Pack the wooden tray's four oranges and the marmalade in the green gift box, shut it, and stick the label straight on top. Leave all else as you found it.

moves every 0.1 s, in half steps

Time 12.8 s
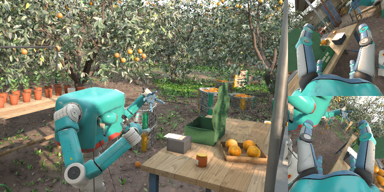C511 R489612605505507600598519494126t500427623i572500623m500572623r428500623e428646532 L518606731521507403404483478126t500573623i573500623m500427623r427500623e455650772

R500498500 L500498500
R499492501 L499492501e505502494
R499480501e499484501 L499480501e516498485
R497466500e499468501 L497466500e523488480
R497454500e499458501 L497454500e524478482
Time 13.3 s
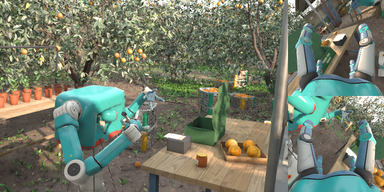C511 R489607605505507600598519494126t500427623i572500623m500572623r428500623e428643532 L517600731521507403404483478126t500573623i573500623m500427623r427500623e458649770

R500444500e503452500 L499444501e525468487
R500446500e503452500 L499446501e519464490
R500454500e499456501 L500454500e514466491
R499460501e497460503 L500460500e508468488
R499458501e497460503 L500458500e509466490
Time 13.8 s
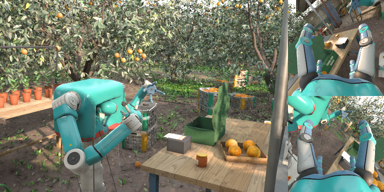C511 R489594605505507600598519494126t500427623i572500623m500572623r428500623e428630532 L517588731521507402404483478126t500573623i573500623m500427623r427500623e463640767

R500458500e497460503 L499458501e509466490
R499456499e497458503 L499456501e509466490
R499458499e497458503 L500458500e509466490
R500468500e493464505 L500466500e506470484
R500482500e493476505 L499482499e503482484
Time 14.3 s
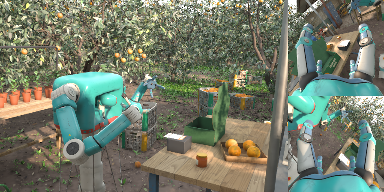C511 R489585605505507600598519494126t500427623i572500623m500572623r428500623e427619533 L518578731521507402404482478126t500573623i573500623m500427623r427500623e466630764

R499494501 Le502496489
hold
hold
hold
R498496496t500501500i499500500m500499500r501500500 L499496501
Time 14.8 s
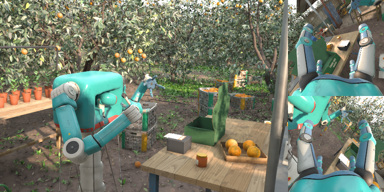C511 R489585605505507600598519494126t500427623i572500623m500572623r428500623e427618533 L517578731521507402404482478126t500573623i573500623m500427623r427500623e466630763

R498498485494504500500t500509500i491500500m500491500r509500500
R495502466489510501500t500512500i488500500m500488500r512500500
R492508440483520501500t500511499i489500499m500489499r511500499
R489512416476528500500t500508499i490500499m500490499r510500499
R487514403472530502500t500506500i489500500m500489500r511500500
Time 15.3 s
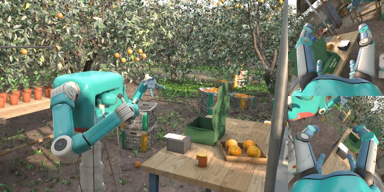C511 R488587590521522595595518475100t500443623i556500623m500556623r444500623e418614526 L518578731521507402404482478126t500573623i573500623m500427623r427500623e466630763

R485514399470532500500t500505500i489500500m500489500r511500500
R482514396469534502500t500505500i495500500m500495500r505500500
R480514399469532502500t500506500i496500500m500496500r504500500
R477516402469532502500t500501500
R474516402469534502500t500506501i484500499m500484499r516500499
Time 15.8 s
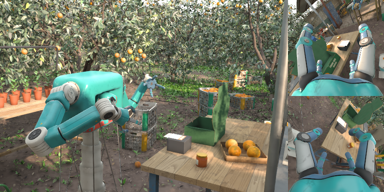C511 R483593562547547575582507444085t500449623i547500623m500547623r453500623e396602516 L518578731521507402404482478126t500573623i573500623m500427623r427500623e466630763

R470514404469534502500t500501500i499500500m500499500r501500500
R465514407470532500500t500505500i495500500m500495500r505500500
R462516410470532500500t500502499i506500500m500506500r494500500
R459518410469534502500t500501500e424478513
R455516412469534502500e430486518
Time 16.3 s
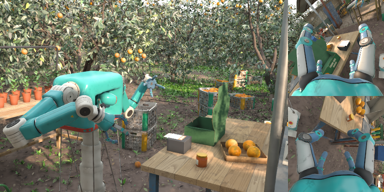C511 R474598537565564541561489421079t500453623i545500623m500545623r455500623e374593516 L517578731521507402404482478126t500573623i573500623m500427623r427500623e466630763

R451516414469534502500
R447518415469534502500
R444518415469534502500
R441516418469534502500
R441516421470532503500
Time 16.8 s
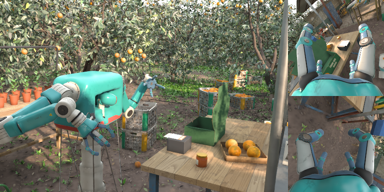C511 R459603513570571500535466413080t500453623i546500623m500546623r454500623e357592524 L517578731521507402404482478126t500573623i573500623m500427623r427500623e466630763

R442518424470532503500
R445516430472530502500
R457510446479522500500
R472508465486514501500
R486504482493508502500
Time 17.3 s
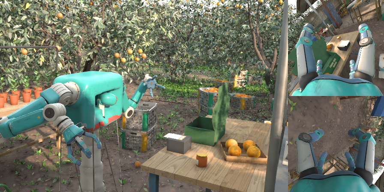C511 R447607498567569472518449416080t500453623i546500623m500546623r454500623e348596533 L517578731521507402404483478126t500573623i573500623m500427623r427500623e466630763

hold
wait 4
R501496501
hold
hold
hold
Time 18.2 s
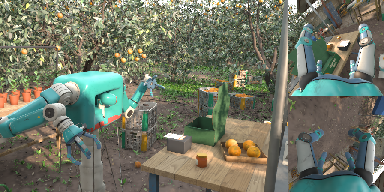C511 R447607498566569471517449416080t500453623i546500623m500546623r454500623e348596533 L517578731521507402404482478126t500573623i573500623m500427623r427500623e466630763

B499500502
B495500508
B491500519
L495496503 B486500531
R499496501 B480500540
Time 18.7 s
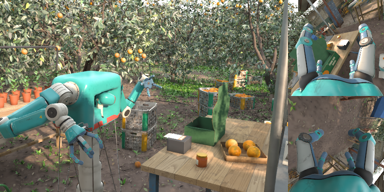C511 R451607500567569474521449416080t500453623i546500623m500546623r454500623e349596531 L511578736525507403405482474126t500573623i573500623m500427623r427500623e458630766

L499498501 B476501549
B472501559
R500498500 B468500571
L497498500 B465500581
R500498503 L496498502 B462501588
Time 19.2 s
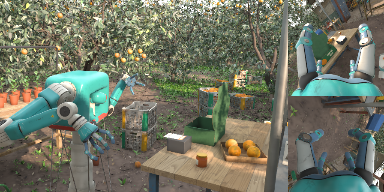C511 R462607512571569487535449421080t500453623i546500623m500546623r454500623e357596524 L479578755542507409411483458126t500573623i573500623m500427623r427500623e423630775

L499498501500498500500 B460500595
R500498500 B458500603
B458500607
R501498501500498500500 B458500609
R500498500 B458499610
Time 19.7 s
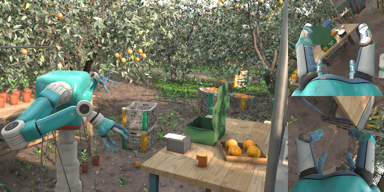C511 R478607535572569506555449434080t500453623i546500623m500546623r454500623e373596518 L429578773565507424426482435126t500573623i573500623m500427623r427500623e369630777

B459499609
B461499605
B463499600
B466499593
B470499585
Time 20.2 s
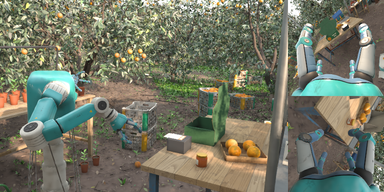C511 R488607561567569526571449451080t500453623i546500623m500546623r454500623e392596517 L376578777583507445447483417126t500573623i573500623m500427623r427500623e318630765

B472499578
R500498500 L501498501 B476498567
B481499555
R501498499 L504498501 B486499542
R500498500500502500500 L506500502500502500500 B490499526
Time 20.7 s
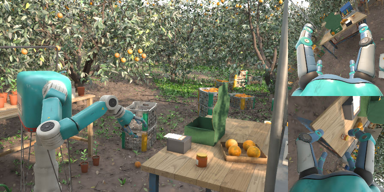C511 R493606581562569537578449465080t500453623i546500623m500546623r454500623e406596520 L345578774592507460462482409126t500573623i573500623m500427623r427500623e289630751

B496499516
B506499516
R503498503 B517499524
B528499533
B537499543
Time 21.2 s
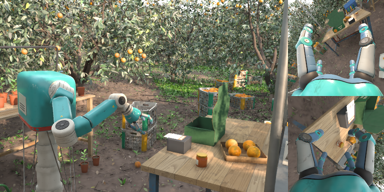C511 R502606596559569542581449471080t500453623i546500623m500546623r454500623e421596529 L339578777594507467469483407126t500573623i573500623m500427623r427500623e285630750

B546499556
L500500503 B552500566
R502498504 B557500576
B559501582
B560503584
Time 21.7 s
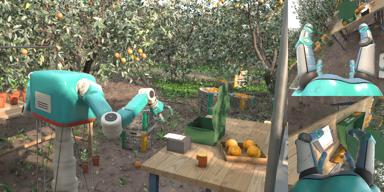C511 R532607649548569554585449489080t500453623i546500623m500546623r454500623e468596566 L333578789599507489490483402126t500573623i573500623m500427623r427500623e287630751

R500498503 B557503583
B554504575
R499498499 B548505562
B540506548
R498496496 B531506531
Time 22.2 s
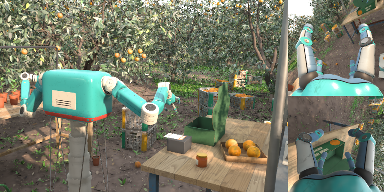C511 R550607715531569565585449513080t500453623i546500623m500546623r454500623e511596616 L320578795598507517518483403126t500573623i573500623m500427623r427500623e286630745

L500496497 B521508509
R498498493 L500496500 B510509493
B504509486
B505508486
B510508481
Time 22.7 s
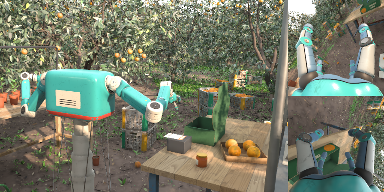C511 R552606722530569566585449515080t500453623i547500623m500546623r454500623e515596624 L321578798598507519520483403126t500573623i573500623m500427623r427500623e287630749

R502498504 L503500505 B515507471
L505500507 B519507459
R501498499 B524507448
L500498500 B528505437
R503500500 B532504426
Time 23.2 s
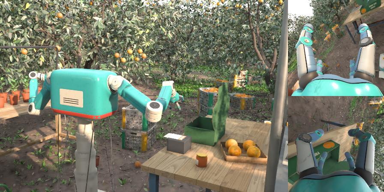C511 R558606721535569563586449509080t500453623i547500623m500546623r454500623e513596625 L333578814599507512513483402126t500573623i573500623m500427623r427500623e296630766

L501498501 B536503419
L501498501 B540501415
B543500409
R501500499 B546499407
B549497405
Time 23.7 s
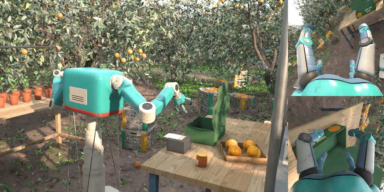C511 R569607702548569553585449489080t500453623i547500623m500546623r454500623e503596619 L371578844599507488490483402126t500573623i573500623m500427623r427500623e324630806

B552495404
B553495404
B558491387
R525508544 L530520548 B569492370
R532520512499502504500 B575497358
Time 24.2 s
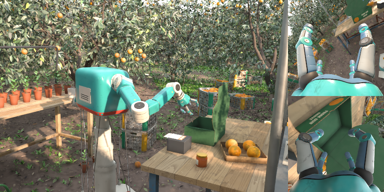C511 R579605676561569537579448467080t500453623i547500623m500547623r453500623e499594613 L427579867592506462464482408126t500573623i573500623m500427623r427500623e374629842

L507488477503502500500 B565507384
L410500487 B563505382
B563496376
B572490362
L616472442 B572491368
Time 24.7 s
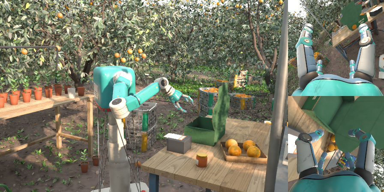C511 R565593652574564518562443446080t500453623i547500623m500547623r453500623e485595613 L473575879578500437438485423126t500573623i573500623m500427623r427500623e432630867

B558498376
R597528559 B548503383
R451478550 L440482538 B552514392
R344456468 B550507399
B548493412
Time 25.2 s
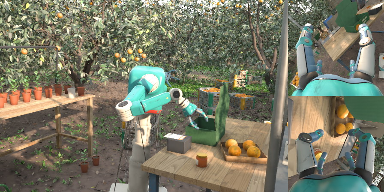C511 R566609618571570492541449424080t500453623i547500623m500547623r453500623e454598627 L562578861549508413415483451126t500573623i573500623m500427623r427500623e500630878

R492482515 L498496520 B547478442
R626530481502496513500 B546484471
R617544465 L615522461503500511500 B543493474
B538498471
B530495472
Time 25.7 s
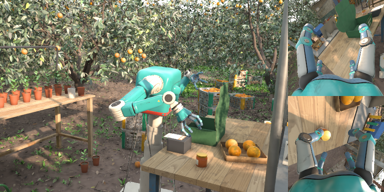C511 R563610596565572477525451416080t500453623i547500623m500547623r453500623e449596630 L619580833526509404406480472126t500573623i573500623m500427623r427500623e554630866

L404484535 B523487487
R516508488 L518494486 B518482496
R593530462 L597518457 B515484500
B512487505
B507488512
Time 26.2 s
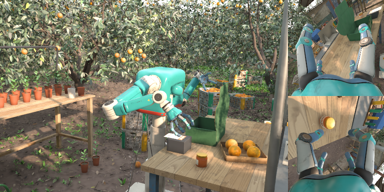C511 R557609589563572471516451415080t500453623i547500623m500547623r453500623e449596631 L635580819517509402404480482126t500573623i573500623m500427623r427500623e575630857

L420480536
hold
hold
hold
hold
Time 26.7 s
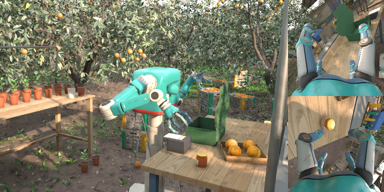C511 R554608592565570471517450415080t500453623i547500623m500547623r453500623e453596628 L627579824520508402404482479126t500573623i573500623m500427623r427500623e574630858

hold
hold
hold
hold
hold
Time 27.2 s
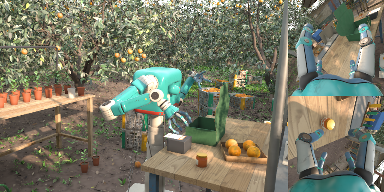C511 R553607593566570471517449415080t500453623i547500623m500547623r453500623e452596629 L625578825520507402404482479126t500573623i573500623m500427623r427500623e572630858

R500502503500502500500 B500500500
R517516499501504501500
R544532493502508504500
R556542494505514507500
R561544495506518511500
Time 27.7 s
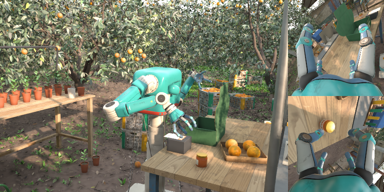C511 R559613592562572468512451414080t500453623i547500623m500547623r453500623e459596624 L623578826520507402404483479126t500573623i573500623m500427623r427500623e573630858

R566546492506520514500
R563550489505520512500
R550554489505518510500
R531544493505512507500
R517530493
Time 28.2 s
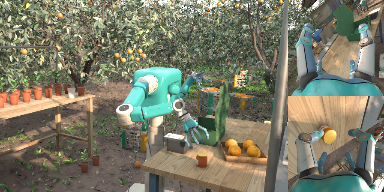C511 R573627589549579463503457410080t500453623i547500623m500547623r453500623e476599616 L623578826520507402404483479126t500573623i573500623m500427623r427500623e572630858

R507514495501502501500
hold
R499498501
hold
hold
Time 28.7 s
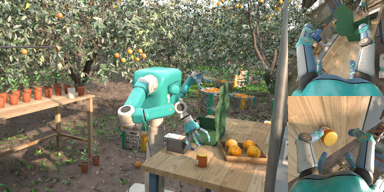C511 R574629589548580463502457410080t500453623i547500623m500547623r453500623e478600616 L623578826520507402404483479126t500573623i573500623m500427623r427500623e572630858

hold
hold
R497498500
hold
hold
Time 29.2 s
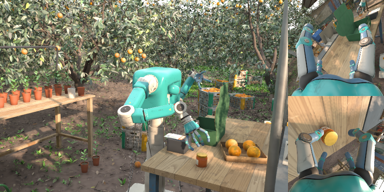C511 R574629589548580463502457410080t500453623i547500623m500547623r453500623e477600616 L623578826520507402404483479126t500573623i573500623m500427623r427500623e572630858

hold
R500512497
R501526493
R501544490
R502552489
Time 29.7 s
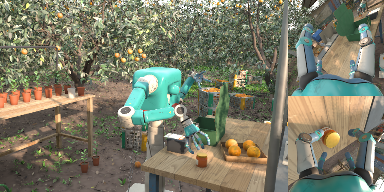C511 R574634588548580463502457410080t500453623i547500623m500547623r453500623e478603617 L623578826520507402404483479126t500573623i573500623m500427623r427500623e572630858

R502552489
R502546489
R504536490
R504526493t500504500i496500500m500496500r504500500
R504516496t500505500i495500500m500495500r505500500
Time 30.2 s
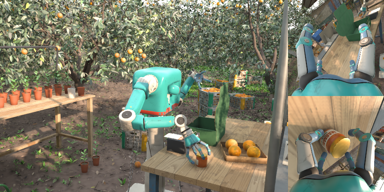C511 R575646585548580463502457410079t500454623i546500623m500546623r454500623e479608620 L623578826520507402404483479126t500573623i573500623m500427623r427500623e572630858

R501510499t500505500i495500500m500495500r505500500
Rt500505500i495500500m500495500r505500500
Rt500505500i495500500m500495500r505500500
R500498500t500505500i495500500m500495500r505500500
Rt500499500i495500500m500495500r505500500
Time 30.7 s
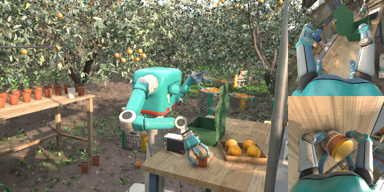C511 R576648584548580463502457410064t500461624i539500623m500539623r461500623e479609620 L623578826520507402404483479126t500573623i573500623m500427623r427500623e572630858

Ri495500500m500495500r505500500
Ri501500500m500495500r505500500
Rt500507499i493500499m500494499r506500499
Rt500512498i486500497m500487497r513500497
Rt500516496i479500494m500481494r518500494
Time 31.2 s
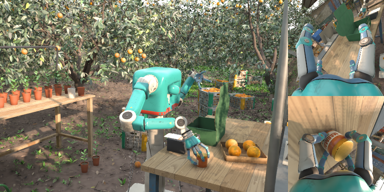C511 R576648584548580463502457410060t500462623i537500623m500535623r465500623e479609620 L623578826520507402404483479126t500573623i573500623m500427623r427500623e572630858

R497496500t500513496r518500494
R497484500
R500468500
R501446499
R500432500
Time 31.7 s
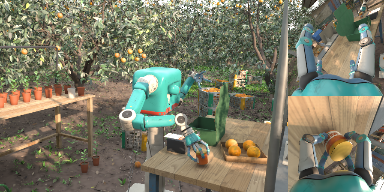C511 R575642584548580463502457410056t500464622i536500623m500533622r467500622e479606618 L623578826520507402404483479126t500573623i573500623m500427623r427500623e572630858

R500438500
R499456501
R500476500
R500490500
hold
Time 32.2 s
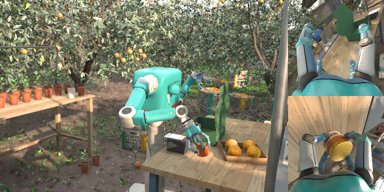C511 R576633584548580463502457410056t500464622i536500623m500533622r467500622e479602616 L623578826520507402404483479126t500573623i573500623m500427623r427500623e572630858

hold
R503488505500494500500
R508480509500486500500t500511498i482501495r516501495
R518474519500476500500i482501495r516501495e502478489
R526474528500470500500i482501495r516501495
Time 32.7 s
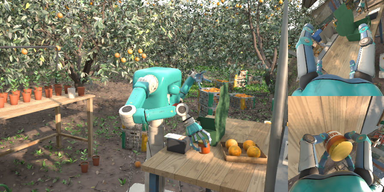C511 R578629587552580470514457411055t500464623i536500623m500533622r467500622e480600615 L623578826520507402404483479126t500573623i573500623m500427623r427500623e572630858

R531478538500464500500t500511497i482502495r516502495
R530484545501460499500i482502495r516502495
R526490549501460499500i482502495m499483495r516502495
R524490551500462500500i482502495m499483495r516502495
R520490555500460500500i482502495m499483495r516502495
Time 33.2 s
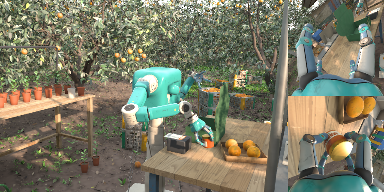C511 R586627600559580490544457421055t500465623i536500623m500533622r467500622e483597613 L623578826520507402404483479126t500573623i573500623m500427623r427500623e572630858

R513488557500460500500i482502495m499483495r516502495
R504486559500462500500i482502495m499483495r516502495
R498482562501462499500i482502495m499483495r516502495
R493480566501460499500i482502495m499483495r516502495
R488478567501460501500i482503495m499483495r516503495
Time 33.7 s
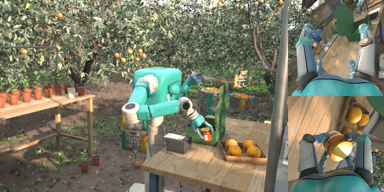C511 R586623618559580512569457442055t500465623i536500623m500533622r467500622e484595612 L623578826520507402404483479126t500573623i573500623m500427623r427500623e572630858

R484474572501460501500i482503495m499483495r516503495
R483472573500462500500i482503495m499483495r516503495
R482470578500462500500i482503495m499483495r516503495
R485470583501460499500i482503495m499483495r516503495
R493474593501462499500i482503495m499483495r516503495
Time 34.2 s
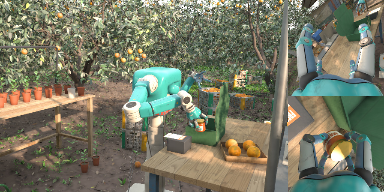C511 R582616639551580533586457471055t500465623i536500623m500533622r467500622e485593610 L623578826520507402404483479126t500573623i573500623m500427623r427500623e572630858

R502476600500464500500i482503495m499483495r516503495
R518482604500468500500i482503495m499483495r516503495
R536490601500474500500i482503495m499483495r516503495
R552502595500482500500i482503495m499483495r516503495
R562510590501488501500i482503495m499483495r516503495
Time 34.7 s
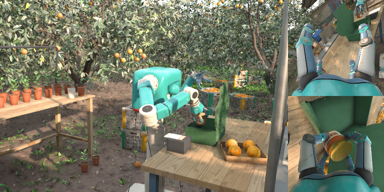C511 R591615666541580543590458492055t500465623i536500623m500533622r467500622e506597610 L623578826520507402404483479126t500573623i573500623m500427623r427500623e572630858

R570520584503492500500i482503495m499483495r516503495
R574530574501494499500i482503495m499483495r516503495
R573546565499496499500i482503495m499483495r516503495
R567558557500496500500i482504495m499483495r516504495
R552568544500494500500i482504495m499483495r516504495
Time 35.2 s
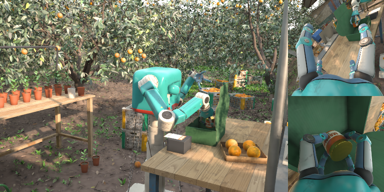C511 R610627684539580546591458497055t500465623i536500623m500533622r467500622e531607620 L623578826520507402404483479126t500573623i573500623m500427623r427500623e572630858

R537574530501494499500i482504495m499483495r516504495
R522570517i482504495m499483495r516504495
R509562511500498500500i482504495m499483495r516504495
R503548505i482504495m499483495r516504495
R500536503t500508498i487503497m499487496r512503497
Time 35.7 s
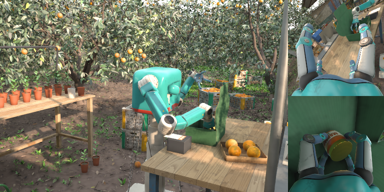C511 R615645688537580547591458500055t500465623i536500623m500533622r467500622e533615627 L623578826520507402404483479126t500573623i573500623m500427623r427500623e572630858

R501520501t500503499i495501499m500495499r504501499
R500510503t500499500i501500500m500501500r499500500
Rt500498500i502500500m500502500r498500500
Rt500497500i502500500m500503500r497500500
Rt500496500i503500500m500503500r496500500
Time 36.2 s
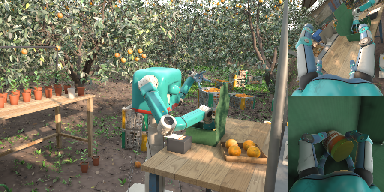C511 R615647688538580547591458499062t500461623i539500623m500537623r464500622e533616628 L623578826520507402404483479126t500573623i573500623m500427623r427500623e572630858

R499498499t500493500i507500500m500509500r491500500
Ri507500500r492500501
Ri504500500
Ri501500500m500502500
hold
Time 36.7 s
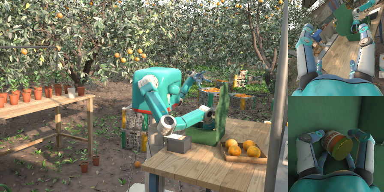C511 R615647688538580547591458499076t500455623i545500623m500545623r456500623e533616628 L623578826520507402404483479126t500573623i573500623m500427623r427500623e572630858

hold
R497494497
R494484495
R491468489
R485448484
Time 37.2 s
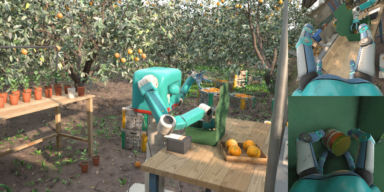C511 R614643687538580547591458499076t500455623i545500623m500545623r456500623e532615626 L623578826520507402404483479126t500573623i573500623m500427623r427500623e572630858

R476432476500502500500
R464424468499504504500
R452420463498506506500
R441420458496508507500e469460462
R432424453495508512500
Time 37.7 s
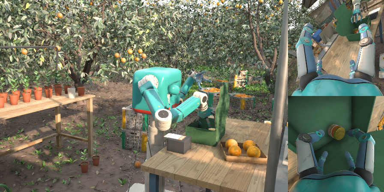C511 R601623677536582543592462495076t500455623i545500623m500545623r456500623e527605617 L623578826520507402404483479126t500573623i573500623m500427623r427500623e572630858

R429430450495508514500
R430434443495510514500t500495500i504500500m500505500r494500500
R431442436495510514500
R436452424497512513500i504500500
R447460415497514513500
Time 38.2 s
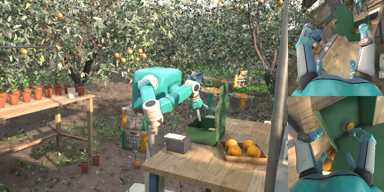C511 R583608659530588536595473487085t500450623i549500623m500549623r451500623e511590607 L623578826520507402404483479126t500573623i573500623m500427623r427500623e573630859

R463472406498516511500
R483484399499516507500
R501498394500518506500
R519510394502518504500
R533518396503520500500
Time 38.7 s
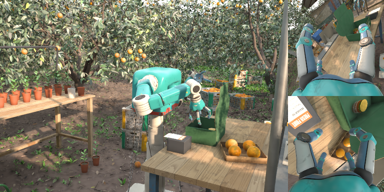C511 R582607632530590532594479472086t500450623i550500623m500549623r450500623e498582605 L623578826520507402404483479126t500573623i573500623m500427623r427500623e573630858

R542524401504520498500
R548528406503520497500
R557530412503520497500
R563532417504522496500
R568532421502524494500
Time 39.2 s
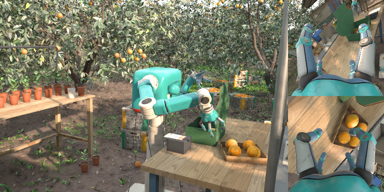C511 R597615607539587530586478453086t500450623i550500623m500549623r450500623e507587606 L623578826520507402404483479126t500573623i573500623m500427623r427500623e572630859

R572532431502526494500
R580530443501528493500
R582524468501532493500
R579514501500534494500
R567510533497536495500
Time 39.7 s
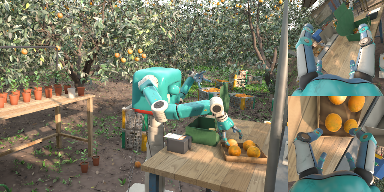C511 R618622598550585519568475431086t500450623i550500623m500549623r450500623e523591609 L623578826520507402404483479126t500573623i573500623m500427623r427500623e572630859

R553512558496534496500
R535516560497528500500
R520518544499520501500
R509514526500512500500
R501506511
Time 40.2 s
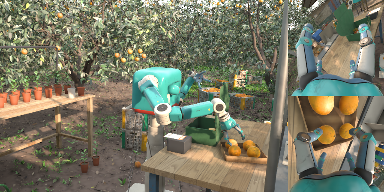C511 R626626609553585507553474420086t500450623i550500623m500549623r450500623e527596612 L623578826520507402404483479126t500573623i573500623m500427623r427500623e573630859

hold
hold
R500510503
R500526506
R502544507
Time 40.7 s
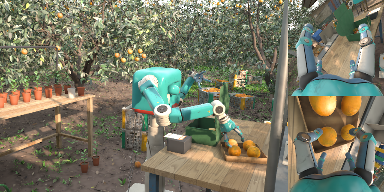C511 R626630610553585507553474420086t500450623i550500623m500549623r450500623e527597613 L623578826520507402404483479126t500573623i573500623m500427623r427500623e573630859

R503554508499498499500
R503554508
R503546505
R501536501499500501500
R501528501t500505500i496500500m500495500r504500500
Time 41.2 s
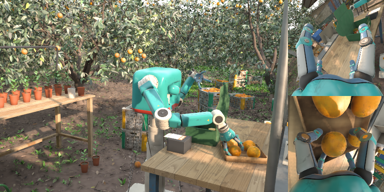C511 R627643611552585507554473420086t500450623i550500623m500549623r450500623e527603616 L623578826520507402404483479126t500573623i573500623m500427623r427500623e573630859

R500518500t500506500i495500500m500494500r505500500
R500510500i495500500
Rt500505500i495500500m500495500r505500500
Rt500505500i495500500m500495500r505500500
Rt500505500i495500500m500495500r505500500
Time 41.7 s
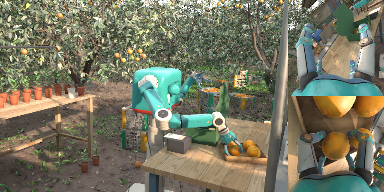C511 R627646611552585507554473420069t500459623i542500623m500542623r457500623e527605617 L623578826520507402404483479126t500573623i573500623m500427623r427500623e573630859

Rt500504500i495500500m500495500r505500500
Rt500499500i495500500m500500501r501500500
Rt500499500i495500500
Rt500504500i496500499m500494499r506500499
Rt500510499i488500498m500486498r514500498
R500484500t500514497i481500495m500480495r521500495
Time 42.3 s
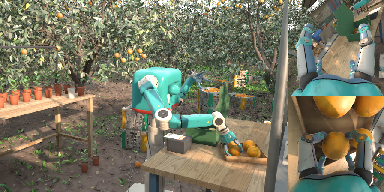C511 R627646611552585507554473420066t500461623i538500623m500540623r459500623e527605617 L623578826520507402404483479126t500573623i573500623m500427623r427500623e573630859

R500468500i481500495m500480495r521500495
R500444500t500513497m500481495
R497432500
R497438500
R499456501
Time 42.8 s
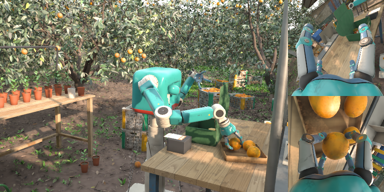C511 R627633611552585507554473420063t500462623i537500623m500538623r460500623e528600614 L623578826520507402404483479126t500573623i573500623m500427623r427500623e573630859

R500476500
hold
hold
R500482494500496500500
R499466486499488501500
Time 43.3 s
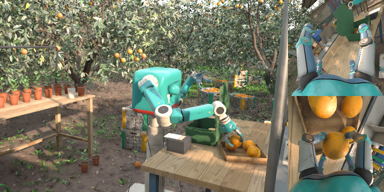C511 R627630611552585508555473421063t500462623i537500623m500538623r460500623e528598614 L623578826520507402404483479126t500573623i573500623m500427623r427500623e573630859

R495446469497480500500
R489438458499472501500
R475438456497466503500
R461446465499462504500
R442456484502462504500
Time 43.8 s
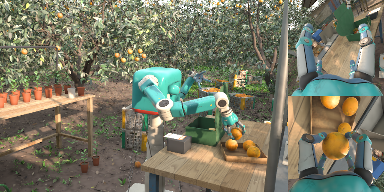C511 R622616602546586519575473439063t500462623i537500623m500538623r461500623e530588610 L623578826520507402404483479126t500573623i573500623m500427623r427500623e573630859

R427464504502462504500
R414474525500464503500
R410478541500466503500
R410482556500468503500
R413486567500470503500e426492490
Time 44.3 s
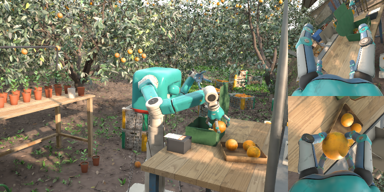C511 R600609609536587533591476466063t500462623i537500623m500538623r461500623e514586606 L623578826520507402404483479126t500573623i573500623m500427623r427500623e573630858

R421490577499472501500
R430492585499472501500
R442496593496474502500
R455498599494474500500
R472502604493476499500
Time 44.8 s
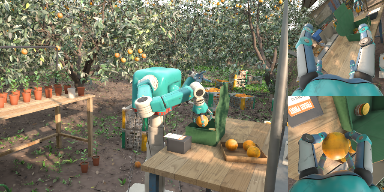C511 R583609633526589537597476491063t500462623i537500623m500538623r461500623e501585606 L623578826520507402404483479126t500573623i573500623m500427623r427500623e573630858

R488504607491478498500
R508506606488482495500
R523508606490484494500
R537510603490486494500
R546512599487488494500m501482496
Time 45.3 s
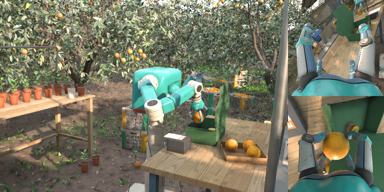C511 R586612661523592532596472510063t500462623i537500623m500538623r461500623e516590608 L623578826520507402404483479126t500573623i573500623m500427623r427500623e572630858

R552514595485488492500
R558516591488490492500
R563518588488490492500
R565522584487492491500m501483496
R567526581487492491500m501483496
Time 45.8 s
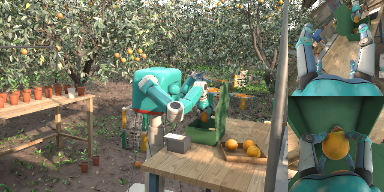C511 R602617685527594523592468522063t500462623i537500623m500538623r461500623e545594620 L623578826520507402404483479126t500573623i573500623m500427623r427500623e572630858

R567530578488492492500m501483496
R567540573487490494500m501483496
R562550563487490494500m501483496
R550558549491492495500m501483496
R538564536494494495500m501483496
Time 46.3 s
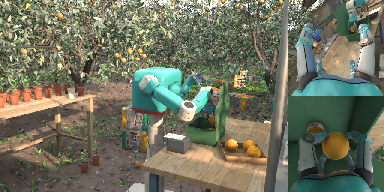C511 R619630703530594514588466534063t500462623i537500623m500538623r461500623e562597637 L623578826520507402404483479126t500573623i573500623m500427623r427500623e572630858

R522564520497496497500m502483496
R512558511499498499500m502483496
R504544504m502483496
R501534501t500510498i487500497m501487498r514500497
R501518501t500503499i495500499m500495499r505500499
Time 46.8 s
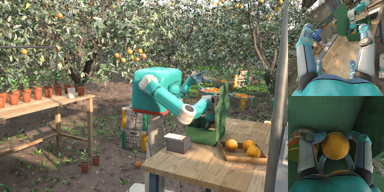C511 R623645706531594513587466536063t500462623i537500623m500538623r461500623e562604642 L623578826520507402404483479126t500573623i573500623m500427623r427500623e572630858

R500510500t500499500i501500500m500501500r499500500
R500502500t500498500i502500500m500502500r498500500
Rt500497500i503500500m500503500r497500500
Rt500496500i504500500m500504500r496500500
Rt500493500i508500500m500506500r494500500
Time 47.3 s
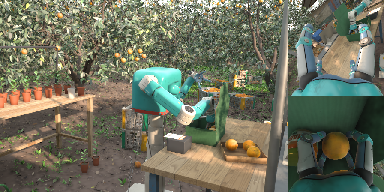C511 R624646706532594513587466536071t500458623i541500623m500542623r457500623e562604642 L623578826520507402404483479126t500573623i573500623m500427623r427500623e572630858

Rt500495500r496500500
hold
Ri502500500
hold
hold
R497488497
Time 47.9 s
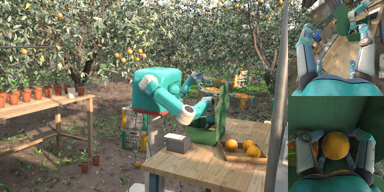C511 R624646706531594513587466536080t500453623i547500623m500547623r453500623e562604642 L623578826520507402404483479126t500573623i573500623m500427623r427500623e572630858

R494476495
R490458491
R485440484501502501500
R473428470504506504500
R459426459509512505500
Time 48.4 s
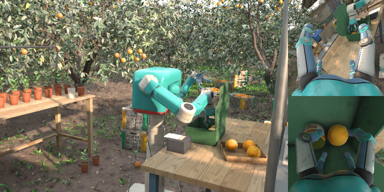C511 R619632701530594515588466532080t500453623i547500623m500547623r453500623e561600637 L623578826520507402404483479126t500573623i573500623m500427623r427500623e572630858

R446434444513516509500
R434448433515520513500
R429458423518522516500
R427466419518522516500t500499500i501500500m500501500r499500500
R428472415518522516500
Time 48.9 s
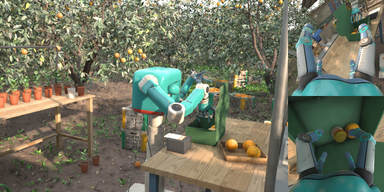C511 R601620681523594524596474510081t500453623i547500623m500547623r453500623e545597621 L623578826520507402404483479126t500573623i573500623m500427623r427500623e572630858

R430478414518522516500t500497500i503500500m500503500r497500500
R434482409519522517500t500498500i502500500
R438486407519522517500
R446488401519522517500
R454490398519522517500
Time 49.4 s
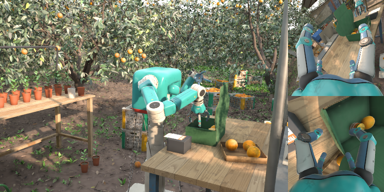C511 R584616656515591538598490486085t500451623i549500623m500549623r450500623e516592609 L623578826520507402404483479126t500573623i573500623m500427623r427500623e573630858

R468492394519522517500e426484487
R482496391519522517500
R505498389519520517500
R523500392518520516500
R545502401516518515500
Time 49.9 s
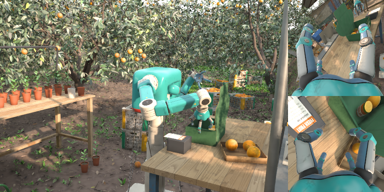C511 R584616628510585552594509467086t500451623i549500623m500549623r450500623e507589607 L623578826520507402404483479126t500573623i573500623m500427623r427500623e572630858

R561504410512518513500
R579504426511520512500
R591506442509522511500
R600508469505524510500
R606508492501528508500
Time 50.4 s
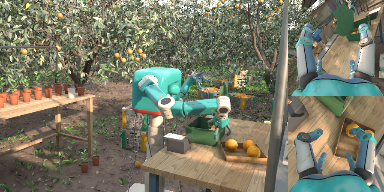C511 R607618612513581558584522451086t500451623i549500623m500549623r450500623e532586611 L623578826520507402404483479126t500573623i573500623m500427623r427500623e572630858

R602510521499534507500
R592514544499538507500
R574522558499536507500
R559530563499534507500
R540532551500526506500
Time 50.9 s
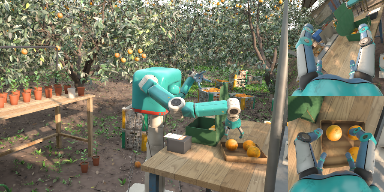C511 R628624625524582552563528428086t500451623i549500623m500549623r450500623e546589619 L623578826520507402404483479126t500573623i573500623m500427623r427500623e572630858

R520526534500518503500
R508514518
R500504506500502500500
R499498501
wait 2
R499508504
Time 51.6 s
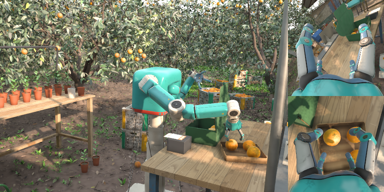C511 R630627628526582551559528424086t500451623i549500623m500549623r450500623e546592620 L623578826520507402404483479126t500573623i573500623m500427623r427500623e572630858

R501524508
R502540515
R501552520
R500552521500502500500
R500546518
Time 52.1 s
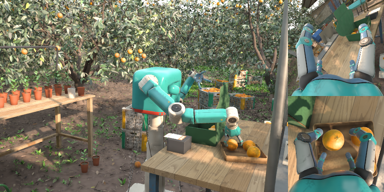C511 R630638632526582551558529424086t500451623i549500623m500549623r450500623e546598622 L623578826520507402404483479126t500573623i573500623m500427623r427500623e572630858

R501536514
R501528511t500504500i496500500m500496500r503500500
R501518508t500506500i495500500m500495500r505500500
R499510504i495500500m500495500r505500500
Rt500505500i495500500m500495500r505500500
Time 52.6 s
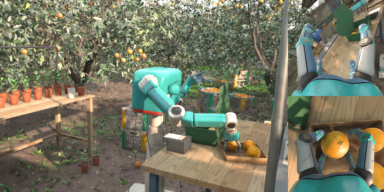C511 R631646634527582551558528424077t500456623i545500623m500545623r454500623e546601624 L623578826520507402404483479126t500573623i573500623m500427623r427500623e572630858

R499500501t500505500i495500500m500495500r505500500
Rt500505500i495500500m500495500r505500500
Rt500505500i495500500m500495500r505500500
Rt500500501i495500500m500499500r505500500
Ri499500500r501500500
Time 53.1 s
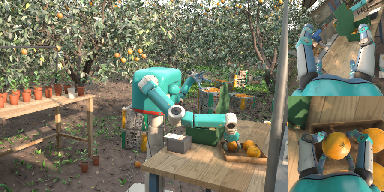C511 R631646635526582551558528424068t500460623i540500623m500541623r460500623e546601624 L623578826520507402404483479126t500573623i573500623m500427623r427500623e572630858

Rt500506499i493500499m500492499r507500499
R500494500t500511497i485500497m500484497r515500497
R500484500t500514496i479500495m500479495r520500495
R500468500r520500495e498484490
R497448500i481500495
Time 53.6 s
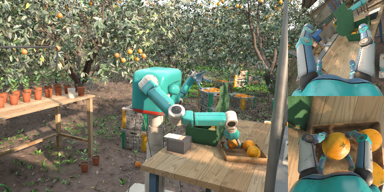C511 R631642634527582551558528424064t500462623i538500623m500539623r461500623e546600624 L623578826520507402404483479126t500573623i573500623m500427623r427500623e572630858

R497432500
R500438500
R500454500
R499476501
hold
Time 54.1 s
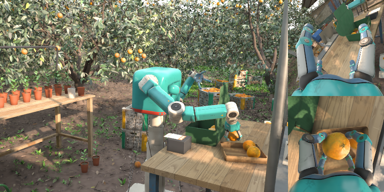C511 R631631635527582551558528424063t500463623i538500623m500539623r462500623e546595621 L623578826520507402404483479126t500573623i573500623m500427623r427500623e572630858

hold
R495484490500502500500
R487472478499504501500
R473458458497508503500
R458452442495510503500
R443450431495512503500
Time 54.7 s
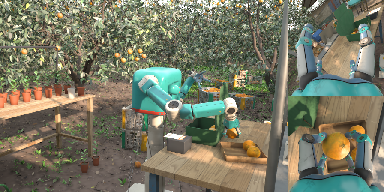C511 R626624626528584548554528420063t500463623i538500623m500539623r462500623e541591617 L623578826520507402404483479126t500573623i573500623m500427623r427500623e572630858

R432452429495514503500
R423450442493512502500
R417444461493510502500
R413438487493508502500e410468469
R414434509493506499500
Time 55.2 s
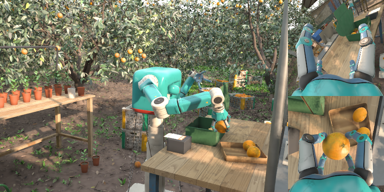C511 R605610613531587539544523413063t500463623i538500623m500539623r462500623e521585607 L623578826520507402404483479126t500573623i573500623m500427623r427500623e572630858

R417432530493502499500
R422434546492502501500
R428438560490500502500
R436444572492500503500
R447454584492500503500
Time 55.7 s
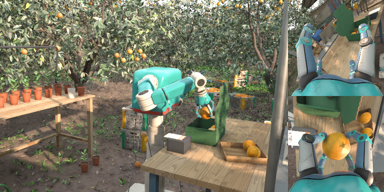C511 R585594626531590531542516411063t500463623i538500623m500539623r462500623e502574604 L623578826520507402404483479126t500573623i573500623m500427623r427500623e572630858

R460466593490500502500
R479486599489502503500
R500508599488502508500
R522530592489504509500
R539548583489506509500
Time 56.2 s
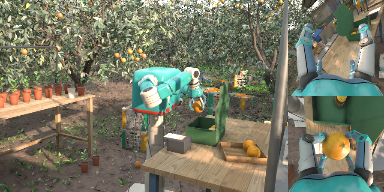C511 R582594651527594520540508409063t500463623i538500623m500539623r462500623e512572604 L623578826520507402404483479126t500573623i573500623m500427623r427500623e572630858

R548562572491506508500
R553570563491506508500
R556576555492506509500
R555580546492506509500
R552584538492506506500
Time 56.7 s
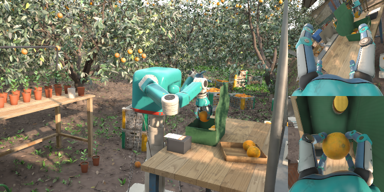C511 R596614667520597511534504406063t500463623i538500623m500539623r462500623e537584612 L623578826520507402404483479126t500573623i573500623m500427623r427500623e572630858

R547588531493504505500
R537588525495504503500
R528584517
R516572509499502501500
R509560505
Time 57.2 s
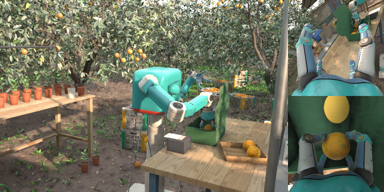C511 R606637673516598506531501405063t500463623i538500623m500539623r462500623e545595621 L623578826520507402404483479126t500573623i573500623m500427623r427500623e572630858

R504544504
R501532501t500508499i486501497m500486497r514501497
R501520501t500503499i495500499m500495499r505500499
R500510500t500499500i501500500m500501500r499500500
R500502500t500498500i502500500m500502500r498500500
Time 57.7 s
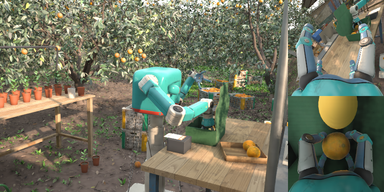C511 R607646673516598506531501405065t500461623i539500623m500540623r461500623e544600622 L623578826520507402404483479126t500573623i573500623m500427623r427500623e572630858

Rt500497500i503500500m500503500r497500500
Rt500496500i504500500m500504500r496500500
Rt500493500i507500500m500507500r493500500
Ri505500500m500505500r495500500
hold
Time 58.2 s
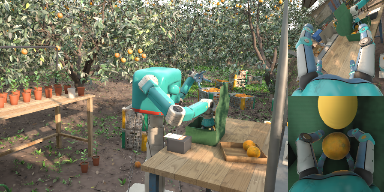C511 R607646673516598506531501405079t500454623i546500623m500547623r454500623e544600622 L623578826520507402404483479126t500573623i573500623m500427623r427500623e572630858

hold
Ri501500500
R499496501
R497488500
R497476500
R496456499
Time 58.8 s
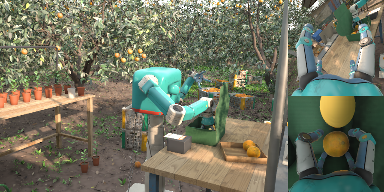C511 R606643673516598506531501405081t500453623i547500623m500547623r453500623e544599622 L623578826520507402404483479126t500573623i573500623m500427623r427500623e572630858

R493438499
R484420500500498497500
R474408499501494496500
R462406498503490497500
R452404497505488497500t500499500i502500500m500501500r498500500
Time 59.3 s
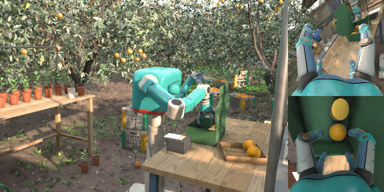C511 R600621673519598508536501407081t500453623i547500623m500547623r453500623e544590618 L623578826520507402404483479126t500573623i573500623m500427623r427500623e572630858

R444406493507486495500
R441408485507484495500t500498500i503500500m500502500r497500500
R442412472507484495500t500498500i502500500
R446416458510484495500
R461424441511484494500
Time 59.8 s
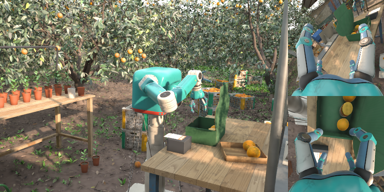C511 R585598666522596518549505413085t500451623i550500623m500549623r451500623e531578609 L623578826520507402404483479126t500573623i573500623m500427623r427500623e572630858

R479432425509486492500
R498446412507488493500
R513458404504492493500
R527470401502496491500
R538480400501496490500
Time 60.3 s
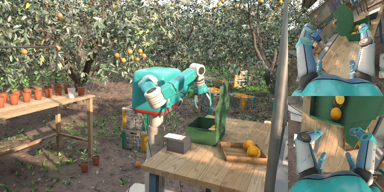C511 R588586642528593525556506418085t500451623i550500623m500549623r450500623e515572604 L623578826520507402404483479126t500573623i573500623m500427623r427500623e572630858

R547490402501498490500
R552496405501500490500
R558506410498502490500
R564514415495502490500
R569524425494502489500
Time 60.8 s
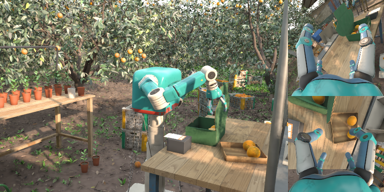C511 R603587617536590524557500418085t500451623i550500623m500549623r450500623e519573605 L623578826520507402404483479126t500573623i573500623m500427623r427500623e572630858

R573534436492504488500
R576548450491506486500
R579558466489506485500
R578568481486506485500
R575574494488508487500
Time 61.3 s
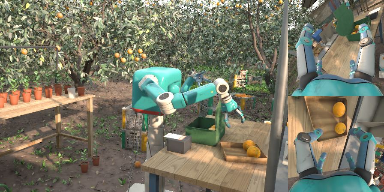C511 R624603606547587514552486416085t500451623i550500623m500549623r450500623e530580609 L623578826520507402404483479126t500573623i573500623m500427623r427500623e572630858

R571580504488508487500
R566580510488506487500
R560582513488504489500
R553576515490504491500
R538558512494502492500
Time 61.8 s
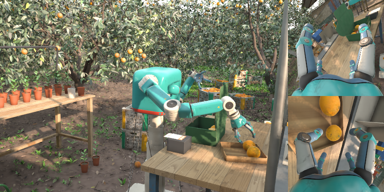C511 R641624609556583504546473415085t500451623i550500623m500549623r450500623e540591616 L623578826520507402404483479126t500573623i573500623m500427623r427500623e572630858

R522538506495502493500
R509516502
R503504503
hold
hold
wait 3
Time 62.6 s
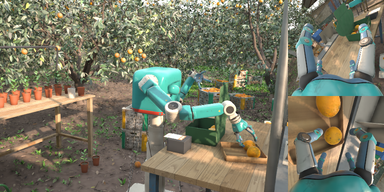C511 R643628609558582502545471416085t500451623i550500623m500549623r450500623e541594618 L623578826520507402404483479126t500573623i573500623m500427623r427500623e572630858

R497496500
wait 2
R500496500
hold
R503504500
R507516498
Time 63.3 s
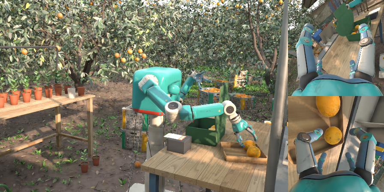C511 R643628609558582502545471416085t500451623i550500623m500549623r450500623e541594618 L623578826520507402404483479126t500573623i573500623m500427623r427500623e572630858

R514530496
R521542495501500501500
R522546496
R522542496
R517534496
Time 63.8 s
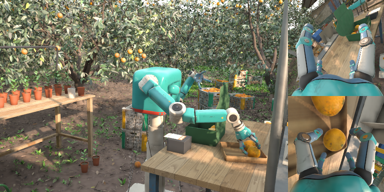C511 R649639607557582503545472415085t500451623i550500623m500549623r450500623e548597623 L623578826520507402404483479126t500573623i573500623m500427623r427500623e572630858

R513526498
R508520499t500506500i495500500m500495500r505500500
R506512500
R503504500i495500500m500495500r505500500
Rt500505500i495500500m500495500r505500500
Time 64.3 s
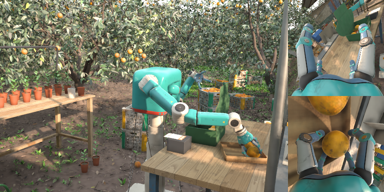C511 R651645607557582503545472415076t500456623i545500623m500545623r455500623e551597626 L623578826520507402404483479126t500573623i573500623m500427623r427500623e572630858

Rt500505500i495500500m500495500r505500500
Rt500505500i495500500m500495500r505500500
R499498499t500505500i495500500m500495500r505500500
Rt500499500i495500500m500500501r505500500
Rt500501500i499500500m500499500r501500500
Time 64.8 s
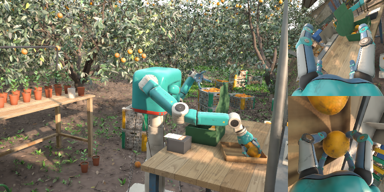C511 R651644607557582503545472415067t500461623i540500623m500541623r460500623e551597626 L623578826520507402404483479126t500573623i573500623m500427623r427500623e572630858

R500498500500498500500t500506499i493500499m500491499r507500499
R500490500t500511498i485500497m500484497r515500497
R499476501t500514497i480500495m500480495r521500495
R500456500
R500436500e495472482
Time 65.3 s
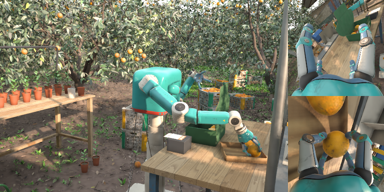C511 R651641607557582503546472416063t500462623i538500623m500539623r461500623e551596625 L623578826520507402404483479126t500573623i573500623m500427623r427500623e572630858

R500432500r519500495
R497448500
R499466501
hold
hold
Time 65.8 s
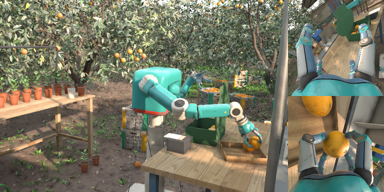C511 R651630607557582503546472416062t500463623i537500623m500538623r462500623e550591622 L623578826520507402404483479126t500573623i573500623m500427623r427500623e572630858

hold
R499496501
R497494500
R487486499500496500500
R473476497497490500500
R447466493496484502500
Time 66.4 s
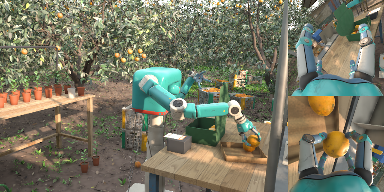C511 R647627607557582505550471418062t500463623i537500623m500538623r462500623e548591620 L624578826520507402404483479126t500573623i573500623m500427623r427500623e572630858

R424460489496478502500
R406462489496474502500
R396470493495472503500
R392476498497474503500
R391478502499474504500
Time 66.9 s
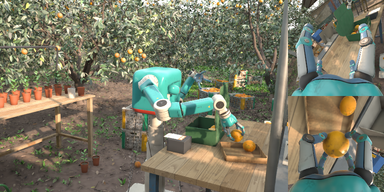C511 R621619605552584514568469433062t500463623i537500623m500538623r462500623e526590610 L623578826520507402404483479126t500573623i573500623m500427623r427500623e572630858

R390482509499474504500
R393484518500472506500e407478481
R398486530503472505500
R403486543505472507500
R414490558505474510500
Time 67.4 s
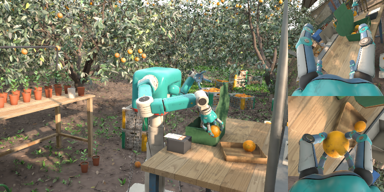C511 R594616613543586527584474452062t500463623i537500623m500538623r462500623e502584606 L623578826520507402404483479126t500573623i573500623m500427623r427500623e572630858

R426490571505474510500
R444492587505474510500
R459494597505474510500
R476498602502476510500
R489498605501478508500
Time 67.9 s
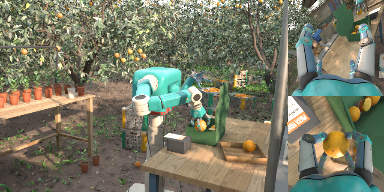C511 R582616638527589537595483472062t500463623i537500623m500538623r462500623e497582606 L623578826520507402404483479126t500573623i573500623m500427623r427500623e572630858

R502498609498480506500
R512498607497480503500
R521498606496480502500
R526500606492480501500
R529502606490480499500
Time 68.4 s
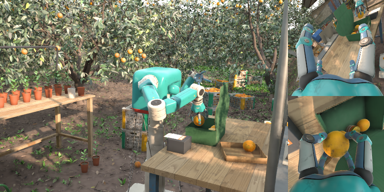C511 R587617667518591537598484491062t500463623i537500623m500538623r462500623e517589608 L623578826520507402404483479126t500573623i573500623m500427623r427500623e572630858

R533502604490482499500
R537506603490482496500
R539508601488480495500
R538514598487480497500
R540520597487480497500
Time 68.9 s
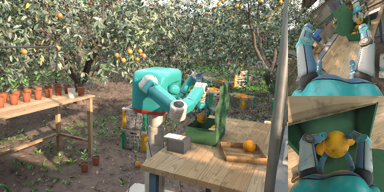C511 R597620694514595529598482511062t500463623i537500623m500538623r462500623e547593621 L623578826520507402404483479126t500573623i573500623m500427623r427500623e572630858

R541532592488480495500
R536542583490480496500
R529556566491482498500
R521564545494486498500
R511564526
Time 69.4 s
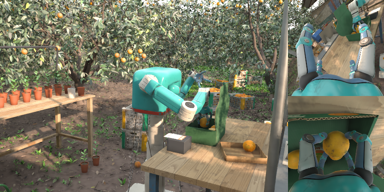C511 R606635712512596523594481528062t500463623i537500623m500538623r462500623e563597638 L623578826520507402404483479126t500573623i573500623m500427623r427500623e572630858

R505556512499498499500
R502542507
R500532503500500500500t500510498i486500497m500487498r514500497
R500520503t500503499i495500499m500495499r505500499
R499510501t500499500i501500500m500501500r499500500
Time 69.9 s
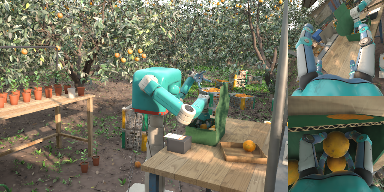C511 R607645713512597523594481528064t500462623i538500623m500539623r461500623e561603640 L623578826520507402404483479126t500573623i573500623m500427623r427500623e572630858

Rt500498500i502500500m500502500r498500500
Rt500497500i503500500m500503500r497500500
Rt500496500i504500500m500504500r496500500
Rt500492500i507500500m500507500r493500500
Rt500494500m500505500r495500500
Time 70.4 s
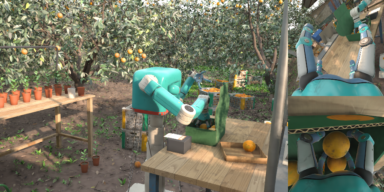C511 R606645713512597523594481528077t500455623i544500623m500546623r455500623e561603640 L623578826520507402404483479126t500573623i573500623m500427623r427500623e572630858

R500498500
hold
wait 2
R500492500
R499482499
R498466493
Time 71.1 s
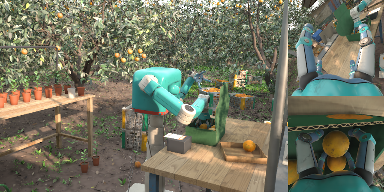C511 R607644713512597523594481528081t500453623i547500623m500547623r453500623e561603640 L623578826520507402404483479126t500573623i573500623m500427623r427500623e572630858

R499448486
R496434475501500499500
R488426462503502497500
R476428446505502497500
R463438427505502497500
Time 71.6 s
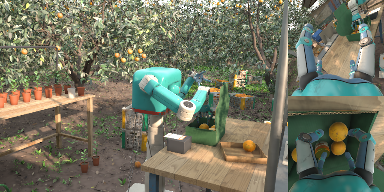C511 R604627705514596525594479527081t500453623i547500623m500547623r453500623e559595632 L623578826520507402404483479126t500573623i573500623m500427623r427500623e572630858

R454452413507502495500
R451460408507502495500
R449470407508502497500
R449476404508502497500
R450482400508502497500t500497500i503500500m500503500r497500500
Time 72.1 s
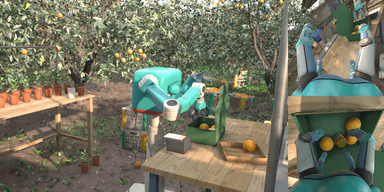C511 R591618680519593531594473523081t500453623i547500623m500547623r453500623e534590613 L623578826520507402404483479126t500573623i573500623m500427623r427500623e572630858

R453486399508500497500
R459490399510502495500
R464494396511504497500
R470498393511504497500
R479500391511504497500
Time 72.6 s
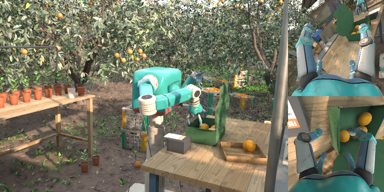C511 R581616653523589539593468518086t500450623i549500623m500550623r451500623e502581605 L623578826520507402404483479126t500573623i573500623m500427623r427500623e572630858

R495504391513506498500
R509510393514506499500
R528516399515508498500
R548520406515510498500
R566522420514512496500
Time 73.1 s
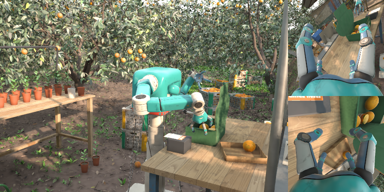C511 R585619625528582549593464507086t500450623i549500623m500550623r451500623e498583605 L623578826520507402404483479126t500573623i573500623m500427623r427500623e572630858

R580522434513514498500
R591520452511516497500
R599518470508518494500
R604514488505520491500
R608512502504520490500
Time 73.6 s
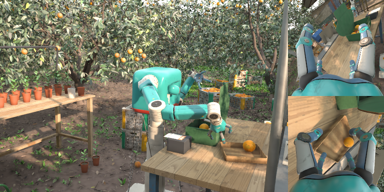C511 R610624614539575553591460490086t500450623i549500623m500550623r451500623e521591609 L623578826520507402404483479126t500573623i573500623m500427623r427500623e572630858

R607510515501522490500
R603508525499522489500
R598512534498520487500
R589518539498518487500
R572522537498516490500
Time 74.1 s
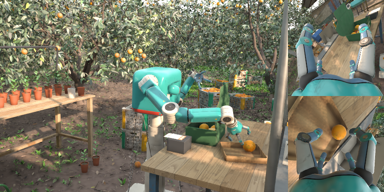C511 R638628620555570545583451474086t500450623i549500623m500550623r451500623e539596617 L623578826520507402404483479126t500573623i573500623m500427623r427500623e572630858

R547518526500510494500
R525512514501506496500
R509504505
R500500503
hold
hold
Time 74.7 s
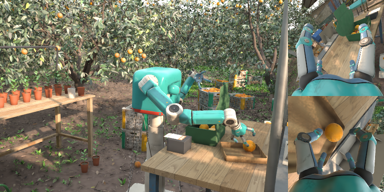C511 R645632624560568542580448469086t500450623i549500623m500550623r451500623e543598620 L623578826520507402404483479126t500573623i573500623m500427623r427500623e572630858

hold
R506506505
R513518512
R524530518
R531536522
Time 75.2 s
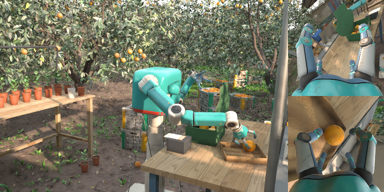C511 R649637627560568542580448470086t500450623i549500623m500550623r451500623e546599623 L623578826520507402404483479126t500573623i573500623m500427623r427500623e572630858

R528536522
R524532518
R518526513
R513518512t500505500i495500500m500496500r505500500
R510512509t500506500m500495500
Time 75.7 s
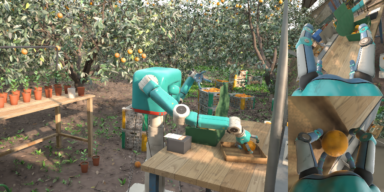C511 R654645631560568542580448470082t500453623i547500623m500548623r453500623e553601630 L623578826520507402404483479126t500573623i573500623m500427623r427500623e572630858

R506506505i495500500m500495500r505500500
R501502501t500505500i495500500m500495500r505500500
Rt500505500i495500500m500495500r505500500
Rt500505500i495500500m500495500r505500500
Rt500505500i495500500m500495500r505500500
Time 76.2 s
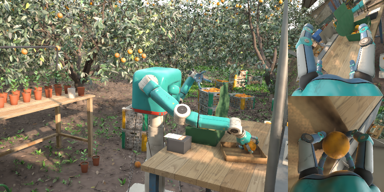C511 R655645631560568542580448470068t500460623i541500623m500542623r459500623e554601631 L623578826520507402404483479126t500573623i573500623m500427623r427500623e572630858

Rt500505500i495500500m500499500r505500500
Rt500503500m500495500
Rt500507498i488500498m500487498r512500498
R499494501t500512497i481500496m500480496r519500496
R499484501t500513497i481500495m500480495r520500495
R500466500
R500444500
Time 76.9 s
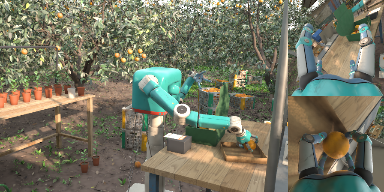C511 R655643631560568542580449470063t500462623i538500623m500539623r461500623e554600630 L623578826520507402404483479126t500573623i573500623m500427623r427500623e572630858

R500432500e492472476
R499440499
R499456501
R499478501
R500488500
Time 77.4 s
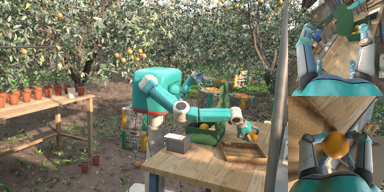C511 R655631631560568542580448470063t500462623i538500623m500539623r462500623e552595626 L623578826520507402404483479126t500573623i573500623m500427623r427500623e572630858

hold
hold
R490488494502502504500 L500496484500500503500t500496500i496500500m500504500r504500500
R475478486503506508500 L506492463502498507500t500488500i488500500m500512500r512500500
R453472472506510514500 L516486437505496512500t500488500i488500500m500512500r512500500
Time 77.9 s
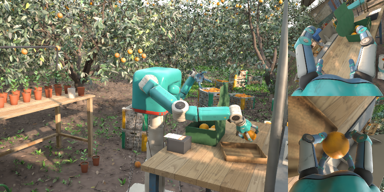C511 R652628629558570541581452466063t500462623i538500623m500539623r462500623e551594624 L625577821521509403405479478115t500564624i564500624m500436624r436500624e573630858

R431472457510512519500 L526482419507496519500t500490500i489500500m500511500r511500500
R415478448513512522500 L536478414507496528500t500494500i489500500m500511500r511500500
R409484449513512522500 L541478421508494534500t500495500i489500500m500511500r511500500
R404488452513510522500 L544480432511494536500t500495500i489500500m500511500r511500500
R398484455511508521500 L543480442511494536500t500494500i489500500m500511500r511500500
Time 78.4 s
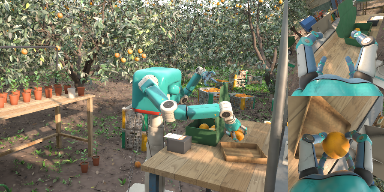C511 R628624616548576544584473453063t500463623i538500623m500539623r462500623e535592614 L635573800520523405415456472088t500554624i548500624m500452624r452500624e586622863

R397482462510506519500 L541482448509492538500t500493500i489500500m500511500r511500500
R396476469508506518500e423474469 L537482450509490538500t500492500i489500500m500511500r511500500
R397470481507506519500 L532482448511490536500t500491500i489500500m500511500r511500500
R398464495504508520500 L529482446511490536500t500492500i495500500m500506500r505500500
R402464517500512521500 L525482439508488536500t500489500i495500500m500505500r505500500
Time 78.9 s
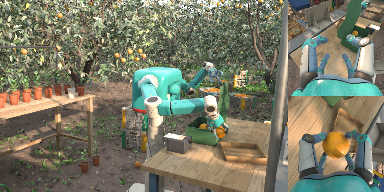C511 R600617611538581544584491446063t500463623i538500623m500539623r462500623e513585606 L645569785517539409437433460062t500541624i535500624m500466624r465500624e601604867

R410464538500514521500 L517480432508486536500t500497499i494500498m500506498r506500498e560436489
R429470562498518520500 L511480424508486536500t500487497i478500493m500522493r522500493
R447476584494520519500 L506480415508486536500t500496500i498500500m500502500r502500500
R466484598493522517500 L502480408508484536500t500488497i489500496m500511496r511500496
R484490606492522515500 L497478404508482534500t500501501i510500503m500490503r490500503e572438440
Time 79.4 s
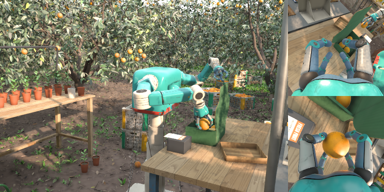C511 R585612631530589534573502432063t500463623i538500623m500539623r462500623e498574604 L647565762513552415468421447036t500528621i522500620m500479620r478500620e619585861

R495498611492522512500 L494478396508482534500t500502501
R505504612492524512500 L491478390506482535500
R511508611492524512500 L488478390508482536500
R515510610492522512500 L485478390508484536500
R518514609492522509500 L481478392509484535500
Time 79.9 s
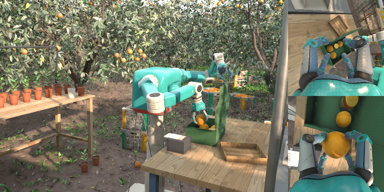C511 R588615661526594521557503418063t500463623i538500623m500539623r462500623e515579605 L643560733507562422503422438049t500532623i532500623m500469623r468500623e636571836

R519518608492524509500 L481476395508484534500
R521522606492524509500 L481478403508486534500
R525528605494522510500 L482484412508486536500
R526538598494522510500 L485494423508488536500
R524548588494522510500 L488504436509490532500
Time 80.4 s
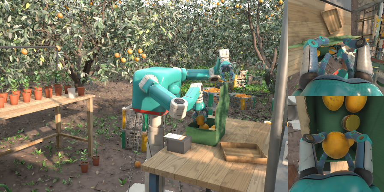C511 R595624687520597509539501408063t500463623i538500623m500539623r462500623e547589619 L639558709495570429535434433049t500532623i532500623m500469623r468500623e641562808

R521560570495518509500 L490510454506494524500
R517566550496512504500 L491510471502496515500
R510564528497508503500 L495506488501498508500
R505556512 L497500497
R504544504
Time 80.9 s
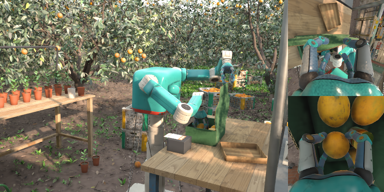C511 R599641697517598505531500405063t500463623i538500623m500539623r462500623e556599631 L638560703490571430543440433049t500532623i532500623m500469623r468500623e641563801

R503532503t500509498i487499497m499486497r514499497 L497496500
R501520501t500503499i495500499m500495499r505500499
R500510500t500499500i501500500m500501500r499500500
Rt500498500i502500500m500502500r498500500
Rt500497500i503500500m500503500r497500500
Rt500496500i504500500m500504500r496500500
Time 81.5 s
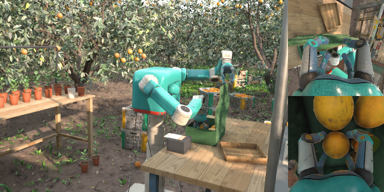C511 R599646697517598505531500405069t500460623i541500623m500542623r459500623e554602632 L638560703490571430543440433049t500532623i532500623m500469623r468500623e641563801

Rt500493500i507500500m500507500r493500500
Rm500505500r495500500
hold
L499496501
L497494503
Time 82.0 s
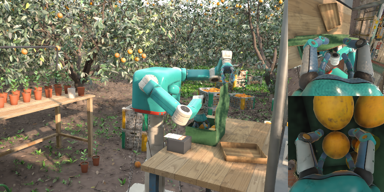C511 R599646697517598505531500405081t500453623i547500623m500547623r453500623e554602632 L638560703490571430543440433049t500532623i532500623m500469623r468500623e641563801

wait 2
L497496500
hold
L496500499t500495500i494500500m500506500r506500500
L491506495
R497492500 L488516489t500495500i494500500m500506500r506500500
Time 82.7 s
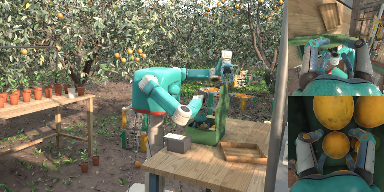C511 R599646697517598505531500405081t500453623i547500623m500547623r453500623e554602632 L637560703490571430543440433042t500528623i528500623m500472623r472500623e641563801

R496482499 L483528483t500495500i494500500m500506500r506500500
R496466496t500503500i495500500m500496500r504500500e506480490 L483534477t500495500i494500500m500506500r506500500
R494448492500498500500t500507500i490500500m500490500r510500500 L484536475t500495500i494500500m500506500r506500500
R497432492500490497500t500501500i499500500m500499500r501500500 L486530480t500495500i494500500m500506500r506500500
R499426492501482496500t500506499i492500499m500492499r508500499 L489520485t500495500i494500500m500506500r506500500
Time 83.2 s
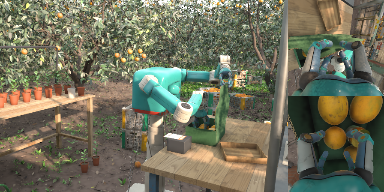C511 R598636695517598506533500406071t500457623i542500623m500542623r459500623e556596629 L633569697490571430543440433027t500521623i520500624m500480624r480500624e641568798

R504424490501474493500t500503500i498500500m500498500r502500500 L494510492t500495500i494500500m500506500r506500500
R503428487501468490500t500505499i493500499m500493499r507500499 L497504497t500495500i494500499m500506499r506500499
R500434479502466489500t500502501i498500501m500497501r502500501 Lt500495500i494500499m500506499r506500499
R497444468503464487500t500503500i496500500m500496500r504500500 Lt500495500i494500500m500506500r506500500
R493452456503464487500t500507499i490500498m500490498r510500498 Lt500495500i495500500m500505500r505500500
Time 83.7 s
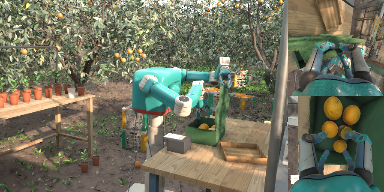C511 R599618690524596513559496419061t500462623i536500623m500536623r464500623e553586622 L632571696490571430543440433010t500513623i512500623m500489623r488500623e640568797

R491458450503466487500t500502500i499500500m500499500r501500500 L497496500t500495500i495500500m500505500r505500500
R490460448503466487500t500504499i495500499m500494499r505500499 Lt500498500i498500499m500502499r502500499
R488462447503464487500t500502501i500500501m500500501r499500501 Lt500495497i491500495m500509495r509500495
R485464444502464486500t500503500i496500500m500496500r505500500 L497498500500500497500t500490493i484500489m500516489r516500490
R481466440503466484500t500508498i488500497m500488497r512500497 L496498502498504493500t500487491i479500486m500520486r520500486
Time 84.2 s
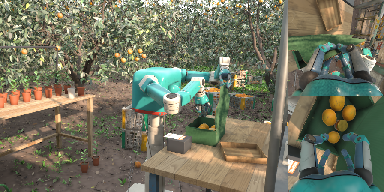C511 R597608676530592525581490442049t500468623i531500622m500530623r469500623e536580611 L632571696490571430542439433005t500509623i509500623m500491623r491500623e640568797

R476470436506468481500t500502500i498500500m500498500r502500500 L495500503496508486500t500488492i480500487m500520487r519500487
R473474431506470478500t500498501i504500501m500505501r495500501 L495502503496512478500i481500488
R470476428506470478500i507500502 L495504503494514473500m500519488r518500488
R473478428506468478500m500505501 L495506503494514473500r517500489
R474480424507470477500 L495510503494514471500
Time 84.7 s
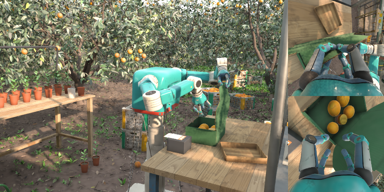C511 R590601658537584539591476466049t500468623i531500623m500531623r469500623e509576604 L631571697495569427523430432005t500510622i509500623m500492623r493500622e641569799

R472480417507472474500 L495514503492510466500e499520513
R471484412505476473500 L495520503489508464500r515500491e500524518
R475486408505478470500 L495524503489506464500e500524521
R487490409505480467500 L497526503489506464500
R506492415504482466500 L500528500489506464500
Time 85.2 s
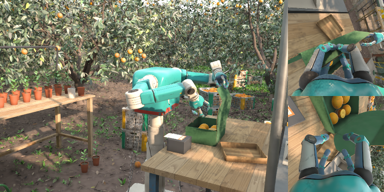C511 R583596635548570552587453483050t500468623i531500623m500532623r468500623e487576606 L630574698509559420495420440004t500509622i508500622m500492622r494500622e641574804

R529496432501486469500 L500532500491506465500
R552496450500488470500 L500534500494506465500
R559496470497490476500 L500534500494506465500
R550496486496494483500 L503534500492506466500
R534496495497496492500 L501534501491504468500
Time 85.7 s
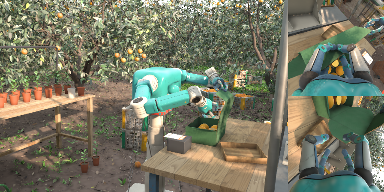C511 R595595623558558558574433492050t500468623i531500623m500532623r468500623e497586606 L630579697521546414466421450003t500509622i508500622m500492623r493500622e640580808

L500532500493502469500
L501530501493502472500
L503528500493500475500
L503526500493500481500t500494497i490500495m501510494r509500495
L503522500495500485500t500501500i499500500m500501500r501500500
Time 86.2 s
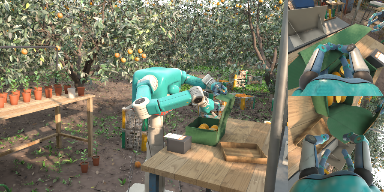C511 R597595623558557558574433493050t500468623i531500623m500532623r468500623e499587606 L630584697530530409445427458003t500509622i509500623m500492623r493500623e637589811

L501516501497500492500t500502500i501500500m500499500r499500500
Lt500503500i503500500m500498500r497500500
Lt500503499i503500499m500496499r496500499
Lt500508500i509500499m500490499r490500499
Lt500519501i519500500m500482500r482500500
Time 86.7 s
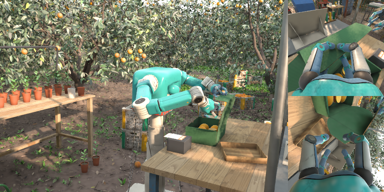C511 R597595623558558558574433493050t500468623i531500623m500532623r468500623e499587606 L630586697531527409442429460014t500514621i514500622m500487622r488500622e636592812

Lt500525501i524500500m500481501r481500501
Lt500522500i522500499r486500501
Lt500514499i508500500m500493500
L499500499t500506499i499500501
Lt500501500i495500501
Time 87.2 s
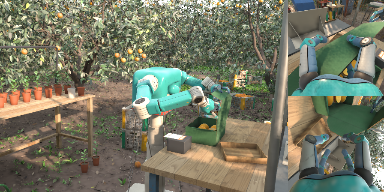C511 R597595623558558558574433493050t500468623i531500623m500532623r468500623e499587606 L631586697531528409443429459061t500543622i536500622m500469623r469500623e636592812

Lt500498501
Lt500496501
Lt500494500
Lt500493500
Lt500492500
Lt500491500
L500498500503500503500t500491500
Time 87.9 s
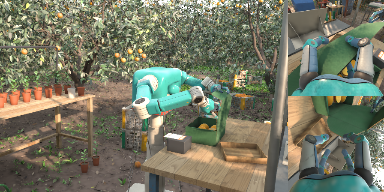C511 R597595623558558558574433493050t500468623i531500623m500532623r468500623e499587606 L630586697531527409443429459056t500538623i532500623m500469623r469500623e636592812

R500498500 L499496501505498507500t500491499
L497490503505498512500t500491499
L495482503505498521500t500491498
L493476505507498525500e509466492
L490476505509496526500e511464491
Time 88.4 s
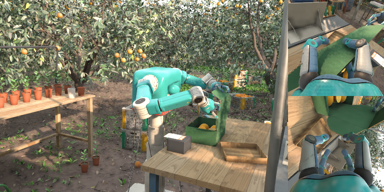C511 R597595623558558558574433493050t500468623i531500623m500532623r468500623e499587606 L629583698527536411454423455048t500530623i532500623m500469623r469500623e638587810

L489474506509496526500
L486474506506496527500t500502501
L485474508504496522500t500503501
L482476511503496521500t500503501
L481474518503496518500
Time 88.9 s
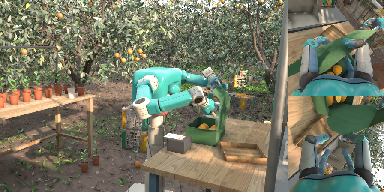C511 R597595622558558558574433493050t500468623i531500623m500532623r468500623e499587606 L626578700521546414474418449048t500530623i532500623m500469623r469500623e640581808

L482472529502496515500t500501500
L483470544502498510500t500501500
L482466556
L483466565503508503500
L481470569509516502500
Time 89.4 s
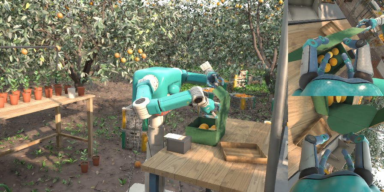C511 R597595622558558558574433493050t500468623i531500623m500532623r468500623e499587606 L622570712517550415481417447049t500532623i532500623m500469623r469500623e640576816

L484480566513524501500
L489490560516530500500
L498498554516534500500
L507506549515534498500
L523516547511534494500
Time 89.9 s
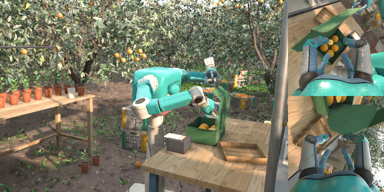C511 R597595623558558558574433493050t500468623i531500623m500532623r468500623e499587606 L620569728495561421466425444050t500532623i532500623m500469623r469500623e638572831

L537524546506532487500
L554530542499528480500
L567534538493526475500
L577540536490524472500
L581542535487520470500
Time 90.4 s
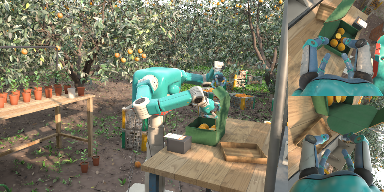C511 R597595623558558558574433493050t500468623i531500623m500532623r468500623e499587606 L635578739486561422440432457050t500532623i532500623m500469623r469500623e632581842

L583542536487518470500
L582544538488518468500
L571548528493520469500
L555552517495520472500
L533544502499516477500
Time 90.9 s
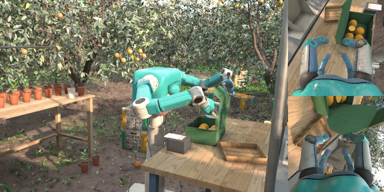C511 R597595623558558558574433493050t500468623i531500623m500532623r468500623e499587606 L656591746487556418418447476050t500532623i532500623m500469623r469500623e628591846

L512532492500512484500
R497498500 L501516490
L498504496501502496500
L499498499
hold
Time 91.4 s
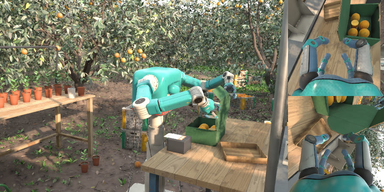C511 R597596622558558558574433493050t500468623i531500623m500532623r468500623e499587606 L657596745487558419413454481050t500532623i532500623m500469623r469500623e628593844

hold
R501498501 L500498500 B499500500
R506498500 L503498500 B497500499
R510496498 L507496498 B495500498
R514496496 L513496498 B493500496
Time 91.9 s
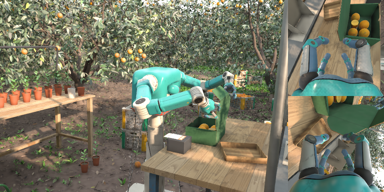C511 R597596623558558558574433493050t500468623i531500623m500532623r468500623e499587607 L657596745487558419413454481050t500532623i532500623m500469623r469500623e627593843

R519496493 L517498496 B490500494
R522498493 L518498495 B488500493
R525496493 L521494495500498500500 B487500493
R531496493500498500500 L525494496 B486500493
R534498492 L527498497500498500500 B485499492
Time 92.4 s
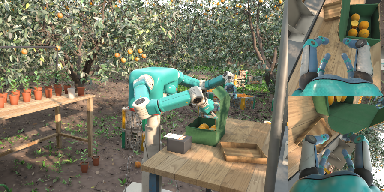C511 R596596622558558557574433492050t500468623i531500623m500532623r468500623e499588610 L658596743486558420413454482050t500532623i532500623m500469623r469500623e625592841

R535496494501498499500 L525498498499498499500 B484499492
R532496494500498497500 L523496499 B485499492
R532498494499498499500 L523496499500498500500 B486499492
R531498493 L523498499500496500500 B487499492
R525498496500498500500 L520498499 B488498492
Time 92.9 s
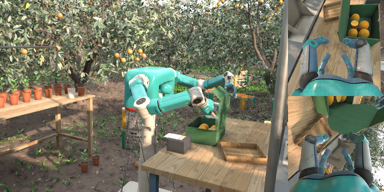C511 R597596622559557558573432492050t500468623i531500623m500532623r468500623e500588615 L657596744486558419413454482050t500532623i532500623m500469623r469500623e621591839

R521496497 L516496500500498500500 B490498492
R518496497 L510496501 B492498493
R514498499 L507498501 B495498494
R506498502500498500500 L502496504500498500500
R504498504 L500496506
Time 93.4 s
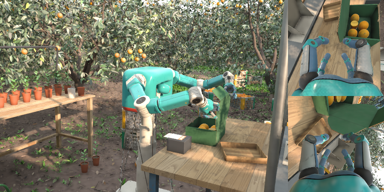C511 R596596622559557557573432492050t500468623i531500623m500532623r468500623e500587618 L657596743486558419413454482050t500532623i532500623m500469623r469500623e620591838

R506498505 L501498508
R506496505500498500500 L499496510500498500500
R504496504 L499496507
L497498503
hold
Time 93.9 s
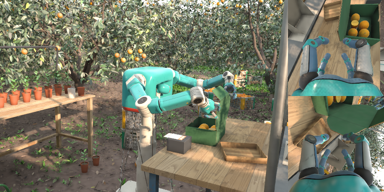C511 R597596622558557558574433493050t500468623i531500623m500532623r468500623e502587618 L657596744487558419414454481050t500532623i532500623m500469623r469500623e620591839

hold
hold
L499498501
Rt500502500i498500500m500498500r502500500 Lt500498500i498500500m500502500r503500500 B500500500
R501498508t500505500i496500500m500495500r504500500 L495498493t500495500i496500500m500505500r505500500
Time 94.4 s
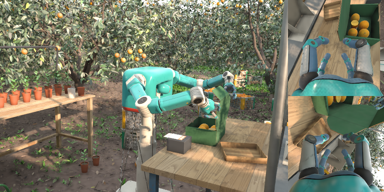C511 R597596622558557558573433493050t500469623i531500623m500531623r469500623e502587618 L657596745487558419414454481049t500531623i532500623m500469623r469500623e620591839

R505500518i496500500 L491500484i496500500r505500500
R512502529t500505500i496500500m500495500r504500500 L483504471t500495500i496500500m500505500r505500500
R518502540t500505500i496500500m500495500r504500500 L478508459t500495500i496500500m500505500r505500500
R520504547t500505500i496500500m500495500r504500500 L475510453t500495500i496500500m500505500r505500500
R518504548t500505500i496500500m500495500r504500500 L475510453t500495500i496500500m500505500r505500500
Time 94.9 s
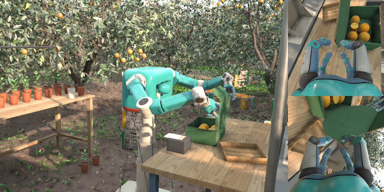C511 R601597631558557558574433493034t500477623i525500623m500524623r474500623e504589619 L653598736487558419414454481033t500523623i526500623m500476623r477500623e620592835

R515502540t500505500i496500500m500495500r504500500 L479506460499500499500t500495500i496500500m500505500r505500500
R510500528t500505500i496500500m500495500r504500500 L484504473t500495500i496500500m500505500r505500500
R505498515499500499500t500505500i496500500m500495500r504500500 L491500486t500495500i496500500m500505500r505500500
R500498506t500505500i496500500m500495500r504500500 Lt500495500i495500500m500505500r505500500
Rt500505500i496500500m500495500r504500500 Lt500495500i495500500m500505500r506500500
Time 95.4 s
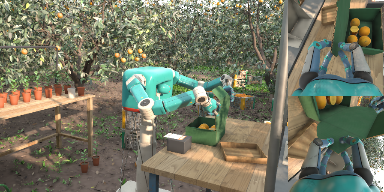C511 R604598637558557558573432493020t500484623i520500623m500517623r480500623e505591620 L650600729487557419413454481019t500515623i520500623m500483623r483500623e621593831

Rt500505500i495500500m500495500r504500500 Lt500495500i495500500m500505500r506500500
Rt500505500i495500500m500495500r504500500 Lt500495500i495500500m500506500r506500500
Rt500505500i495500500m500494500r505500500 Lt500495500i495500500m500506500r506500500
Rt500505500i495500500m500494500r505500500 Lt500495500i495500500m500506499r506500499
Rt500501500i495500500m500498499r505500500 Lt500499500i495500500m500501499r507500499
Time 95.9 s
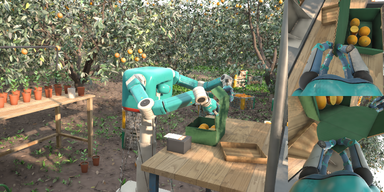C511 R604598637558557558573432493007t500491624i513500623m500511624r486500623e505591620 L650600730487557419413454481007t500509624i513500623m500489624r491500624e621593831

R496496504501506501500t500499499i495500500m500499499r505500500 L494498500500496503500t500501499i495500500r501500499
R492496509503512503500i495500500r505500500 L489498501500490506500t500495497i494500497m500509496r507500496
R485496514506520505500r500500499 L479498503501480508500t500489494i488500492m500517491r514500491
R481496518506528508500t500506498i493500496m500492496r507500496 L473496503502472510500t500485492i482500488m500523487r521500487
R479496524508532509500t500511495i487500491m500484491r515500491 L469496502501466511500r521500486
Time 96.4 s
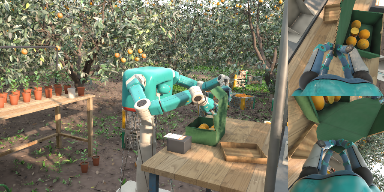C511 R601597639564558551574436480006t500491623i508500624m500511623r488500624e499591619 L647600730495558419419450469003t500507622i510500622m500490623r492500623e620594835

R480496525510534509500t500514492i481500487m500479487r521500487 L467496501499466513500i484500490
R480496525512534508500t500512493 L464496498499466513500m500521487r520500487
R482496527512534508500i482500488m500481488 L466496496501466514500
R485494529510534509500r518500489e475480492 L466494494500466516500
R489494530510534509500 L468494488500466516500
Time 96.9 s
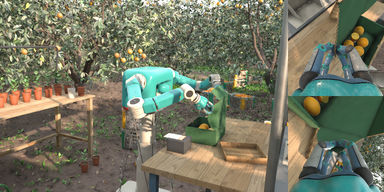C511 R597597645572559535568445452001t500494622i507500622m500508622r490500622e490588617 L639599731514559421440441446002t500507623i509500622m500491623r493500623e618594839

R493494532510534509500 L468494485500466516500
R495494533513534509500 L469494483500466516500
R499492534512534508500 L472494478498466514500
R504492535512534508500 L476494476499464513500
R508494534510534506500 L477496474499466513500
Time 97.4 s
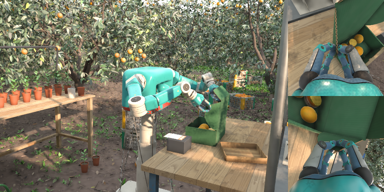C511 R596597652576563517553456427002t500493623i508500622m500509622r491500622e492587616 L633598727530562428467436431003t500507623i509500622m500491623r493500623e620596831

R509494532509534505500t500513492m501482489r517500490 L479496473499466513500i486500492m499520488
R510494531507532507500 L483496474499466510500
R514492529506530505500 L487496472499468507500m499520487
R517494526504528504500 L490496472499470507500m499520488r521500486
R517494526503528503500t500512493i485500490m501485491r514500492 L491496474499470507500t500487492i488500493m499517489r518500488
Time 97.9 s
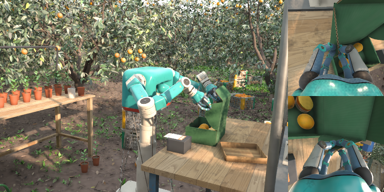C511 R599596658575566498530463412003t500492623i508500623m500509622r491500622e505589619 L629597721546565440494434425004t500508624i509500622m500491623r492500624e621597815

R514494523503522503500t500505497i493500496m500493497r506500497 L492496476500476506500t500494497i495500497m499508496r508500495
R511494518503514503500t500499500i500500499m500501500r499500500 L495496482499484504500t500501500i501500500m500499500r499500500
R506494511501508501500t500498500i501500500m500502500r498500500 L495498490497492503500t500502500i502500500m500498500r499500500e500494484
Rt500497500i503500500m500503500r497500500 Lt500503499i503500500m500497500r498500499
Rt500497500i504500500m500504500r496500500 L500498500t500504499i504500500m500496500r496500499
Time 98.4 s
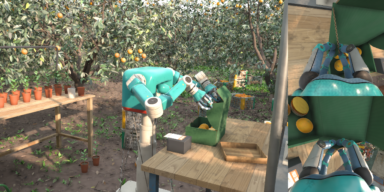C511 R601595661573567489518464408008t500490623i511500623m500511623r488500623e514589622 L628597717552566446506434425009t500511624i511500622m500489623r490500624e621595807

Rt500490499i511500499m500511500r489500500 Lt500511499i512500501m500489500r488500499
Rt500482500i518500500m500522500r478500500 Lt500517500i521500501m500479500r481500500
Rt500476500i524500500m500532498r468500498 Lt500522500i526500501m500470498r476500500
Rt500474500i527500500m500529499r461500496 Lt500524500i528500501m500463496r474500500
Rt500477499i525500500m500522500r461500493 Lt500524500i525500500m500461493r475500500
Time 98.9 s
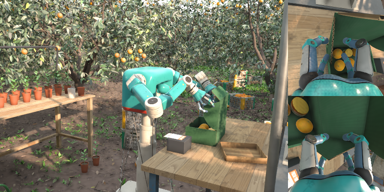C511 R601595661573567489519464408064t500463624i535500623m500540622r457500622e514589622 L629597717551567446506434425064t500536623i537500623m500459622r466500623e621595808

Rm500512501r470500493 Li515500500m500470493
Rt500493500m500505501r481500495 Li506500500m500481495
Rr492500499 Lm500492499
Ri502500500r499500502 Lm500499502
Rr504500503 Lm500504503
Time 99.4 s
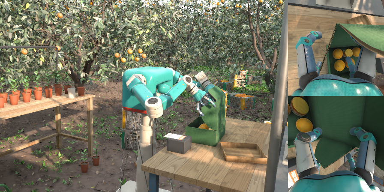C511 R602595661573567489519464409090t500449623i551500623m500552623r428500617e514589622 L629597717551567446506434425109t500552623i551500624m500429617r449500623e621595808

R494498498499496499500r509500504 L499498504501504499500m500509504
R491500492499488499500r512500505 L499500513503510497500m500512504
R484502485496476499500r513500504 L501500523504522496500m500513504
R476504479491466498500r512500503 L501502533504532493500m500512503
R470502473490460496500r510500502 L504502538504538490500m500510502
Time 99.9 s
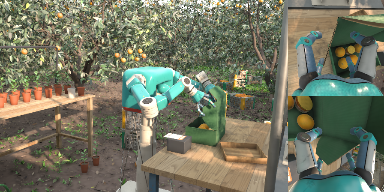C511 R599596658575566498533461414090t500449623i552500623m500552623r442500623e505589619 L629598721545566440493436423095t500552623i551500624m500443622r449500623e622595816

R468502469489458498500r505500501 L505502542506542490500m500505501
R468504466489458498500r502500500 L508502545506542490500
R468506464490460499500r502500500 L508502545505542488500
R456506459494464500500 L506504553508544485500
R442508451499466501500 L502506564509546481500
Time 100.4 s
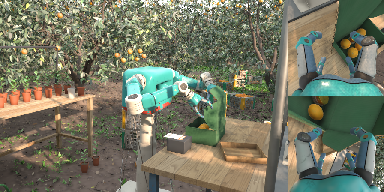C511 R589598649572566520560453435090t500449623i552500623m500552623r448500623e485583615 L631600733527566430456443430091t500552623i551500624m500448623r449500623e620592838

R443514441506474502500 L506510569509548478500
R459520429513484506500 L515514570508550475500
R485524423520492510500 L533518562507548474500
R512526420526498513500 L554520553504548471500
R538528430529502515500 L567520536502548470500
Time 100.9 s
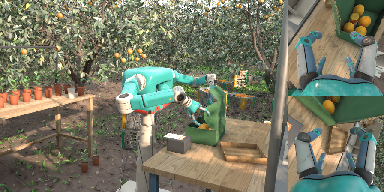C511 R582604630565566539571467438090t500449623i552500623m500552623r448500623e477584616 L638604750510566426419461455091t500552623i551500624m500448623r449500623e613586858

R562528445529504518500 L570520514500548470500
R566522462525502517500 L567522490500548470500
R552516477518502513500 L565522475500548470500
R529508488510502506500 L552516471498540475500
R510502495 L536510478497528482500
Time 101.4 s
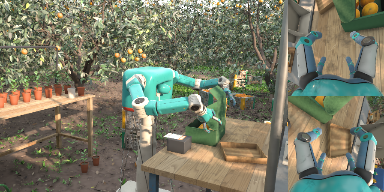C511 R595610621557564551573489433090t500449623i552500623m500552623r448500623e497588617 L655610747494565424401484494091t500552623i551500624m500448623r449500623e617590847

L519504488499516489500
hold
hold
hold
R499496501 L499498501501502499500
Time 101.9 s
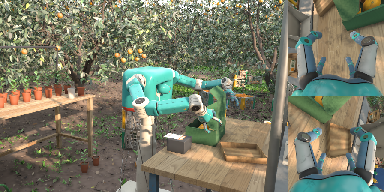C511 R596610621557564551573489432090t500449623i552500623m500552623r448500623e498588617 L657611746492565424401489501091t500552623i551500624m500448623r449500623e618591843

R506496505501500501500 L499498492500506497500
R518498510504500504500 L500498479498510493500
R537498519506498508500 L502498462498518490500
R547498528508498509500 L503498449498522487500
R548496537508500509500 L496496441498520487500
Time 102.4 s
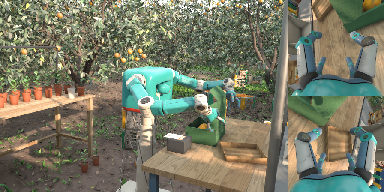C511 R603609625554564555574496433090t500449623i552500623m500552623r448500623e506588619 L658612738487564425401496514091t500552623i551500624m500448623r449500623e621591835

R538496544506500508500 L484494443498516490500
R520488553 L467490452
R506484559e496498499 L457486461500502497500
R499476558 L454476464
R503470554 L457468464500500500500
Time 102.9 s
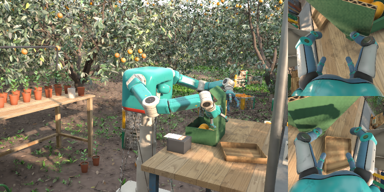C511 R608607639551565556574500433090t500449623i552500623m500552623r448500623e511587620 L649609726484565425402501521090t500552623i551500624m500448623r449500623e622591827

R513464546 L469464462
R519460541t500499500 L478460462
R516464533 L481464467
R507474528t500498500 L482474478
R489488525 L476488494
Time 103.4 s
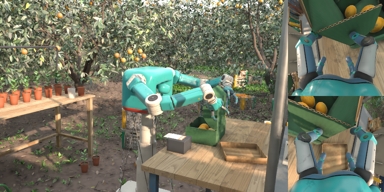C511 R612599648551565556574500433089t500450623i552500623m500552623r448500623e515585621 L644601717484565426402500521089t500551623i551500624m500448623r449500623e624587821

R472500526t500497500 L465502509
R456512525 L456514520
R451518526 L449520524
R452526524t500497500 L450528523t500502500
R453530523 L453532523
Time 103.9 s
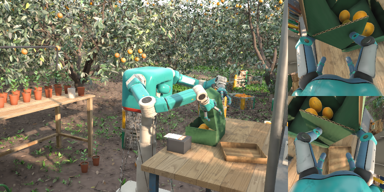C511 R602603654551565557574500433090t500448623i552500623m500552623r448500623e505588619 L633605721484564425402500521089t500551623i552500624m500448623r449500623e622591829

R456536522500498500500 L456538522500504500500
R461536519500494500500 L460540521500508500500i498500500
R467536516500484500500 L468538517500516500500t500502500
R474530511501474499500 L477534514501526499500i496500500
R481526507501468499500t500499499 L484528512503532500500t500502499i494500500
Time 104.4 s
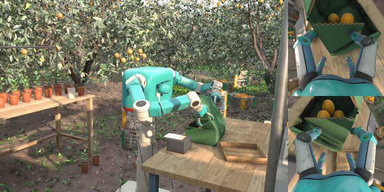C511 R592613659545564562581500441091t500447623i552500623m500552623r448500623e498593619 L624615727476564427405501532091t500552623i557500623m500448623r449500623e619596834

R486520504500468500500 L489524509503532500500t500500499i496500501m500501500r502500500
R490512502500474500500t500501500 L493516505500526500500t500495500i491500501m500507500r507500500
R494508500500482500500 L496510504500518500500t500490500i485500500m500513499r513500499
Rt500502501 Lt500500501i494500501m500499500r497500500
Rt500501500 Lt500504500i495500500m500494500
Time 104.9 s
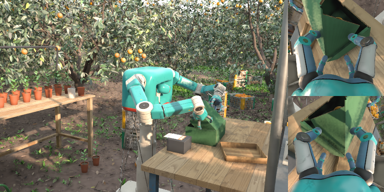C511 R590617660532564570591500459091t500448623i552500623m500552623r448500623e502595621 L622619728462564433413500550078t500547623i554500623m500456623r456500623e619598831

Lt500505500r492500500
Li495500500
L500496503
L503484503i494500501
L506468505
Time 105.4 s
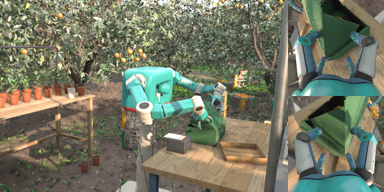C511 R590617660532564570591500459090t500448623i552500623m500552623r448500623e502595621 L622618728462564434413500550090t500552623i553500623m500448623r448500623e619597831

L501442508i495500500
L488420511i498500500
L471408509501500499500i502500500
Ri499500500 L458406503503498500500i503500500
L453410490501492499500
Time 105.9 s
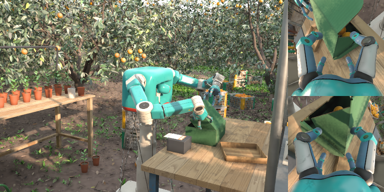C511 R590617660532564570591500459090t500448623i552500623m500552623r448500623e502595621 L618599730463566434413500549090t500552623i550500623m500448623r448500623e623588832

L450416475500486497500
L445428457500480497500
L439444443500476497500
L431462436500476500500
L424474435499478501500e508480424
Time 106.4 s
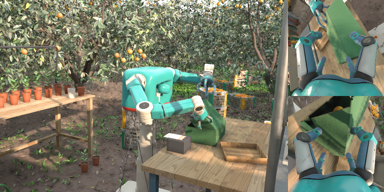C511 R590617660532564570591500459090t500448623i552500623m500552623r448500623e502595621 L603582718477567429406502533090t500552623i551500623m500448623r448500623e627576822

L421488435497480503500
L420498437497480503500
L424508441497482503500
L433518446499484501500
L452520460499488501500
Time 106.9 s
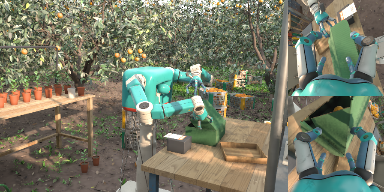C511 R590617660532564570591500459090t500448623i552500623m500552623r448500623e502595621 L583583702488565425401501516090t500552623i551500623m500448623r448500623e626575800

Ri498500500 L472516475
L485508490500496500500
L494502498500498500500
hold
hold
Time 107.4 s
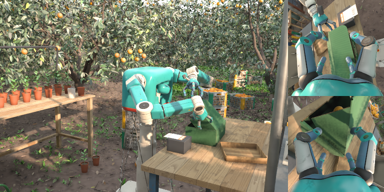C511 R590617659532564570591500459090t500448623i552500623m500552623r448500623e502595621 L579586698491565425401500513090t500552623i551500623m500448623r448500623e624576795

hold
hold
L497508500
L496520502
L496536502
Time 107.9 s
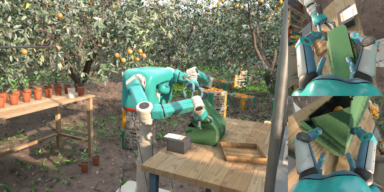C511 R590617660532564570591500459090t500448623i552500623m500552623r448500623e502595621 L579588698491565424401500513090t500552623i551500623m500448623r449500623e624577795

L497548503
L503552500
Ri501500500 L508554497
Ri501500500 L518550492r497500500
L525546487
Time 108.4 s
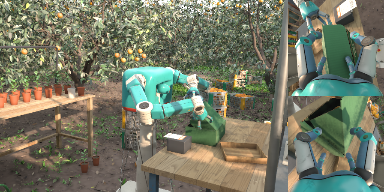C511 R590617660532564570591500459090t500448623i551500623m500552623r448500623e502595621 L581601698490565425401500513090t500552623i551500623m500448623r451500623e623586798

L525542487r496500501
R499498501 L519540490t500497500i497500500m500503500r500500501
L512534495t500495500i494500500m500506500r507500500
R499498499 L506532500t500491500i487500500m500513500r514500499
R495496490 L502530504t500488499i482500498m500518498r520500497
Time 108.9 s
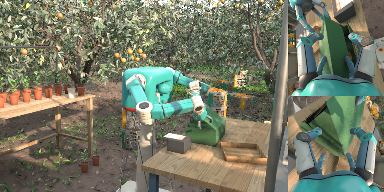C511 R590617660532564570591500459090t500448623i551500623m500552623r448500623e502595621 L585611696490565424401500513080t500547623i545500623m500453623r453500623e621592800

R490492481t500504500i496500500m500496500r504500500 L499528507t500491499i488500498m500514499r516500498
R477490466499502499500t500512500i488500500m500488500r511500500 L499526507t500488498i486500497m500519497r520500496
R465488455495504493500i488500500m500488500r511500500e454482486 L499524510t500501501i505500501m500502501r500500501
R455492457491510486500t500508500i488500500m500488500r512500500 L492518512r498500501
R450498469488516481500t500511500i488500500m500488500r512500500 L484510515t500505501r497500501
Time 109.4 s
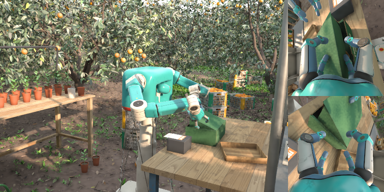C511 R583615651538565566589494455067t500460623i540500623m500540623r459500623e492592618 L584618698490564424401500513065t500538623i536500623m500460623r461500623e620596803

R448502489483518477500t500511500i489500500m500489500r512500500 L474512517
R449504500480520474500t500503500i496500499m500496499r504500499 L466516520
R451502502480520474500t500507498i489500497m500488497r512500497 L468524517m500506499
R452504500481520473500t500502500i498500500m500498500r503500500 L472532513
R456512501483518474500t500507499i492500498m500492498r509500498 L483538507m500507499
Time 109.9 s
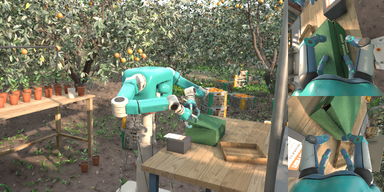C511 R571617648563563546575466444042t500471622i527500622m500527622r473500622e465588619 L577623702491564424401501513068t500540623i539500623m500458623r459500624e617602805

R462520501486516477500t500500501i502500501m500502501r498500501 L490538505
R473522500489512482500t500503499i496500499m500496499r504500499 L495532503
R483520501492508488500t500498501i503500502m500503502r496500502 L496524502
R493512502i503500501m500503501r497500501 L500516500
L500510500
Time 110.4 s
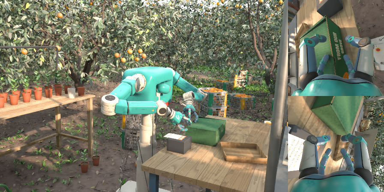C511 R565622648575557533564450441042t500472623i527500623m500527623r473500623e453587623 L576631702491564424401501513064t500540623i539500623m500462623r459500624e615607807

hold
R499498499 L499504501
L499492504m500501501
L502474510t500497500i497500500m500503501r504500499
L515452516500498503500t500496499i494500499m500506499r507500498
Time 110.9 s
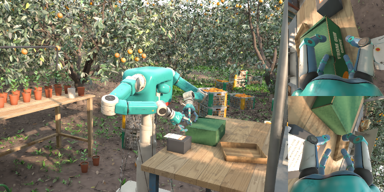C511 R565622648575557534564451441044t500471623i529500623m500529623r471500623e452587623 L576629703491564424401500513063t500539623i539500623m500463623r460500623e616606807

L532440521500496506500t500491498i487500497m500512497r513500497
L558446522502492513500t500497500i498500500m500502500r502500500
L581456521502490515500t500499500i498500500m500502500r502500500
L595462520504488517500t500495499i493500499m500508499r508500499
L599464518504488517500t500497501i497500501m500503501r503500501
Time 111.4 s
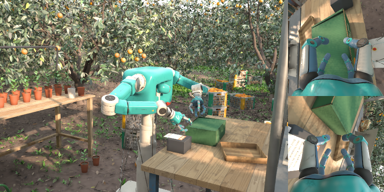C511 R565622648575557534564451441044t500471623i529500623m500529623r471500623e452587623 L593617708489565425401490505048t500533622i530500622m500471622r469500622e622594817

L599468518503488518500t500497501i498500501m500502501r503500501
L599468518503488518500t500495501i498500501m500502501r502500501
L598468520505488518500t500496501i497500501m500504501r504500501
L598466520504486517500t500492500i492500500m500504500r504500500
L598468520504486517500t500495500i496500500m500505500r505500500
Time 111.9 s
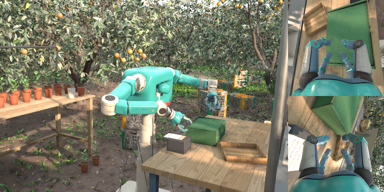C511 R565622648575557534564451441044t500471623i529500623m500529623r471500623e452587623 L620609713487566426404473493036t500525623i525500623m500476623r474500623e625585825

L598470520503488518500t500494500i495500500m500505500r505500500
L600468520503488518500t500495500i495500500m500505500r505500500
L598468520505488518500t500495500m500505500r505500500
L595468517505488518500t500495500i495500500m500505500r505500500
L590470516502488515500t500495500i495500500m500505500r505500500
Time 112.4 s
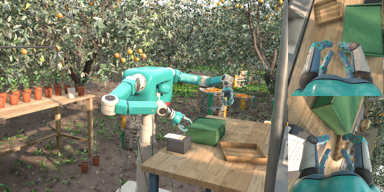C511 R565622648575557534564451441044t500471623i529500623m500529623r471500623e452587623 L647602718483567427411458481020t500517623i518500623m500483623r481500623e626580822

L570476514502490513500t500495500i495500500m500505500r505500500
L549482511503492508500t500495500i495500500m500505500r505500500
L524490506t500495500i495500500m500506500r505500500
Li495500500r506500500
Lt500496498i494500497m500506497r506500497
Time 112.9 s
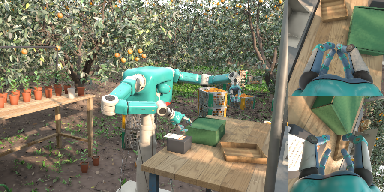C511 R565622648575557534564451441044t500471623i529500623m500529623r471500623e452587623 L658599719483567428416452476006t500509623i511500623m500490624r488500624e627576817

Lt500499500i497500500m500501500r503500500
Lr501500500 B499500499
B490500490
B475501474
B462501459
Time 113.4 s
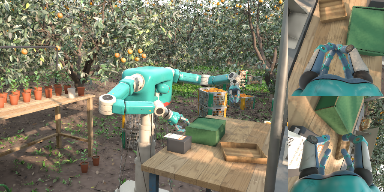C511 R558622649576557531562451439044t500471623i529500623m500529623r471500623e444587627 L654600717480567429415452478004t500508624i509500624m500491624r491500623e624576816

R489494503 L487488502 B456500454
B458499452
B470498458
R503500497 B485497471
L504502498
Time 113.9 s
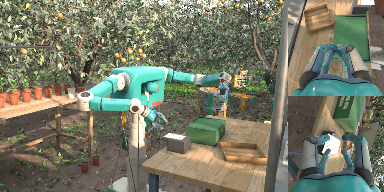C511 R529622653579557522554450432044t500471623i529500623m500529623r471500623e414587645 L631598710473567431413453488004t500509624i509500624m500491624r491500623e615576811

R506500500 L506502502
hold
hold
hold
hold
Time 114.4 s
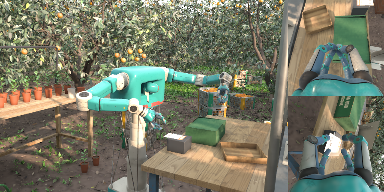C511 R528622653580557521554450432044t500471623i529500623m500529623r471500623e413587646 L631598709472567431413452489004t500509624i509500624m500491624r491500623e616576810

R500512500 L500498500 B500500500
R497526503
R500544500497500500500
R507556495
R518548492497500500500
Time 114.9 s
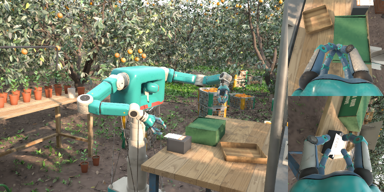C511 R529631653579557521554450432044t500471623i529500623m500529623r471500623e414593647 L631599709472567431413452489004t500509624i509500624m500491624r491500623e616576811

R525534487497500500500t500505500i496500500m500496500r504500500
R527516484m500495500r505500500
R526504486t500506500i496500500r505500500
R521498489t500506500i495500500m500495500r505500500
R514498494t500505500m500495500r505500500
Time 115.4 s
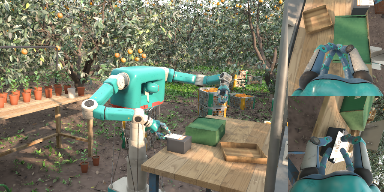C511 R535636649579557520554449433032t500478623i524500623m500524623r477500623e421599646 L631599709472567431413452489004t500509624i509500624m500491624r491500623e616576810

Rt500506500i495500500m500495500r505500500
Rt500505500i495500500m500495500r505500500
Rt500505500i495500500m500495500r506500500
Rt500506500i495500500m500495500r506500500
Rt500505500i495500500m500495500r506500500
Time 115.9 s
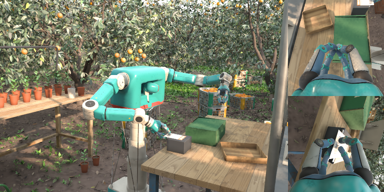C511 R536636648579558520554449433017t500487623i517500623m500517623r484500624e422600646 L631599709472567431413452489004t500509624i509500624m500491624r491500623e616576810

Rt500506500i495500500m500495500r506500500
R500496500503502500500t500506500i495500500m500495500r506500500
R499494499508504499500t500506500i495500500m500494500r506500500
R499494499514506499500t500501499i495500500m500499499r506500499
R499494501518506500500i499500499m500500499r507500499
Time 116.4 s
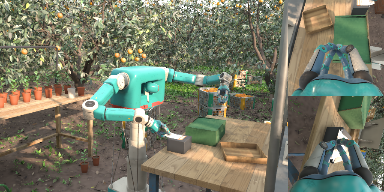C511 R536636648580556521552453429007t500492624i512500624m500512624r491500624e421600646 L631599709472567431413452489004t500509624i509500624m500491624r491500623e616576810

R499494501520506499500t500508496i492500496m500490495r509500495
R499492499520506499500t500513493i486500491m500483491r515500490
R499490499518506500500t500515492i483500490m500481489r517500488
R499488499518506500500t500515491i483500489m500481488r518500487
R500476497517508502500t500516491i483500489m500481488r518500487
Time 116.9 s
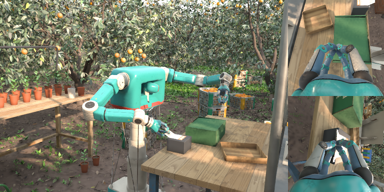C511 R537633648582551526547466419001t500494623i508500622m500508622r494500623e421602647 L631599709472567431413452489004t500509624i509500624m500491624r491500623e616576810

R503460497516508503500t500515491
R509438492512506505500m500483489
R516422491509504502500
R516412491504502501500t500511494i490500494m500489494r513500492
R511410494
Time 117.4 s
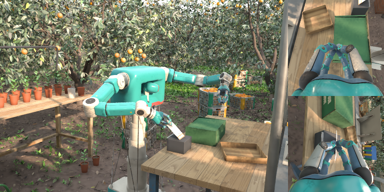C511 R540617646582550527544476413000t500494623i507500621m500507622r494500623e424594642 L631599709472567431413452489004t500509624i509500624m500491624r491500623e616576810

R505422497501500501500
R501444501
R499468501
hold
R499498501
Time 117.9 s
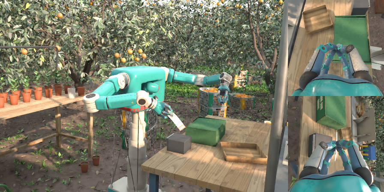C511 R540605646582551528544477413000t500494624i507500621m500507622r494500623e425588639 L631599709472567431413452489004t500509624i509500624m500491624r491500623e616576810

hold
hold
hold
R510494509
R525492520
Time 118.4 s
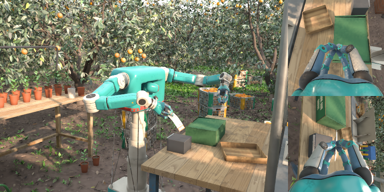C511 R541605647582551528544477413000t500494624i507500621m500507622r494500623e426588639 L631598709472567431413452489004t500509624i509500624m500491624r491500623e616576810

R546486536
R561484549
R573484557
R577486561
R579490562
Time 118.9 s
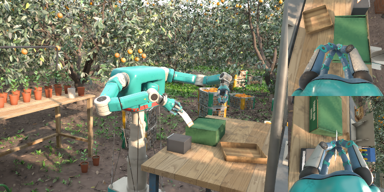C511 R558602659582551528544477413000t500494624i507500621m500507622r494500623e445592635 L631599709472567431413452489004t500509624i509500624m500491624r491500623e616576810

R579494562
R579498562500498500500
R579498562m501489494
R579498562i490499494m501489494
R579498562499498501500i490499494m501489494
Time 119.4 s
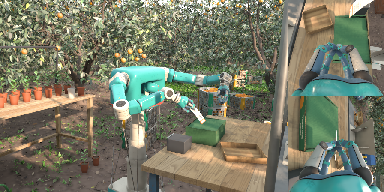C511 R580602675581551529545477414000t500494624i507500621m500507622r494500623e471598638 L631599709472567431413452489004t500509624i509500624m500491624r491500623e616576810

R579498562i490499494m501489494
R577498563i490499494m501489494
R573504559i490499494m501489494
R565508553i490499494m501489494
R549508541i490499494m501489494
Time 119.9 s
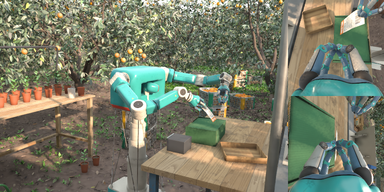C511 R601604691580552530546477414000t500494624i507500621m500507622r494500623e494599648 L631599709472567431413452489004t500509624i509500624m500491624r491500623e616576810

R533504526i490499494m501489494
R515502513i490499494m501489494
Ri490499494m501489494
Ri490499494m501489494
Ri490499494m501489494
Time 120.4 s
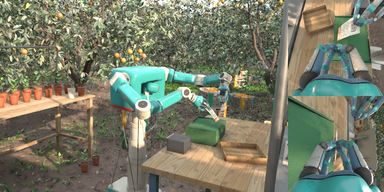C511 R605605694581551529546477414000t500494624i507500621m500507622r494500623e499600652 L631599709472567431413452489004t500509624i509500624m500491624r491500623e616576810

Ri490499494m501489494
Ri490499494m501489494
R496498502499498501500i490499494m501489494 L496502496
R495502503500496503500i490499494m501489493e500492494 L488510487
R492510506500496506500i490499494m501489493 L480522471501500499500
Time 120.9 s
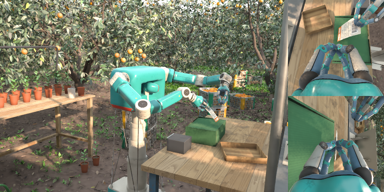C511 R605605695580552530547477415000t500494624i507500621m500507622r494500623e499599651 L630600707472567431413452489004t500509624i509500624m500491624r491500623e616577810

R488518508501494508500i490499494m501489494 L470534455
R485524511501494508500i490499494m501489494 L462544440503502500500
R484528509500496506500i490499494m501489494 L458550436
R484532509500498506500i490499494m501489494 L458550439501500499500
R482534508502500507500i490499494m501489494 L464548450503500497500
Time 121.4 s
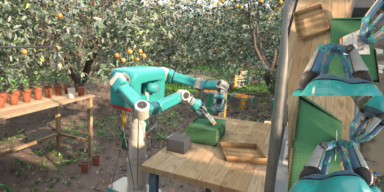C511 R601613697575557534552481417000t500494624i507500621m500507622r494500623e497601651 L621612693471569433412453489004t500509624i509500624m500491624r491500623e612582797

R484534509503500508500i490499494m501489494 L472546465
R484534509506500511500i490499494m501489494 L480542480
R488526508506500511500i490499494m501489493 L487540497
R492518506505500510500i490499494m501489493 L492534503
R495510503i490499494m501489494 L493528505
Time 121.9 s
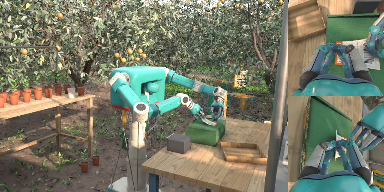C511 R598621699570562536553490416000t500494624i507500621m500507622r494500623e496604652 L616624688472569434412454489004t500509624i509500624m500491624r491500623e609587793

Ri490499494m501489494 L495518503
R497498500500500500500i490499494m501489494 L496508502
R499496501i490499494m501489494 L496502502
Ri490498494m502489494
Ri490498494m502489494
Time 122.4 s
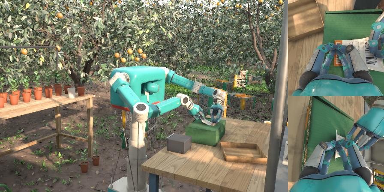C511 R598622699569562537553491416000t500494624i507500621m500507622r494500623e495604652 L615627688472569434412454489004t500509624i509500624m500491624r491500623e608589793

Ri490498494m502489493
Ri490498494m502489493
Ri490498494m502489493
Ri490498494m502489494
R499496501i490498494m502489494
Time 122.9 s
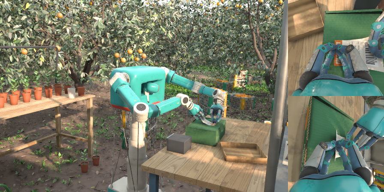C511 R598622699569562537553491416000t500494624i507500621m500507622r494500623e496604652 L615627688472569434412454489004t500509624i509500624m500491624r491500623e608589793

Ri490498494m502489494
Ri490498494m502489494
Ri490498494m502489494
Ri490498494m502489494
Ri490498494m502489494 L499500501
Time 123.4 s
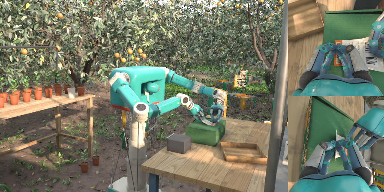C511 R598622699569562537553491416000t500494624i507500621m500507622r494500623e496604652 L615627688472569434412454489004t500509624i509500624m500491624r491500623e608589793

Ri490498494m502489493 L499502501
Ri490498494m502489493 L499504501
Ri490498494m502489494 L499502501
Ri490498494m502489494 L499502501
Ri490498494m502489494 L499502501
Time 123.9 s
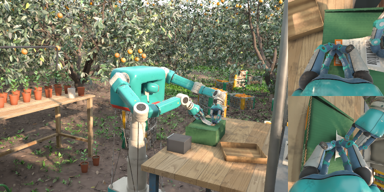C511 R598622699569562537553490416000t500494624i507500621m500507622r494500623e496604652 L615628688472569434412454489004t500509624i509500624m500491624r491500623e608590793

Ri490498494m502489494 L493504505
Ri490498494m502489494 L488504505
Ri490498494m502489494 L484504509
Ri490498494m502489493 L482504511
Ri490498494m502489493 L488502508m500500499
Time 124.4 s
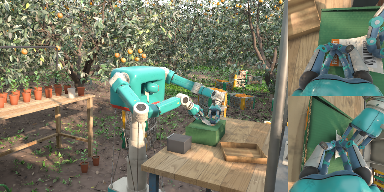C511 R598622699569562537553491416000t500494624i507500621m500507622r494500623e496604652 L612629689472569433412454489003t500509624i509500624m500492623r492500623e609591796

Ri490498494m502489494
Ri490498494m502489494
Ri490498494m502489494 Lr499500501
Rt500508495i492498495m502491495r510500494
Rt500503498i497499498m501497498r504500498 L497502500
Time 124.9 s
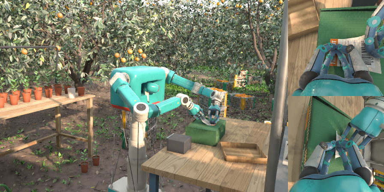C511 R598622699569562537553491416000t500494624i507500621m500507622r494500623e496604652 L612629690472569433412454489004t500509624i509500624m500491623r492500623e609591796

Rt500499500i501500500m500501500r499500500 L497504500m500500501r498500501
Rt500498500i502500500m500502500r498500500
Rt500496500i503500500m500503500r496500500
Rt500495500i504500500m500504500r495500500 Lm500499501
Rt500484500i513500501m500514500r485500500 Lr497500502
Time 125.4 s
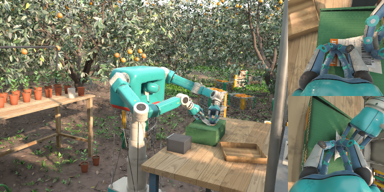C511 R598622699569562537553490416005t500492623i511500622m500511622r493500622e496604652 L612629690472569433412454489003t500509624i509500624m500492623r492500623e609591796

Rt500479500i514500502m500516501r479500501
Rt500477501i510500501m500511501r476500502
Rt500476503m500504501r474500504
Rt500476505r473500505 L500504503r496500501
Rt500476506r472500506
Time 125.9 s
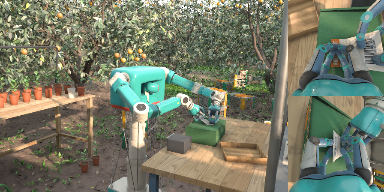C511 R598622699569562537553490416028t500483617i523500623m500524623r486500617e496604652 L612629690472569433412454490003t500509624i509500624m500492623r492500623e609591796

Rt500489505i496500499m500496499r489500505 Lm500498500
Rt500498503i490500496m500491496r500500502 Lr496500502
Rt500505500i485500494m500486494r509500498
Rt500512497i486500494m500486494r516500494 Lm500498501
Rt500498502i509500503m500508503r494500503 Lr495500502
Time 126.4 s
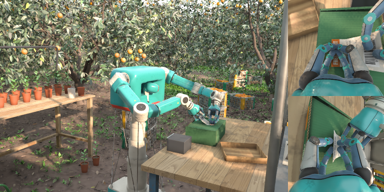C511 R598622699569562537553490416015t500483620i510500618m500511618r488500618e496604652 L612629690472569433412454490004t500509624i509500624m500492623r492500623e609591796

hold
Ri513500505
Lr495500503
Lm500498502
R499498501
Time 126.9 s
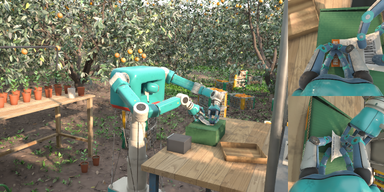C511 R598622699569562537553490416033t500477623i523500623m500523623r477500623e496604652 L612629690472569433412454490004t500509624i509500624m500492623r492500623e609591796

R495496503 Lr494500503
R489494506t500495500i505500500m500505500r495500500
R479488508t500487500i513500500m500513500r487500500 L499504501
R471484506
R463478494
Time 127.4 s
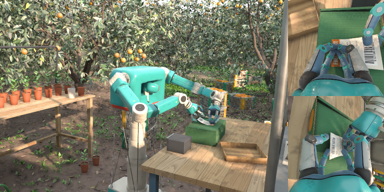C511 R594620700569562537553490416053t500466623i533500623m500533623r467500623e493604651 L612629690472569433412454489003t500509624i509500624m500492624r492500623e609591796

R462472477r496500500
R462468453497496500500e461474463 Lr493500502
R466462433496492499500e455464457 L497504503m500497500
R471458418491486495500 L488504508
R474458412487482494500 L474506514
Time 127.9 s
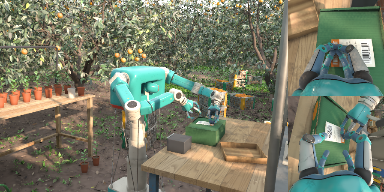C511 R584611686568563538558486419059t500464623i537500623m500536623r464500623e483598642 L611629690472569433412454489004t500509624i509500624m500491623r492500623e609591797

R475456411485480492500 L462506522
R476456409485478492500 L453506525m500498501
R478458411483478493500 L451506526
R478460416484478494500 L451506526
R483466434488484495500 L451506526r493500503
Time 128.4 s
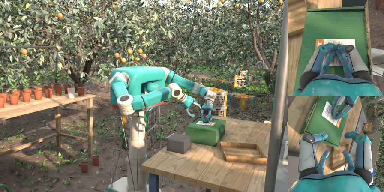C511 R578601663564564542571472435059t500464623i537500623m500536623r464500623e475588635 L600630696472569433412454489005t500509624i509500624m500490623r491500623e611592805

R488476457491490495500 L452506518r493500503
R493488478494494498500 L459506495r493500504
L471504472m500499502
R500498500 L505502459
L539502459m500500501
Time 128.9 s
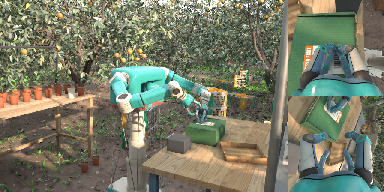C511 R576598657563565543573468440059t500464623i537500623m500536623r464500623e474586635 L593630693472569433412454489005t500509624i509500624m500490624r491500624e610593802

L561502461r494500503
L570502466
L568504483
L561504506
L550504537r494500502
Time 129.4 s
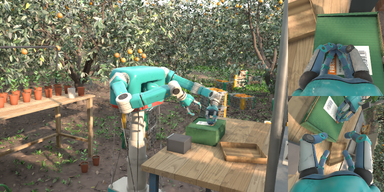C511 R576598656563565543573468440059t500464623i537500623m500536623r464500623e474586635 L609629687471569433412453490004t500509624i509500624m500491624r491500624e608591794

L536504559m500500499
L501506562
L466506553
L439506545
L432506541r493500503
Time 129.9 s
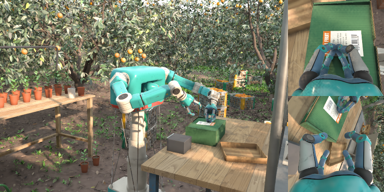C511 R576598657563565543573468440059t500464623i537500623m500536623r464500623e474586635 L607630700472569433412454489004t500509624i509500624m500491623r492500623e611592808

L437506535
L449502527t500504499i503500499m500496500r489500502
L470490519t500512499i512500499m500486500r479500501
L492474515t500520500i520500500m500478500r468500500
L508452524t500524500i525500500m500476500r461500497
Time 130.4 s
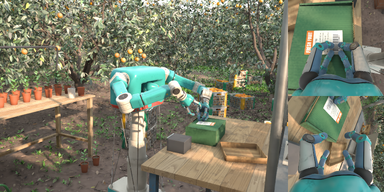C511 R576598657563565543573468440059t500464623i537500623m500536623r464500623e474586635 L597628706472569433412454489026t500520623i518500623m500480623r476500624e613591815

L521436537499498501500r474500497
L531430552497494500500r495500499
L539434564496492502500m500496500r507500501
L541438568496492502500r509500501
L542440570496494502500r506500501
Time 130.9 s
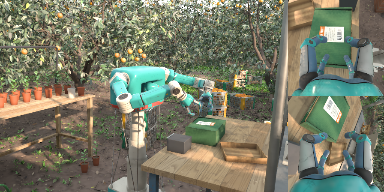C511 R576598657563565543573468440059t500464623i537500623m500536623r464500623e474586635 L606611720475567430413453485060t500537623i537500623m500464623r460500622e615583830

L541440568496494502500
L538444566496492502500
L529456552497494500500
L519468536497496500500
L509482516
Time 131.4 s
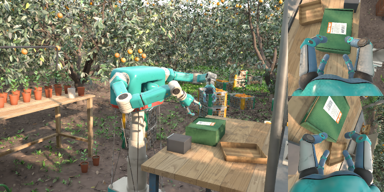C511 R576598657563565543573468440059t500464623i537500623m500536623r464500623e474586635 L616599735479565427414451482060t500537623i537500623m500464623r463500623e613576845

L503494505
hold
hold
hold
hold
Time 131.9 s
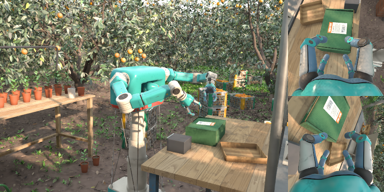C511 R576598657563565543573468440059t500464623i537500623m500536623r464500623e474586635 L616599735479565427415451482060t500537623i537500623m500464623r463500623e613576845

hold
hold
hold
hold
hold
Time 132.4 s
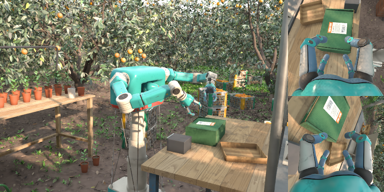C511 R576598657563565543573468440059t500464623i537500623m500536623r464500623e474586635 L616599735479565427415451482060t500537623i537500623m500464623r463500623e613576845

done
